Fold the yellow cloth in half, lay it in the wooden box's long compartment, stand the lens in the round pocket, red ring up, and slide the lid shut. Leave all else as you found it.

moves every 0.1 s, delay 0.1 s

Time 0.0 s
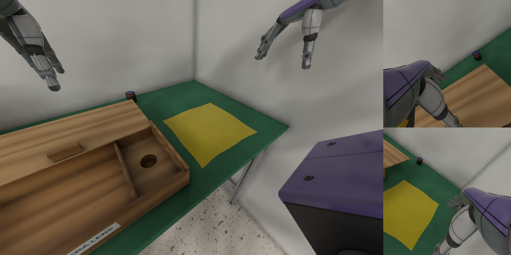C540 R560517342500600500440500580096t515488623i521606624m504606625r487607622e601473255 L432520318500600500560500420096t515512623i521394624m504394625r487393622e414518249

hold
R500497500 L500497500
R501489499e501490499 L501489499e502490499
R501481499e501480498 L501480499e504482498
R500476499e500475498 L500475499e505478499
R500477500500500500500e499476499 L500477500e505480500
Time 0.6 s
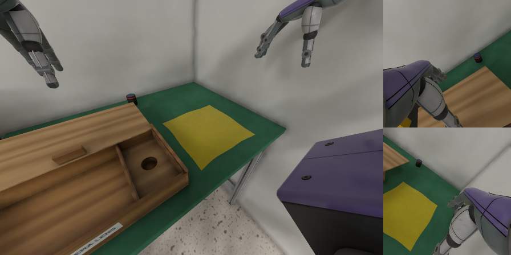C540 R559517343500600500440500580096t515488623i521606624m504606625r487607622e600474256 L432518319500600500560500420096t515512623i521394624m504394625r487393622e414519250

R500479501e500478500 L500480501e505482500
R499486501e500480501 L500487501e503487499
R499495501 L499496501
hold
hold
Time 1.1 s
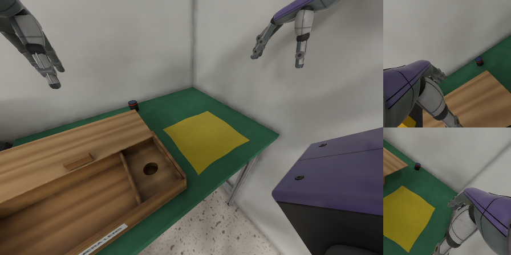C540 R558518345500600500440500580096t515488623i521606624m504606625r487607622e599472257 L430520321500600500560500420096t515512623i521394624m504394625r487393622e415519251

hold
hold
R500499500
R499500501
R496500503501498502500
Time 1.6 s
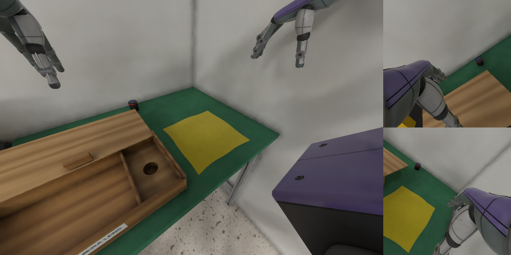C540 R558517345500600500440500580096t515488623i521606624m504606625r487607622e599472257 L430520321500600500560500420096t515512623i521394624m504394625r487393622e415519251

R492500506503496505500
R489500509504495507500
R485500511506493509500e509510510
R481499514508492511500e510513512
R478498516509492513500e513518516
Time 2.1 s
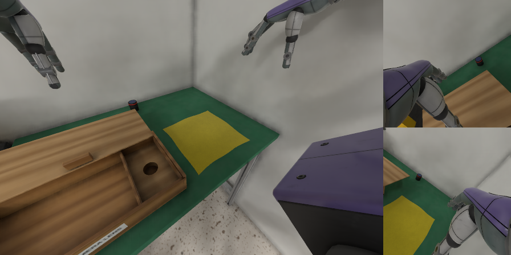C540 R551517350488599507434486574096t515488623i521606624m504606625r487607622e602476261 L430520321500600500560500420096t515512623i521394624m504394625r487393622e415519251

R475496518510492515500e514523520
R473494520512492517500e514526522
R471492521514492519500e513529524
R469489523515493520500e512534528
R469487524514496521500e510537530
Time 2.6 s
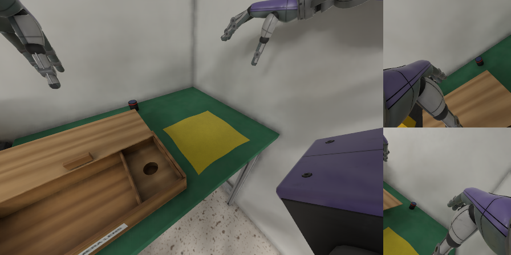C540 R536514361457587524433452556096t515488623i521606624m504606625r487607622e609488272 L430520321500600500560500420096t515512623i521394624m504394625r487393622e415519251

R470484524514498522500e506539532
R470484524514500523500e502541533
R471484525512502523500e497544536
R472486526509505521500e492544536
R471487526507507521500e486547538
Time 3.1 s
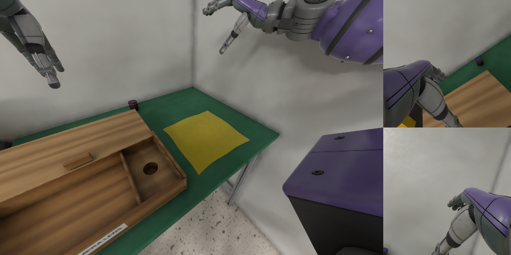C540 R519504375427555541460418540096t515488623i521606624m504606625r487607622e611508289 L430519321500600500560500420096t515512623i521394624m504394625r487393622e415519251

R471491525504508519500e480544537
R468495524501509517500
R466502523497510514500
R465502522494510511500e462538533
R467504525490511508500e456533531
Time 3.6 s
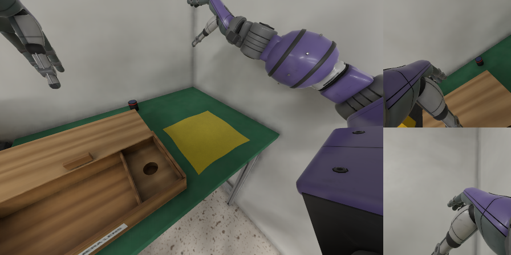C540 R502500388422531554493410542096t515488623i521606624m504606625r487607622e599532309 L430520321500600500560500420096t515512623i521394624m504394625r487393622e415519251

R468508528486512504500e449528530
R467512527482510500500e447520526
R460517518480505495500e444512523
R450519505479499491500e441506520
R443519489480493487500e441499516
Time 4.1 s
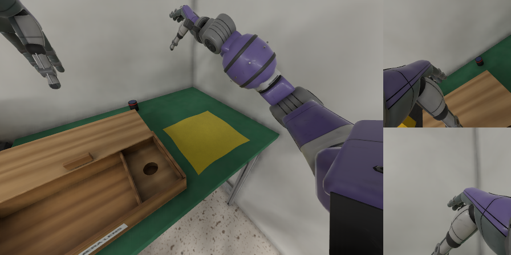C540 R482508401430548553501427568096t515488623i521606624m504606625r487607622e572544324 L430520321500600500560500420096t515512623i521394624m504394625r487393622e415519251

R439519475482487483500e442493512
R443522468485483479500e446491507
R458530471489483475500e454494502
R476538479493485473500e464499499
R490543488496486473500e474501498
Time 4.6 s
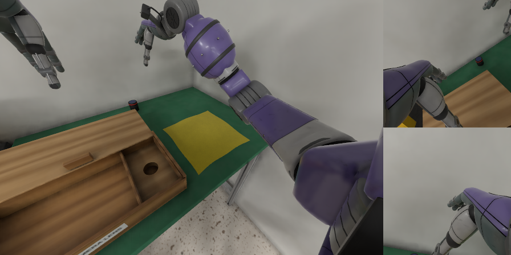C540 R455523386447583518459456580096t515488623i521606624m504606625r487607622e543542329 L430520321500600500560500420096t515512623i521394624m504394625r487393622e415519251

R500544494497487475500e482502498
R505541496498488478500e488505497
R507538496498489481500e489507497
R508532497497490483500e491504497
R508527496497491486500e493503498
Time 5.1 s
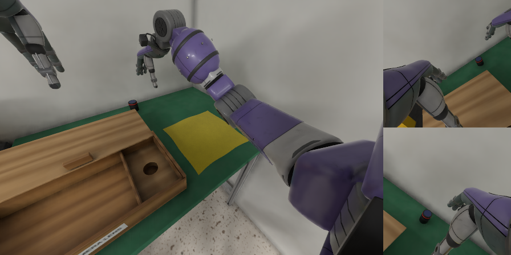C540 R457546382483598505429484569096t515488623i521606624m504606625r487607622e533544328 L430520321500600500560500420096t515512623i521394624m504394625r487393622e415519251

R507522496498492489500e495504498
R505518497498494492500e496504498
R504511498499495494500e497501499
R502506499
hold
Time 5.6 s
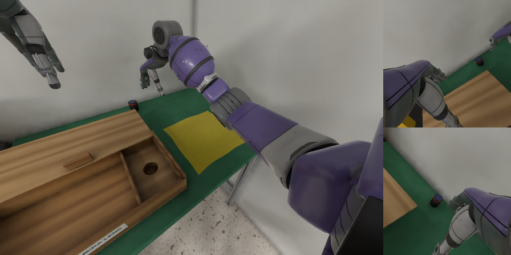C540 R461555380499600501420499559096t515488623i521606624m504606625r487607622e530546327 L430520321500600500560500420096t515512623i521394624m504394625r487393622e415519251

R500500500
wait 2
B499500498
B492500489
B479500473
R502498498500500500500 B466500456
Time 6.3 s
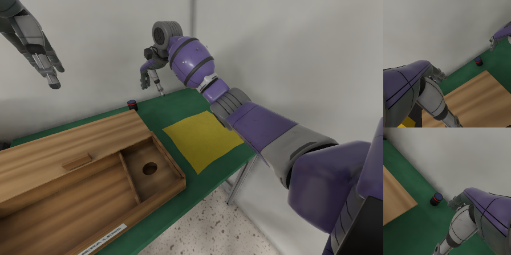C541 R461556380499600501420499560096t515488623i521606624m504606625r487607622e531546327 L430520321500600500560500420096t515512623i521394624m504394625r487393622e415519251

R504497497 L504497497 B456501443
B450502436
B449502434
B453502438
B460501448
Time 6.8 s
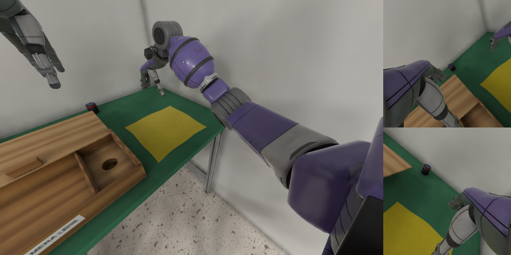C540 R461555380499600501420499560096t515488623i521606624m504606625r487607622e530546327 L430520321500600500560500420096t515512623i521394624m504394625r487393622e415519251

B472501464
B486500481
hold
hold
hold
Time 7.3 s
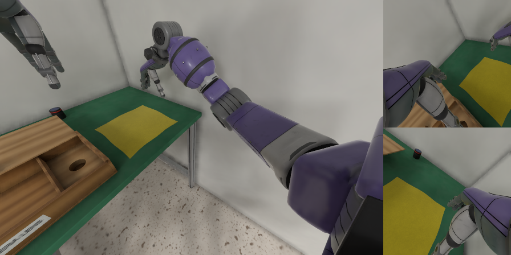C540 R461555380499600501420499559096t515488623i521606624m504606625r487607622e530546328 L430520321500600500560500420096t515512623i521394624m504394625r487393622e414519252

hold
hold
hold
hold
R499503500 L501510505500498500500e498501498
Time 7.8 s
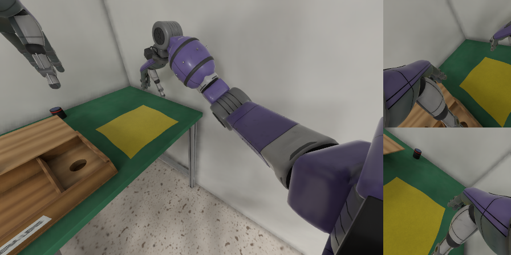C540 R461556380499600501420499560096t515488623i521606624m504606625r487607622e530546327 L430520321500600500560500420096t515512623i521394624m504394625r487393622e415519251

R499505500 L502520510500496500500e498501498
R498509501 L503530516500493500500e499501499
R498510501 L504538520500491500500e501499501
R498513501 L504543521500491500500e503498503
R498510501 L504541521501491500500e505495504
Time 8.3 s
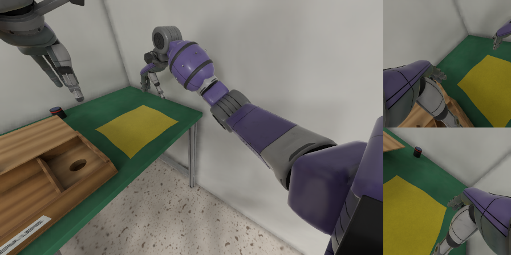C540 R460559380500600500420499560096t515488623i521606624m504606625r487607622e530548327 L431532327500600500567500426096t515512623i521394624m504394625r487393622e415519251

R498511500500499500500 L504541520501491500500e509503509
R498513500 L503542520501491500500
R497514501 L501543520500492500500
R497516502 L499543517501494500500
R496520502 L495544514501496500500
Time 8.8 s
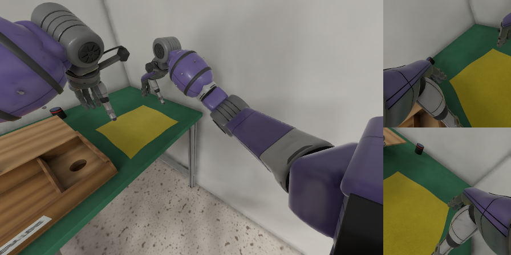C540 R459566381499600501419499559096t515488623i521606624m504606625r487607622e530551326 L433555338500600500578500438096t515512623i521394624m504394625r487393622e420524256

R496521502 L492542511
R497520502 L492537508
R498515502 L494526505e500510500
R499508501 L496515502
R500503500
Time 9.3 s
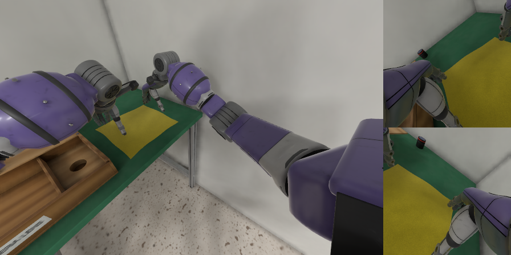C540 R458575382499600501419499559096t515488623i521606624m504606625r487607622e530555324 L430575344500600500581500441096t515512623i521394624m504394625r487393622e422534258

hold
hold
R499502501 L500502501
R496510503 L497510503500499501500
R494519505 L494519504
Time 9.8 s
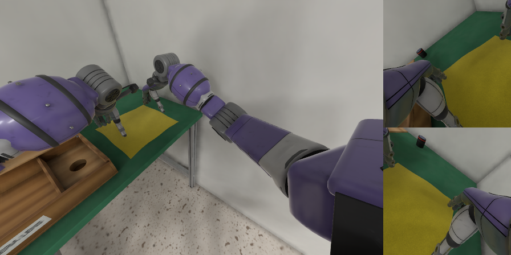C540 R457576382499600501419499559096t515488623i521606624m504606625r487607622e530556324 L429576344500600501581501441096t515512623i521394624m504394625r487393622e422534258

R495522504 L495522504500499500500
R497519502 L498519502
R499513500500500500500 L500513500
R500509500 L500509500
R500505500 L500505500
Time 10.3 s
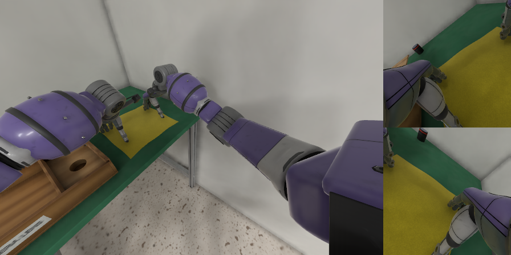C540 R455586384500600500419500559096t515488623i521606624m504606625r487607622e528559323 L428586345499600500581501442096t515512623i521394624m504394625r487393622e423539258

R500503500 L500503500
R500502500 L500502500
R500502500 L500503500
R500503500 L500503500
hold
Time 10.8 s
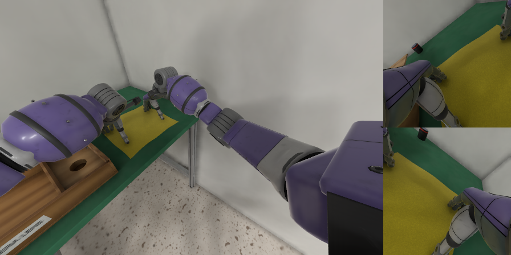C540 R455587384499600501419499559096t515488623i521606624m504607625r487607622e528559323 L427587345499600501581502442096t515512623i521394624m504394625r487393622e424540258

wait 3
Rt500505501i500495501m500494500r500495500 Lt500496501i500505501m500506500r500505500
hold
Rt500504501i500495501r500495500 Li500505500r500505500
Rt500509501i500494500m500493501r500495500 Lt500492501i500506500m500507501r500505500
Rr500495500 Lt500491501i500506500m500507501r500505500
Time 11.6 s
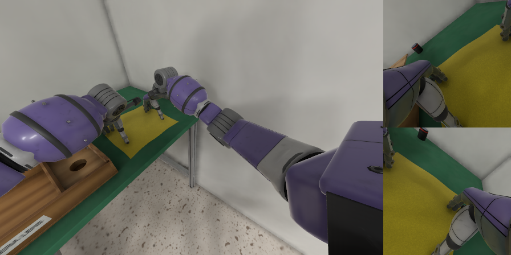C540 R455588384499600501419499559096t515490623i521600625m504604625r488601622e528560323 L427587345499600501581502442096t515511623i521401625m504396624r488399622e424540258

Rt500508501i500495500m500494501r500495500 L500502500t500491501i500506500r500505500
Rt500507500i500495500m500494500r500495500 Lt500492500i500506500r500505500
Rt500507500i500495500r500495500 Lt500493500i500506500m500506500r500505500
Rt500507500i500495500m500494500r500495500 Lt500493500i500506500r500505500
Rt500508501i500495500m500494501r500495500 L500502500t500492500i500506500m500506500r500505500
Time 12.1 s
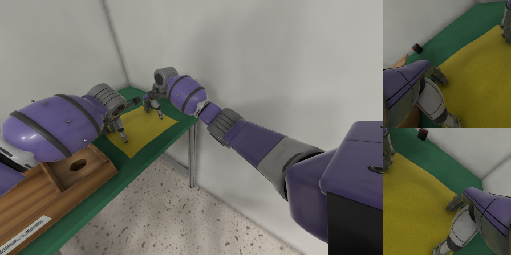C540 R455587384499600501419499559082t515498624i521591625m504600625r488593622e528559323 L427587345499600501581501442081t515501624i521411625m504400625r488407622e423540258

R500502501t500508501i500495500m500494501r500495500 Lt500492501i500506501m500506501r500505500
Ri500495500m500494501r500495500 Lt500492501i500506501m500506501r500505500
Rt500506500i500495500r500495500 Lt500493500i500505500m500506500r500505500
Ri500495500m500495500r500495500 Li500503499m500505500r500505500
Rt500505500i500495500r500495500 Lt500495500i500504499m500505500r500505500
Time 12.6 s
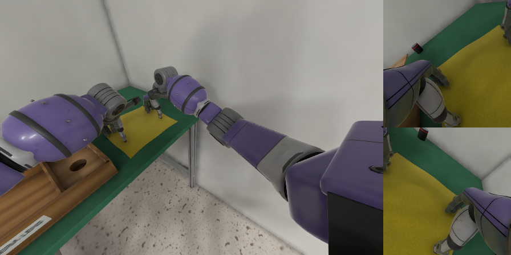C540 R455587384499600501419499559072t515504624i521584625m504596625r488585622e528559323 L427587345499600501581501442068t515495624i521417626m504406625r488415622e423540258

Rt500506500i500495500m500495500r500495500 Lt500494500i500505500m500505500r500505500
Ri500495500m500495500r500495500 L500502500t500494500i500505500r500505500
R500502500i500495500m500495500r500495500 Li500505500m500505500r500505500
Rt500506500i500495500m500495500r500495500 Lt500494500i500505500m500505500r500505500
Rt500506500i500495500m500495500r500495500 Lt500494500m500505500r500505500
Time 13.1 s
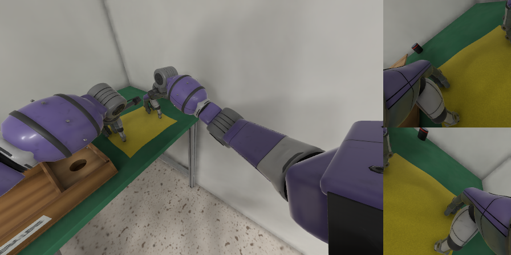C540 R455587384499600500419499559063t515506624i521577625m504592625r488577622e528559323 L427587345499600501581501442060t515492624i521423625m504410625r488422622e424540258

Rt500506500i500495500m500495500r500495500 Li500504500m500505500r500505500
Rt500506500i500495500m500495500r500495500 Lt500494500i500505500m500505500r500505500
Rt500506500i500494500m500495500r500495500 Lm500505500r500505500
Rt500506500i500494500m500495500r500495500 Lt500495500i500505500m500505500r500505500
R501503500t500505500i500493499m500495500r500495500 Lt500495500i500506500m500505500r500505500
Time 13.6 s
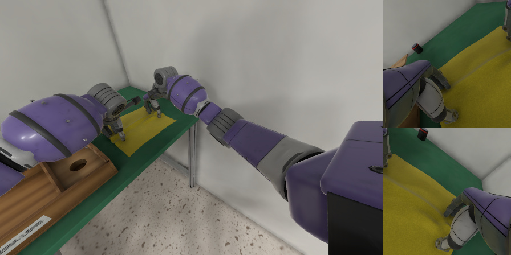C540 R455587384499600501419499559052t515512624i521573626m504585625r488570622e528559323 L427587345499600501581501442050t515487624i521426626m504416625r488430622e424540258

Rt500505500i500492499m500495500r500495500 Lm500505500r500505500
Rt500505500m500495500r500495500 Lt500495500i500502499m500505500r500505500
Rt500505500i500495500m500495500r500495500 Lt500495500m500505500r500505500
Rt500505500i500496500m500495500r500495500 Lm500505500r500505500
R499502501t500506500i500496500m500495500r500495500 Lt501495500i500499500m500505500r500505500
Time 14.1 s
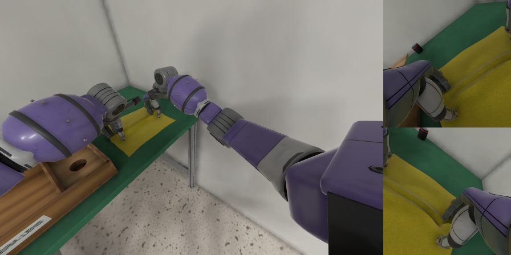C540 R455587384500600500419500559040t515516624i521564625m504578625r488562622e528559323 L428587345499600501581501442042t514483624i521428625m504424625r488438622e423540258

Ri500495500m500495500r500495500 Lt501494500m500505500r500505500
Rt500507500i500496500m500495500r500495500 L499502501m500505500r500505500
Rt500502500i500495500m500495500r500495500 Lt501493500m500505500r500505500
Ri500495500m500495500r500495500 Lt501498500i500499500m500505500r500505500
Ri500495500m500495500r500495500 Lm500505500r500505500
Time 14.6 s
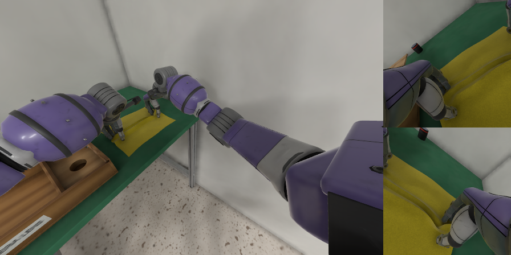C540 R455587384500600500419500559032t515517625i521558625m504570625r488554622e528559323 L428587345499600501581501442037t514481625i521427625m504432625r488445622e424540259

Ri500495500m500495500r500495500 Lm500505500r500506500
Ri500494500m500495500r500495500 L499502500m500505500r500506500
Ri500493499m500495500 Lm500505500
Ri500493498m500495500 Lm500504500
Rm500495500 Lm500504500
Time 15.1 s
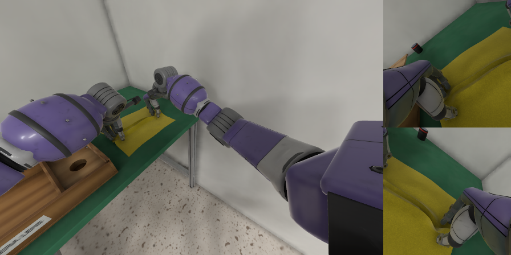C540 R455587384499600500419499559024t515518625i521551626m504563625r488547622e528559323 L428587345499600500581501442034t515482625i521427625m504440625r488453622e423540258

Rm500495500 Lm500505500
Rm500495500
Rm500495500 Lm500505500
Rm500494500 Lm500505500
Rm500494499 Lm500505500
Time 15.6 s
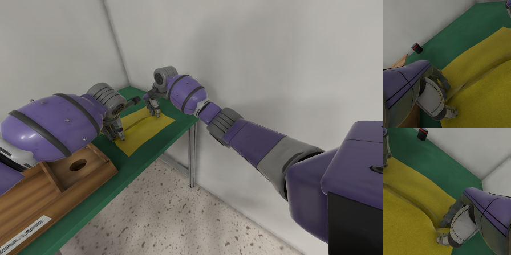C540 R455587384499600501419499559019t515519625i521547624m504557626r488547622e528559323 L428587345499600501581501442031t515482625i521427625m504445625r488453622e424540258

Rt500511499i500501500m500498499 Lm500506500
Rt501519497i499496499m500497498 Lt500494499m500501499r500493500
Rt502526494i499492496m500495497 Lt501486498i500505499m500503498r500489500
Rt502525493i499489495m500494497 Lt501479496i500510499m500504497r500491500
Rm500495498 Lt502476494i500512498m500506497
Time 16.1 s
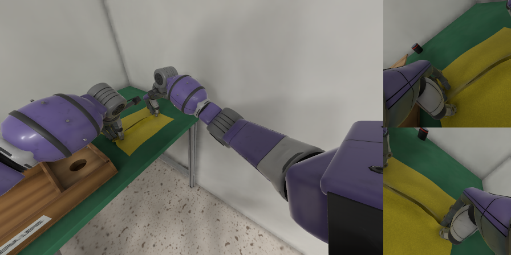C540 R455587384500600500419499559002t515532623i521546624m504551624r488547622e528559323 L428587345499600501581501442020t515474624i521429625m504449625r488446622e423540258

Rt502518494 Lt501482495i500510498m501506498r500501500
Rt501519494i497490495m501496499 Lt501487496i499507498m501507498r500503500
Lm501507498
Rm501495499 Lt499491497i500503500m500508498r500503500
Rt502519494i499488495m500495498 Li500503500m500508497r500503500
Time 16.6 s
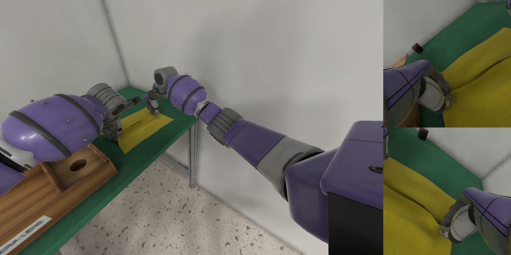C540 R455587384500600500419499559001t515533623i519546624m505550624r488547622e528559323 L427587345499600501581501442000t519457621i520441622m505452625r488446622e424540258

Lt499491497i500504500r500503500
Rt502520494m500495498 L500501500t499490497i500505499r500503500
R501500500t502521493m500494498 L500500500t499490496r500503500
Ri496490495 Lt499489496i500506498
R500500500 Lr500502500
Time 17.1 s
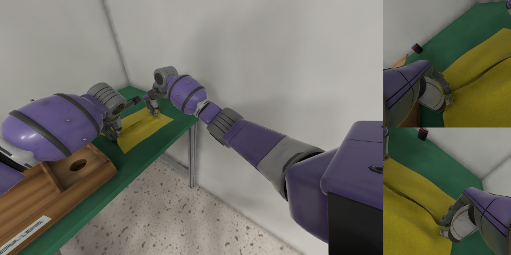C540 R455587384500600500419499559000t516532624i523545624m504549625r488547622e528559323 L427587345499600501581501442000t519457621i521442624m503454625r488451622e424540258

R500499501t502522493m501493497 L500499500
R500496501i495492496 L500496500
R500491500 L500491500
R500485500t502522492 L500485500
R500480500i495489495 L500480500
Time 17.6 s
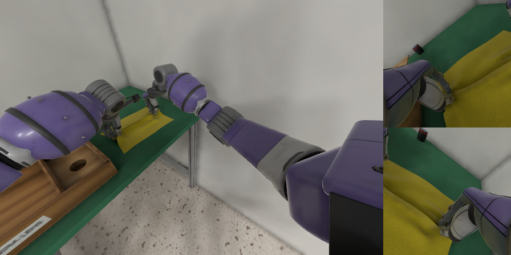C540 R455584384500600500419499559000t514533624i524546624m505548625r488547622e528558323 L428584345499600500581501442000t519456621i521442624m503454625r488452622e424539258

R500478500 L500478500
R500477500m500494497 L500477500
R500483500i495491496 L500482500
R500491500
L499499500
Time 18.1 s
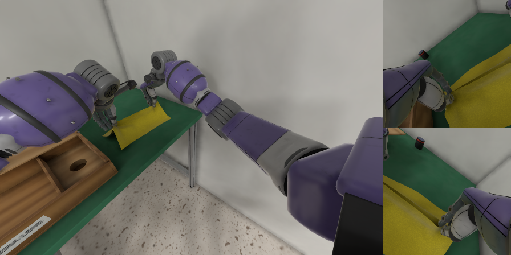C540 R455574384499600500419499559000t514535624i525544624m504547625r488547622e527553325 L428574345499600501581501442000t519456621i521442624m503454625r488452622e423534259

hold
L500500500
hold
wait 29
R501489500501500501500 L501489499501500501500
R502476499502500502500 L502476499501500502500
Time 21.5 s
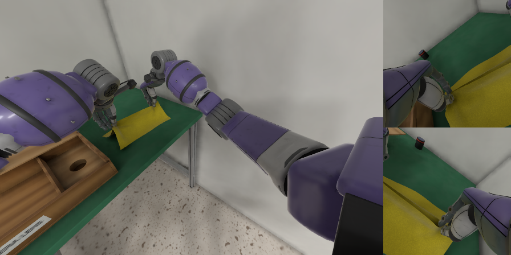C540 R455574384500600500419499559000t514535624i525544624m504547625r488547622e527553324 L428573345499600501581501442000t519456621i521442624m503454625r488452622e423534259

R503463498502500504500 L502463499502500504500e500480500
R503456497503500505500 L503457498503500504500e500476500
R503452497503500505500 L504453498503501505500e501474499
R503454496503500504500 L503454497503501505500e501475498
R501455492503499504500 L502455492503501504500
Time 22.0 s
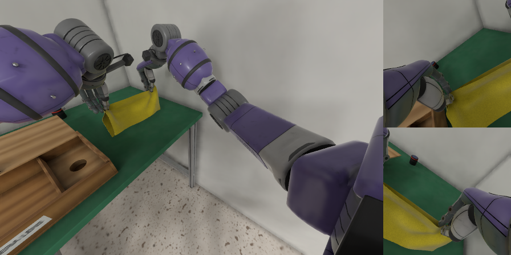C540 R456552383492599506420490559000t514535624i525544624m504547625r488547622e528547327 L429552345491599506580510441000t519456621i521442624m503454625r488452622e423524259

R499458485501498505500 L499458485503501503500
R493468471498496504500 L494468471502501502500e479486482
R488480458496493503500 L488480457500502501500e468483468
R484492451495492502500 L484492450499503500500e463490461
R483499450494492502500 L484499449499503499500e465500460
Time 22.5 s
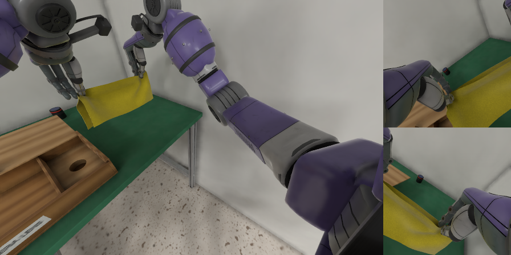C540 R453535368484599503416485553000t514535624i525544624m504547625r488547622e527542327 L425535330487599510578516440000t519456621i521441624m503454625r488452622e415513250

R483502450493492502500 L484501448498503498500e468498456
R484502449492492501500 L484502447e471495452
R484501448492492501500 L484502447498502498500e475499452
R483501448493492501500 L483501447498503498500e478504451
R483503449493492501500e486508493 L483502448498503498500e481507450
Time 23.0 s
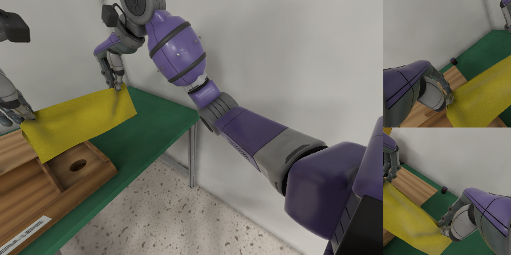C540 R444535340481598489410487542000t514535624i525544624m504547625r488547622e521548324 L417535302489599510575514436000t519456621i521441624m503454625r488452622e398512226

R483502449493492501500e491503496 L483502447498503498500e485507447
R484501449493493500500e489500496 L485502448497502498500e489507447
R485501449493494499500e488497496 L485502448496502497500e494507446
R485503448494495497500e487494496 L485502447495502495500
R486502448495496495500e485488496 L486502447495501494500
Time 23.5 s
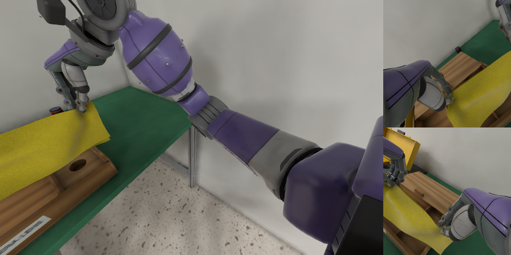C540 R435536312484596476405492532000t513536624i525544624m504547625r488547622e515549321 L409536273494600506572509432000t519456621i521441624m503454625r488452622e391516197

R487502448495498493500e486480498 L487502448494500494500
R487503446495499491500e486472499 L488503448493500493500
R487504446496499490500e485466498 L488503447492500492500
R488504448497500490500e484464495 L488503448492500492500
R488506448496500490500e482463491 L488506449492500492500
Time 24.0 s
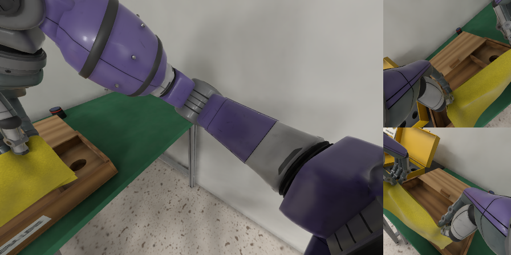C540 R429537283499595469405509529000t513536623i525544624m504547625r488547622e507537320 L402537245506600495572492431000t519456621i521441624m503454625r488452622e394520169

R489511451496500491500e481472488 L489511452492500493500
R492522468497500493500 L492522468494500494500
R495533487498500495500 L495532486496500496500
R495539499499501497500 L496538498
R493537504501501499500 L493537504
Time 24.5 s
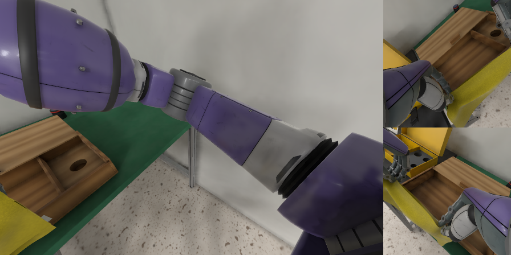C540 R425549265512593464407523528000t513536623i525545624m504547625r488547622e499530315 L398549227517597484570477433000t519456621i521441624m503454625r488452622e404525150

R485530510504503501500 L484531510501498502500
R476522516507505503500 L476522516503496504500
R472518519508505503500 L472518520504496505500
R471517520509506503500 L471517521505497505500
R471516519509506504500e490498492 L471516520505497506500
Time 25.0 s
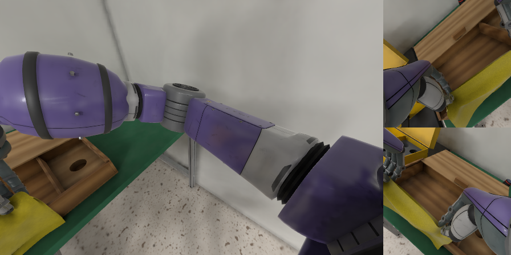C540 R415563273508596473409518537000t513536623i525544624m504547625r488547622e497536313 L388563234513598488574482435000t519456621i521441624m503454625r488452622e404527150

R471516519510506505500e489498491 L471516520506496507500
R474515517511507506500e491500492 L474516519507496508500
R476515516512507507500e492496493 L475516518508496509500
R476515515513507508500e492498492 L476516517508496510500
R477516515512507508500e491503490 L478516516508497510500
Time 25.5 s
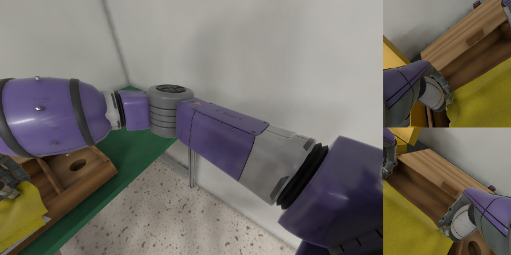C540 R400571283496600492413501549000t514536623i525544624m504547625r488547622e491535309 L373571244500600499579500439000t519456621i521441624m503454625r488452622e401528154

R480520513511506508500e491509490 L481519515508497510500
R483521510510505508500e494510492 L484520512507498509500
R488518507507504506500 L489518510506498508500
R492513504505502505500 L492513507504499506500
R496508503 L496508503
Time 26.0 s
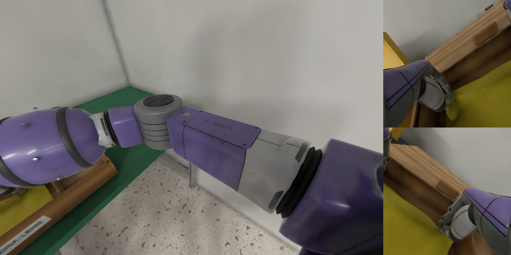C540 R391581289484598510419482556000t514536623i525544624m504547625r488547622e487538304 L364581251485598510580518444000t519456621i521441624m503454625r488452622e399530157

L499502501501500501500
L500500500
hold
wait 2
R501500500t503517494i495494497m501497498r500502500 L501500500t498492496i500505498m501503497r500498500
R502500499t502506498i497503500m500507500r499508500 Lt497502500i500499500m500493500r499492500
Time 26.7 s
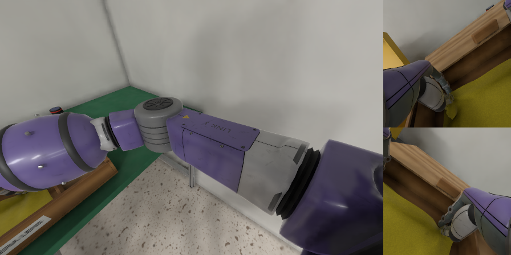C540 R390582290483598512419479555000t513536623i525545624m504547625r488547622e487540304 L363582252483598512580521444000t519456621i521441624m504454625r488452622e399531157

R502500499t502494500i498516502m500514500r499518500 L502499499t496514502i500493501m500480502r500484500
R502500499t503490501i500519502m500516501r500516500 L502499498t496519504i500491502m500484501r500482500
R502499499t502488502i499523500m500516501r501509499 L502499498t497518503m501484500
R501499498t500493501i499513499r501507500 L502500499t499509501r500493500
R501499498i499505499m500504500 L502500499t500503500m500496500
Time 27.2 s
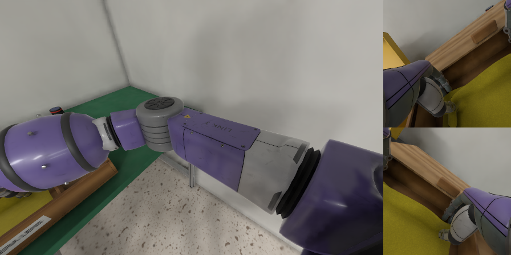C540 R391582289483598512419479555026t515526625i521567626m504566625r488564621e487540304 L364582251483598512580521444026t515474625i521432626m504434625r487433622e400531156

R502498498 L502498499
R502492499499501498500 L502492499500500499500
R502485499498501497500 L502485499499500497500t500499500
R502479498498500496500 L502479498497500496500
R503475498497500495500e498476500 L503474498496499495500
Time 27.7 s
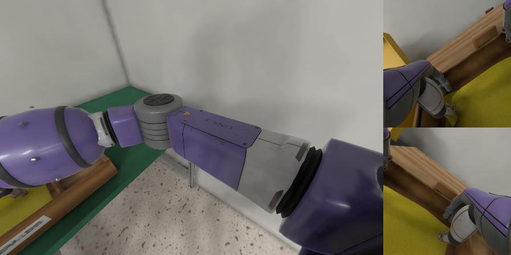C540 R392578288485598510419482556029t515525624i521569625m504568625r488569622e487538304 L365578250486598510581518444028t515475624i521432626m504432626r487431622e400530156

R505467497495500493500e497463499 L505467497495499493500
R507463496494500491500e497458496 L507464496495500492500
R506467495495500492500e497467494 L507468495495501492500
R505476495496500494500e499477495 L505476496496501494500
R503488497e499488497 L503487499497500497500
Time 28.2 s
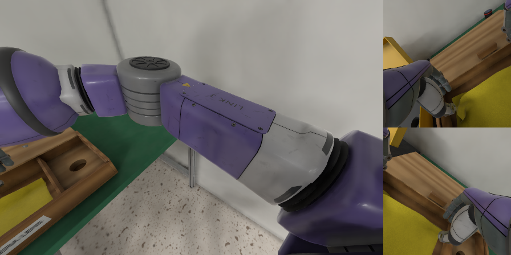C540 R395561286498600502418498557029t515525624i521569625m504568625r488569622e485521303 L369561248498600502582503443027t515474624i521432626m504432626r487431622e398528158

Re500495499
R500500501
hold
hold
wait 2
R499500501 L499500500
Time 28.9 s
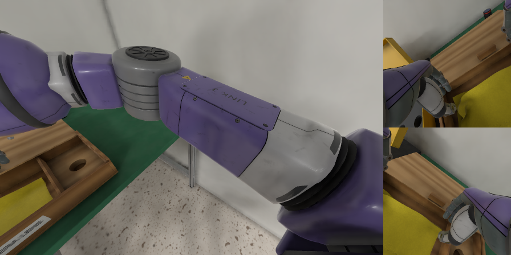C540 R396559286500600500418500557029t515525624i521569625m504568625r488569622e486518302 L369559247500600500582500443027t515474624i521432626m504432626r487431622e398527160

hold
hold
hold
R503500509500496500500t500494500i500506501m500506500r500506500 L502498498501500500500
R507500519501491500500t500489500i500511501m500512500r500512500 L505495495502501501500
R510501530501487500500t500484500i500516500m500516500r500516500 L508492492502501503500
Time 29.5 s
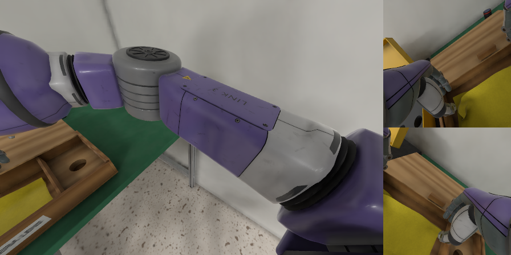C540 R396559287500600501417500555031t515524624i521570625m504569625r488570622e486518303 L369559247500600501582501443027t515474624i521432626m504432626r487431622e398527159

R512501536501484500500 L509490490502501504500
R513500541501482500500 L510489489503501504500
R514500540502481500500e525504521 L510489489503501504500
R514501540502481499500 L510490489503501503500
R513500540502482499500 L510490489503501503500
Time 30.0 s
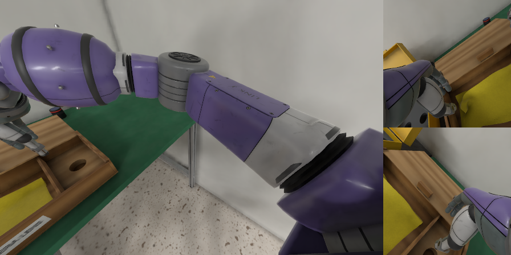C540 R402559306500600503404499528062t515508624i521585625m504585625r488586622e499522315 L374554242493600506581509442027t515474624i521432626m504432626r487431622e402526152

R513500539501482500500 L510490489503501504500
R513500541501482500500 L510489488503501504500
R513500540502482500500 L510489489502501503500
R513501541502481500500 L510490489502501503500e510503488
R513500540502482500500 L510490489503501504500e511506488
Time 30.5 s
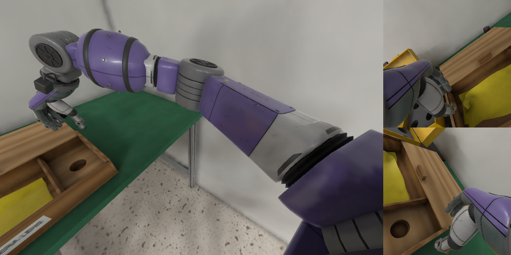C540 R409559328499600506400499494062t515508624i521586625m504585625r488586622e506526320 L379548236486598511579518441027t515474624i521432626m504432626r487431622e409526143

R513500539502482499500 L509490489503501504500e513504486
R511500532502485499500 L508492491502501503500
R507501523502489500500 L506495494501501501500
R504500513502494500500 L503497497501501501500
hold
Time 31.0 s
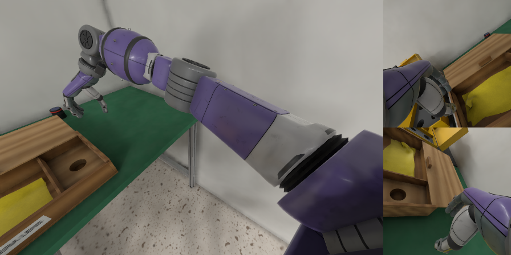C540 R416560346497600507406500466062t515508624i521586625m504585625r488586622e500525316 L383543231480597516576525441027t515474624i521432626m504432626r487431622e414527138

R500500501
hold
hold
hold
B504497503
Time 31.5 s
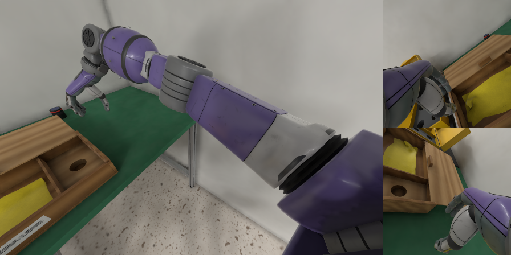C540 R416559347497600508407500464062t515508624i521586625m504585625r488586622e499524315 L384543231480597516576526440027t515474624i521432626m504432626r487431622e415528137

B511493509
B519487515
B527482520
B534478526
B540474531
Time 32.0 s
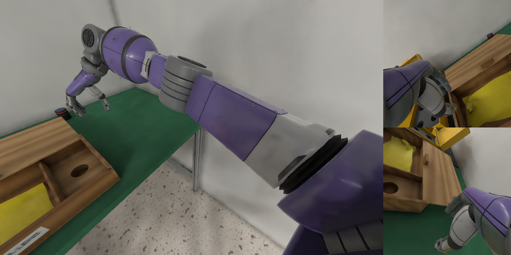C540 R416559347497600509406500465062t515508624i521586625m504585625r488586622e500524314 L384543231480597516576526440027t515474624i521432626m504432626r487431622e414528136

L499500501 B545471534
B550468538
B552467540
B553467541
B553466541
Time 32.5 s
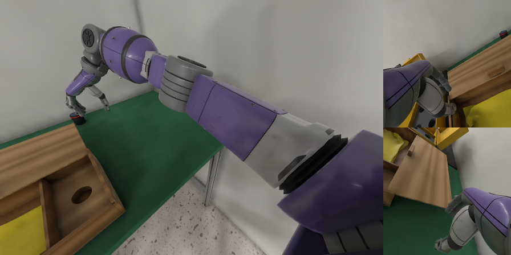C541 R416559347497600508406500465062t515508624i521586625m504585625r488586622e500524312 L383543231480597516576526440027t515474624i521432626m504432626r487431622e414528135

B553466542
B552467540
B549469537
B545471534
B540474532
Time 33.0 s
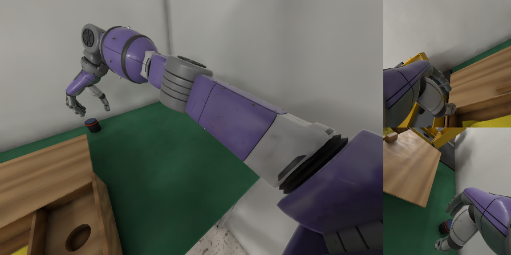C541 R416559347497600508406500465062t515508624i521586625m504585625r488586622e500524312 L383543231480597516576526440027t515474624i521432626m504432626r487431622e414528135

B534478527
B527483521
B519487515
B511492509
hold
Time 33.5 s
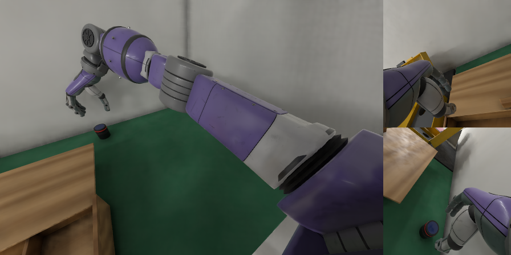C541 R416560347497600508407500465062t515508624i521586625m504585625r488586622e499524314 L384543231480597516576526440027t515474624i521432626m504432626r487431622e415527136

hold
hold
hold
hold
R499506499
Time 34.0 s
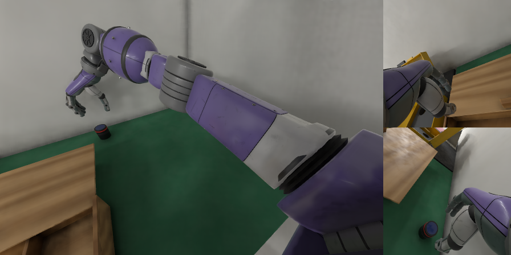C540 R416559347497600508406500465062t515508624i521586625m504585625r488586622e499524315 L383543231480597516576526440027t515474624i521432626m504432626r487431622e415528137

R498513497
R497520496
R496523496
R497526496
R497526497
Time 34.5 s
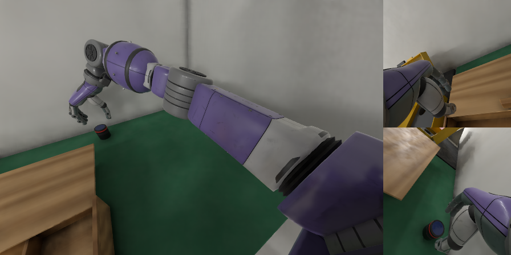C540 R414568345497600508407500465062t515508624i521586625m504585625r488586622e500529316 L383543231480597516576526440027t515474624i521432626m504432626r487431622e415528137

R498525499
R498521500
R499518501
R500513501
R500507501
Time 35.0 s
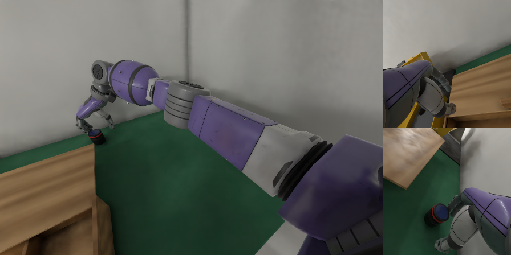C540 R413580345497600508406500465063t515508624i521586625m504585625r488586622e499535315 L383543231480597516576526440027t515474624i521432626m504432626r487431622e415528137

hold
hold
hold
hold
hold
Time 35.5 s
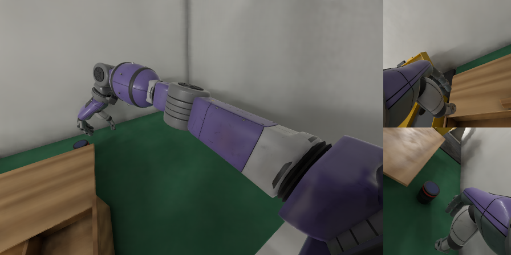C540 R413581345497600508406500465063t515508624i521586625m504585625r488586622e499536315 L383543231480597516576526440027t515474624i521432626m504432626r487431622e415528137

R500500499
hold
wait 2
R500486500
R500472500
R500465500
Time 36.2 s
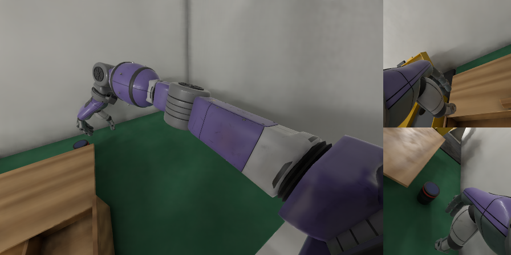C540 R414579345497600508407500465063t515508624i521586625m504585625r488586622e499535315 L383543231480597516576526440027t515474624i521432626m504432626r487431622e415528137

R500469499
R500481499
hold
R500499501
hold
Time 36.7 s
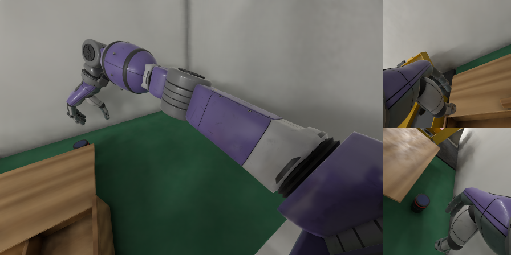C540 R414567345497600508407500464063t515508624i521586625m504585625r488586622e499529315 L383543231480597516576526440027t515474624i521432626m504432626r487431622e415528137

R500500500
R500501498
R498502492499502500500e506501505
R495503483498504500500
R493504473497507499500
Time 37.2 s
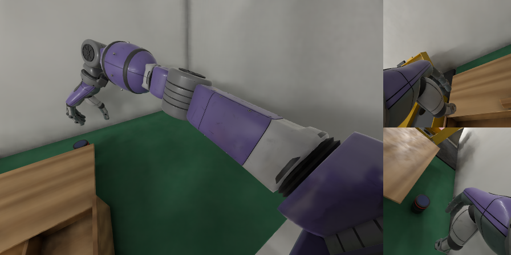C540 R413567344497600508406500466063t515508624i521586625m504585625r488586622e500529316 L383543231480597516576526440027t515474624i521432626m504432626r487431622e415528137

R491506465496508499500
R491506463495508499500
R491508465495508499500
R494512478497506499500
R497517489
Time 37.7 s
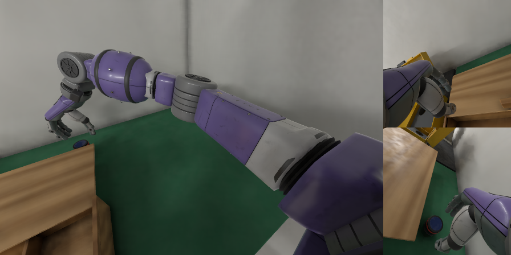C540 R409570326500600501402500479063t515508624i521586625m504585625r488586622e503533318 L383543231480597516576526440027t515474624i521432626m504432626r487431622e415528137

R500520497
R500520499
R500516500
R500512500
R500506500
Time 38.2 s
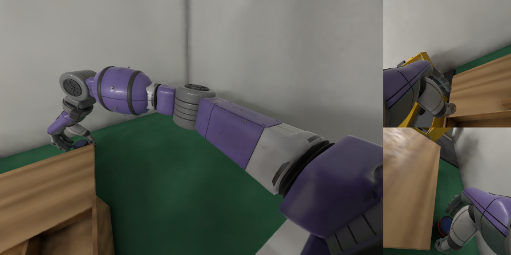C540 R408580323500600500402500481063t515508624i521586625m504585625r488586622e503538318 L383543231480597516576526440027t515474624i521432626m504432626r487431622e415528137

hold
R500500500
hold
Rt500504500i500496500m500497500r500497500
Rt500507500i500494500m500495500r500495500
Rt500506500m500495500
Rt500505500i500495500m500495500r500495500
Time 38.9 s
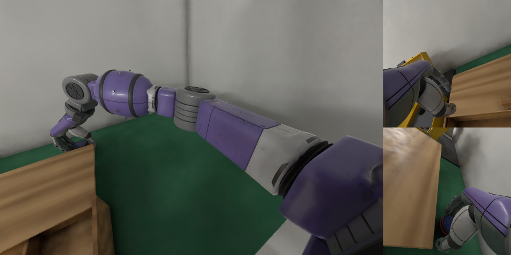C540 R408581323500600500402500481057t515511624i521582625m504583625r488583622e504539318 L383543231480597516576526440027t515474624i521432626m504432626r487431622e415528137

Rt500504500i500495500m500495500r500495500
Ri500495500m500495500r500495500
Rt500504500i500495500m500495500r500495500
Rt500504500i500496500m500495500r500495500
Rt500504500i500496500m500495500r500495500
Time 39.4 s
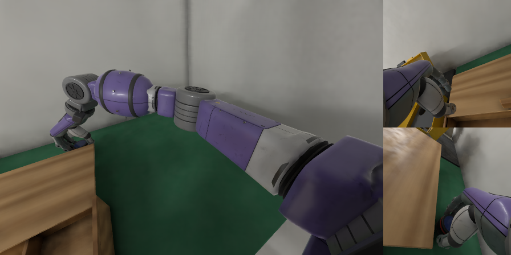C540 R408581323500600500402500481043t515518624i521575625m504575625r488576622e504539318 L383543231480597516576526440027t515474624i521432626m504432626r487431622e415528137

Rt500504500i500496500m500495500r500495500
Rt500499500i500496500m500500499r500495500
Rt500504499i500499500m500498499r500496500
Rt501511498i500497499m500497499
Rt501514497i500495499m500495499
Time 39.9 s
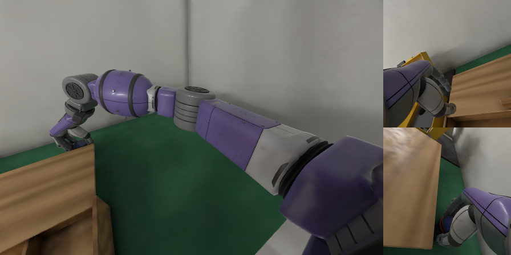C540 R408581323500600500402500481038t515519625i521571625m504572625r488568622e504539318 L383543231480597516576526440027t515474624i521432626m504432626r487431622e415528137

hold
Ri500494499m500494499r500499500
Rt500511498
hold
hold
R500490501e500491501
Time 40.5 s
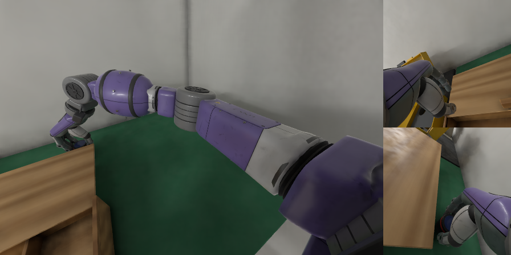C540 R408581323500600500402500481036t515521624i521571625m504572626r488566622e504539318 L383543231480597516576526440027t515474624i521432626m504432626r487431622e415528137

R500478501
R499465502t500512498i499493499
R499458501500501500500
R501454498500503500500t500514497i500492498m501493498
R505459494500505500500t500516497
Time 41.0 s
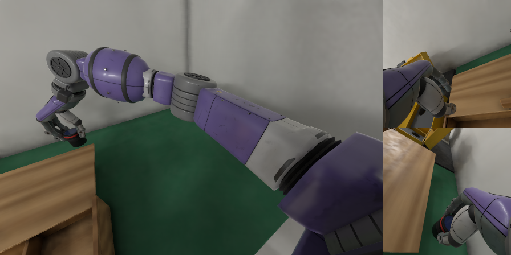C540 R408566324500600500402500483035t515521624i521571625m504572626r488566622e503532318 L383543231480597516576526440027t515474624i521432626m504432626r487431622e415528137

R512471488501510499500i500491498e515482508
R517487482502515499500t501517496e522485512
R519495478502518499500
R520499478502518499500
R520500478502518498500
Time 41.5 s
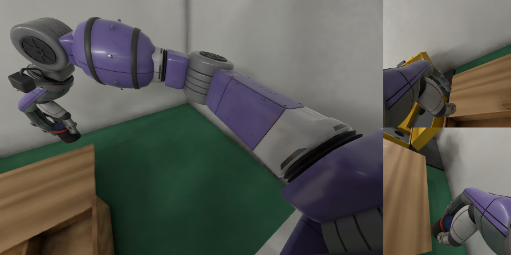C540 R415555315501600503400501507035t515522624i521571625m504572626r488566622e510523322 L383543231480597516576526440027t515474624i521432626m504432626r487431622e415528137

R519501477501517498500
R519500477501517499500
R519500478502518499500
R519501478502518498500
R519501478502517498500e494488496
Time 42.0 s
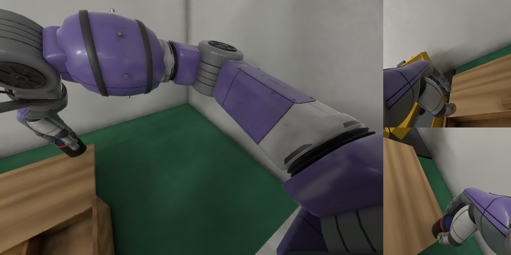C540 R426556304505600506408502539035t515522624i521571625m504572626r488566622e515519324 L383543231480597516576526440027t515474624i521432626m504432626r487431622e415528137

R519501477502518498500e492487494
R519500477502518498500e488489492
R519500477501518498500e486491491
R518500478501517498500e486489490
R515500482502514499500e489484490
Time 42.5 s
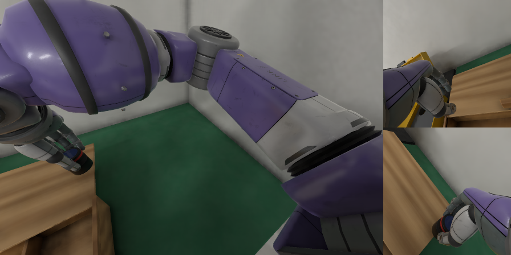C540 R437556292509599507426503567035t515522624i521571625m504572626r488566622e510513321 L383543231480597516576526440027t515474624i521432626m504432626r487431622e415528137

R512500486502511499500e492481490
R507500492500506499500e495488493
hold
hold
hold
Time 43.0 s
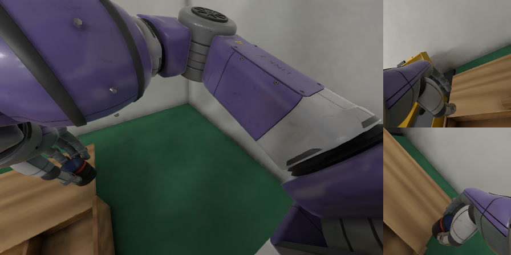C540 R441557287511599507435502576035t515522624i521571625m504572626r488566622e507507317 L383543231480597516576526440027t515474624i521432626m504432626r487431622e415528137

Ri499491498m500492497 B499501500
B491504500
B479509500
B465515500
R501497496501500500500 B454520500
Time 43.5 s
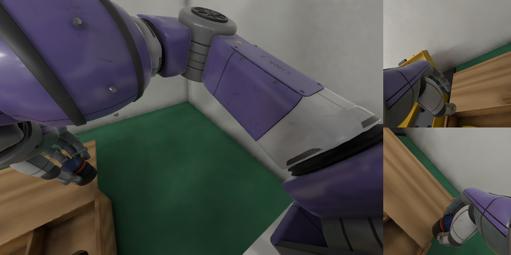C541 R441557287511599506435503576035t515522624i521571625m504572626r488566622e506507318 L383543231480597516576525440027t515474624i521432626m504432626r487431622e414527138

B448522499
B450522499
B457519500
B466515500
B481508500
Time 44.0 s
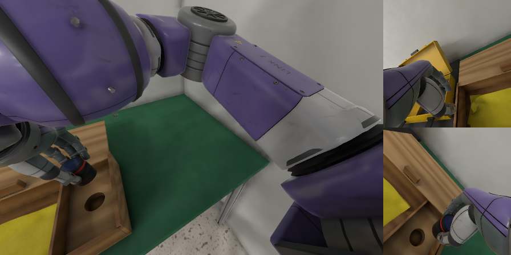C540 R441556287512599507435502576035t515522624i521571625m504572626r488566622e506507319 L383543231480597516576526440027t515474624i521432626m504432626r487431622e414528139

hold
hold
hold
hold
hold
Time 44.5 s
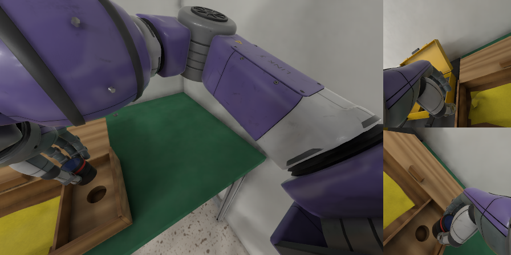C541 R441557287512599507435502576035t515522624i521571625m504572626r488566622e507507317 L383543231480597516576526440027t515474624i521432626m504432626r487431622e415528137

hold
hold
hold
hold
R499507499501500498500
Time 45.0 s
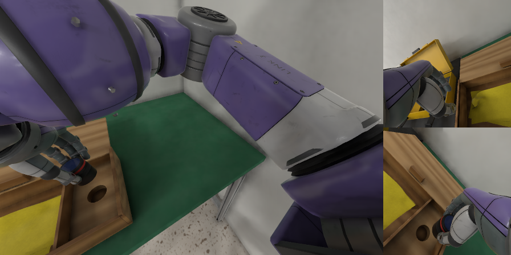C540 R441557287512599507435502576035t515522624i521571625m504572626r488566622e507507317 L383543231480597516576526440027t515474624i521432626m504432626r487431622e415528137

R498516498502500496500
R497526497504499494500
R496530498504499493500
R497528498504500494500
R498520499503500496500
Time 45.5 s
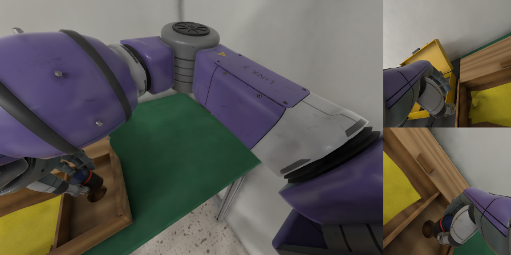C540 R440568286521597512435505576035t515522624i521571625m504572626r488566622e501511315 L383543231480597516576526440027t515474624i521432626m504432626r487431622e415528137

R499511499
hold
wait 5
R500500501
hold
hold
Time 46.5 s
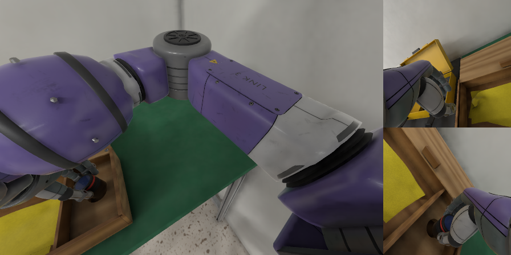C540 R440572286523596514435505576035t515522624i521571625m504572626r488566622e498514313 L383543231480597516576526440027t515474624i521432626m504432626r487431622e415528137

hold
R500500499
R499502498501500499500
R498504497
R498505498
R498504498e498498498
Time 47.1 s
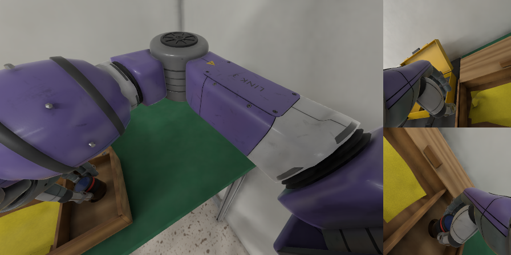C540 R439573285524596515435505576035t515522624i521571625m504572626r488566622e497515313 L383543231480597516576526440027t515474624i521432626m504432626r487431622e415528137

R497503498
R496501497
R496501497
R497500498499500501500
R499500499498500503500
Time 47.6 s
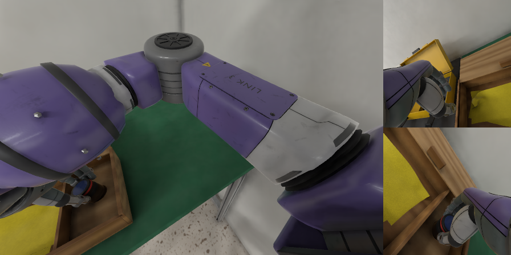C540 R437575284524596515435505576035t515522624i521571625m504572626r488566622e495515311 L383543231480597516576526440027t515474624i521432626m504432626r487431622e415528137

R501501501496500506500
R504502502495500509500t501515497
R506502503494500511500
R506502503494500510500
R504504502495500508500
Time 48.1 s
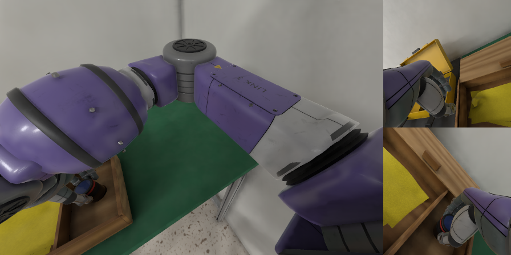C540 R439576285510599507435501576035t515522624i521571625m504572625r488566622e501517316 L383543231480597516576526440027t515474624i521432626m504432626r487431622e415528137

R503505502496500506500
R503505502497500504500
R502505501498500502500
R501505500499500501500
R501505500499500501500
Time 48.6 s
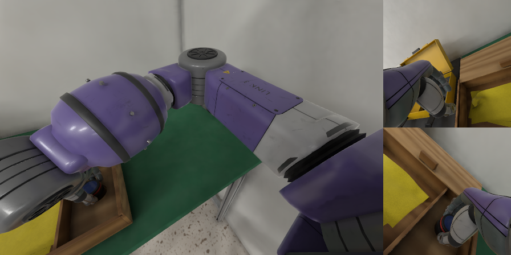C540 R440579285501600501434500575035t515522624i521571625m504572625r488566622e507521321 L383543231480597516576526440027t515474624i521432626m504432626r487431622e415528137

R501504500
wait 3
Rt500507499i499496499m500496499
Rt500499500i500501500m500501500
Rr500501500
Rt500498500i500501500m500502500r500502500
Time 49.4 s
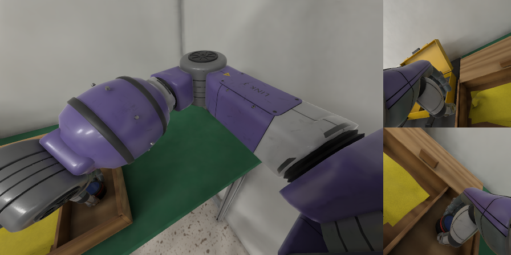C540 R440580286501600500434500575037t515521624i521571625m504573625r488566622e508522321 L383543231480597516576526440027t515474624i521432626m504432626r487431622e415528137

Rt500498500i500502500m500502500r500503500
Rt500497500i500503500m500503500r500504500
Rt500494500i500507500m500505500r500511500
Rt500495500i500505500m500504500r500511500
Rt500497500
hold
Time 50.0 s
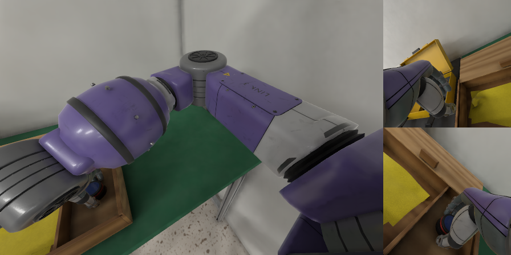C540 R440580285501600500434500575049t515515624i521578625m504579626r488577622e508522321 L383543231480597516576526440027t515474624i521432626m504432626r487431622e415528137

R500491500
R500477500e502483499
R500466500
R500459500
R500469500
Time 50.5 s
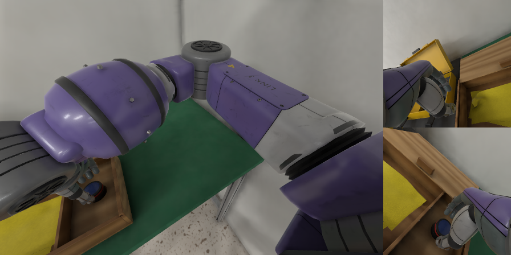C540 R440572285500600500434500575051t515514624i521579625m504580626r488580622e509517321 L383544231480597516576526440027t515474624i521432626m504432626r487431622e415528137

R500485500
R500497500
hold
hold
R493500501
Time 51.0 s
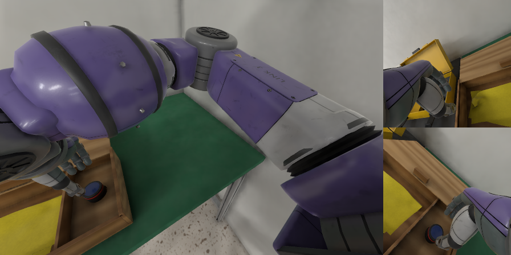C540 R440563285501600500434500575051t515514624i521579625m504580626r488580622e510513320 L383544231480597516576526440027t515474624i521432626m504432626r487431622e415528137

R481499502500499500500
R468498502500498500500
R457498502500497501500e478499486
R450497503500497501500
R448496503500497501500
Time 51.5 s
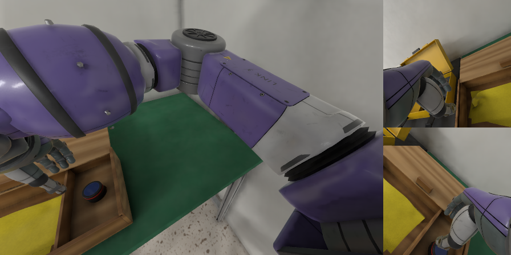C540 R427562286501600500433500574051t515514624i521579625m504580626r488580622e503513316 L383543231480597516576526440027t515474624i521432626m504432626r487431622e415528137

R449497503500497501500
R450498503500497501500
R460505503501497501500
R476516501
R489520501e494509495
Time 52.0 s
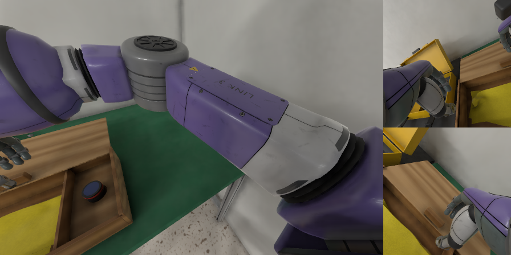C540 R402562288501600500429501570051t515514624i521579625m504580626r488580622e488516304 L383543231480597516576526440027t515474624i521432626m504432626r487431622e415528137

R496518501e498507499
R499511500e500505501
hold
R500501500
hold
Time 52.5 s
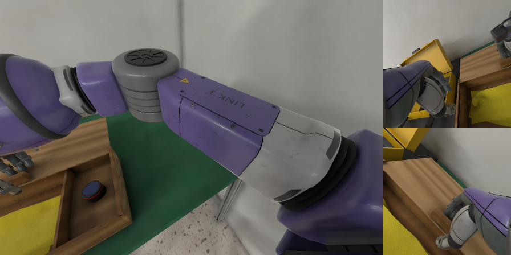C540 R399569288500600501428500570051t515514624i521579625m504580626r488580622e486519303 L383543231480597516576526440027t515474624i521432626m504432626r487431622e415528137

hold
R502500497499500500500
R505500492
R509500486
R513500479
R517500471
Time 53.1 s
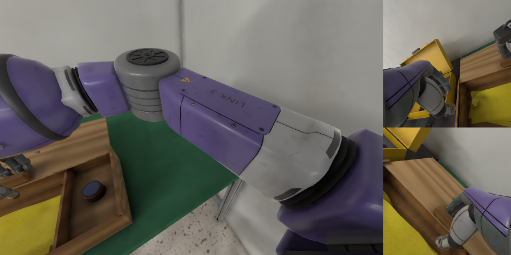C540 R401569285500600500428500570051t515514624i521580625m504580626r488580622e486519303 L383543231480597516576526440027t515474624i521432626m504432626r487431622e415528137

R521500465e500493498
R523500462
R523500462i500497500
R524501461499499500500
R524500461i500496500e492496490
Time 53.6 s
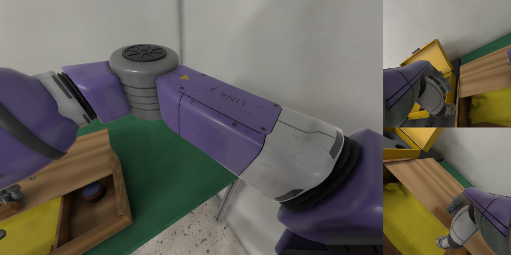C540 R411569267499600500428500570052t515514624i521581625m504580626r488580622e485517302 L383544231480597516576526440027t515474624i521432626m504432626r487431622e415528137

R521500466e492495488
R516500472500500499500i500496500
R512500479
R509500485
R507500489
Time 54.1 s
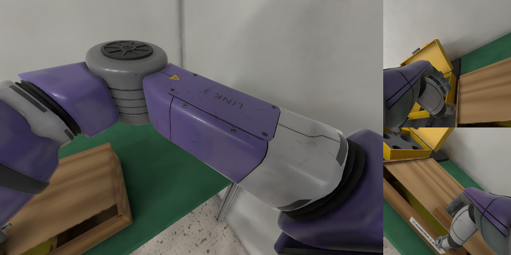C540 R421569250499600500428500569051t515514624i521579626m504580626r488580622e482516296 L383543231480597516576526440027t515474624i521432626m504432626r487431622e415528137

R505500492
R503500494
R502500496i500498499
R502500497
R502500497
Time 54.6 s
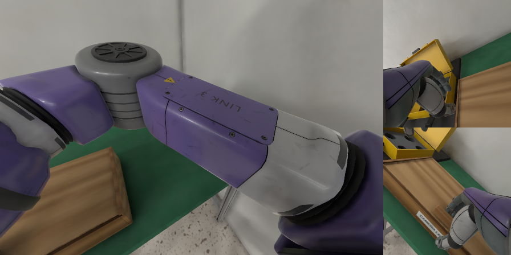C540 R424569246500600499428500569051t515514624i521579625m504580626r488580622e480516294 L383543231480597516576526440027t515474624i521432626m504432626r487431622e415528137

hold
R501500498
R501500498
R501499497
R502499497i500499501
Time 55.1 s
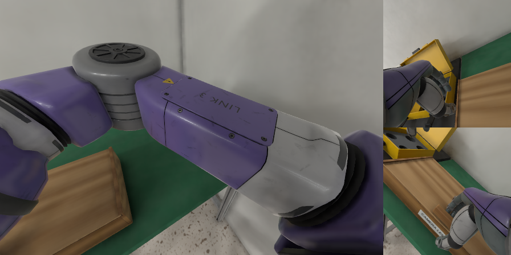C540 R425569245500600499428500569051t515514624i521579625m504580626r488580622e480516294 L383543231480597516576526440027t515474624i521432626m504432626r487431622e415528137

hold
R501500498
Ri500496500
Ri501495500
Ri501494500
Ri501494499
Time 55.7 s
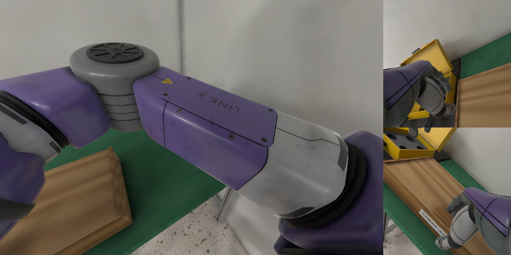C540 R425569244500600500428500569052t515514624i521582626m504580626r488580622e480516293 L383543231480597516576526440027t515474624i521432626m504432626r487431622e415528137

R500498501i500493499e502494501
R499494503e503487500
R499486508e507480503
R500478514i500495499e512475507
R504472520i500499500e518471511
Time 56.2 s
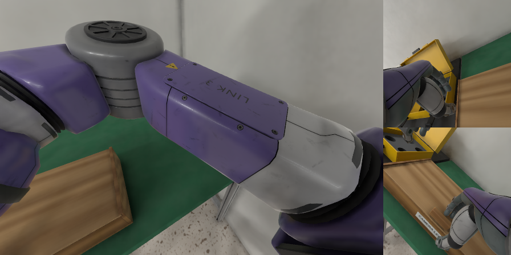C540 R425565247500600500428500569049t515514624i521576625m504580626r488580622e481511294 L383543231480597516576526440027t515474624i521432626m504432626r487431622e415528137

R508467523i500503501e524469515
R509468522i500504501e524469511
R507474518i500503500e521475508
R504485511
R502494504
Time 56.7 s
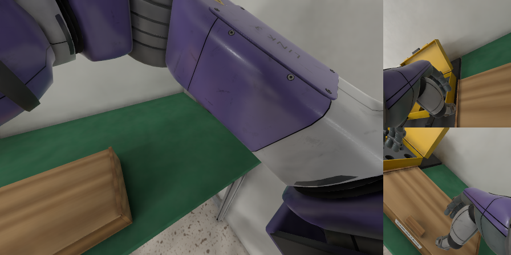C540 R428549257499600499428500569051t515514624i521579625m504580626r488580622e492495300 L383543231480597516576526440027t515474624i521432626m504432626r487431622e415528137

R500499501
hold
R500500500
hold
hold
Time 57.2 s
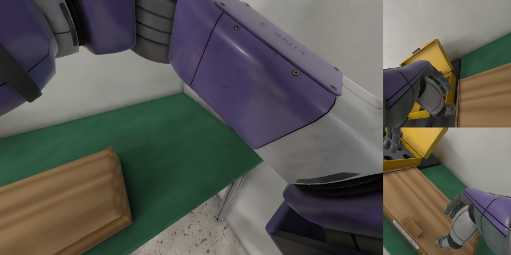C540 R429549258500600499428500569051t515514624i521579625m504580626r488580622e494495301 L383543231480597516576526440027t515474624i521432626m504432626r487431622e415528137

hold
hold
hold
hold
hold
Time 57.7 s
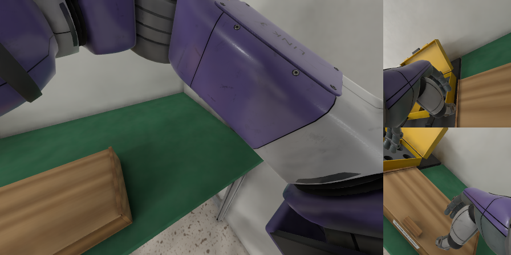C540 R429549258500600499428500569051t515514624i521579625m504580626r488580622e494495301 L383543231480597516576526440027t515474624i521432626m504432626r487431622e415528137

done
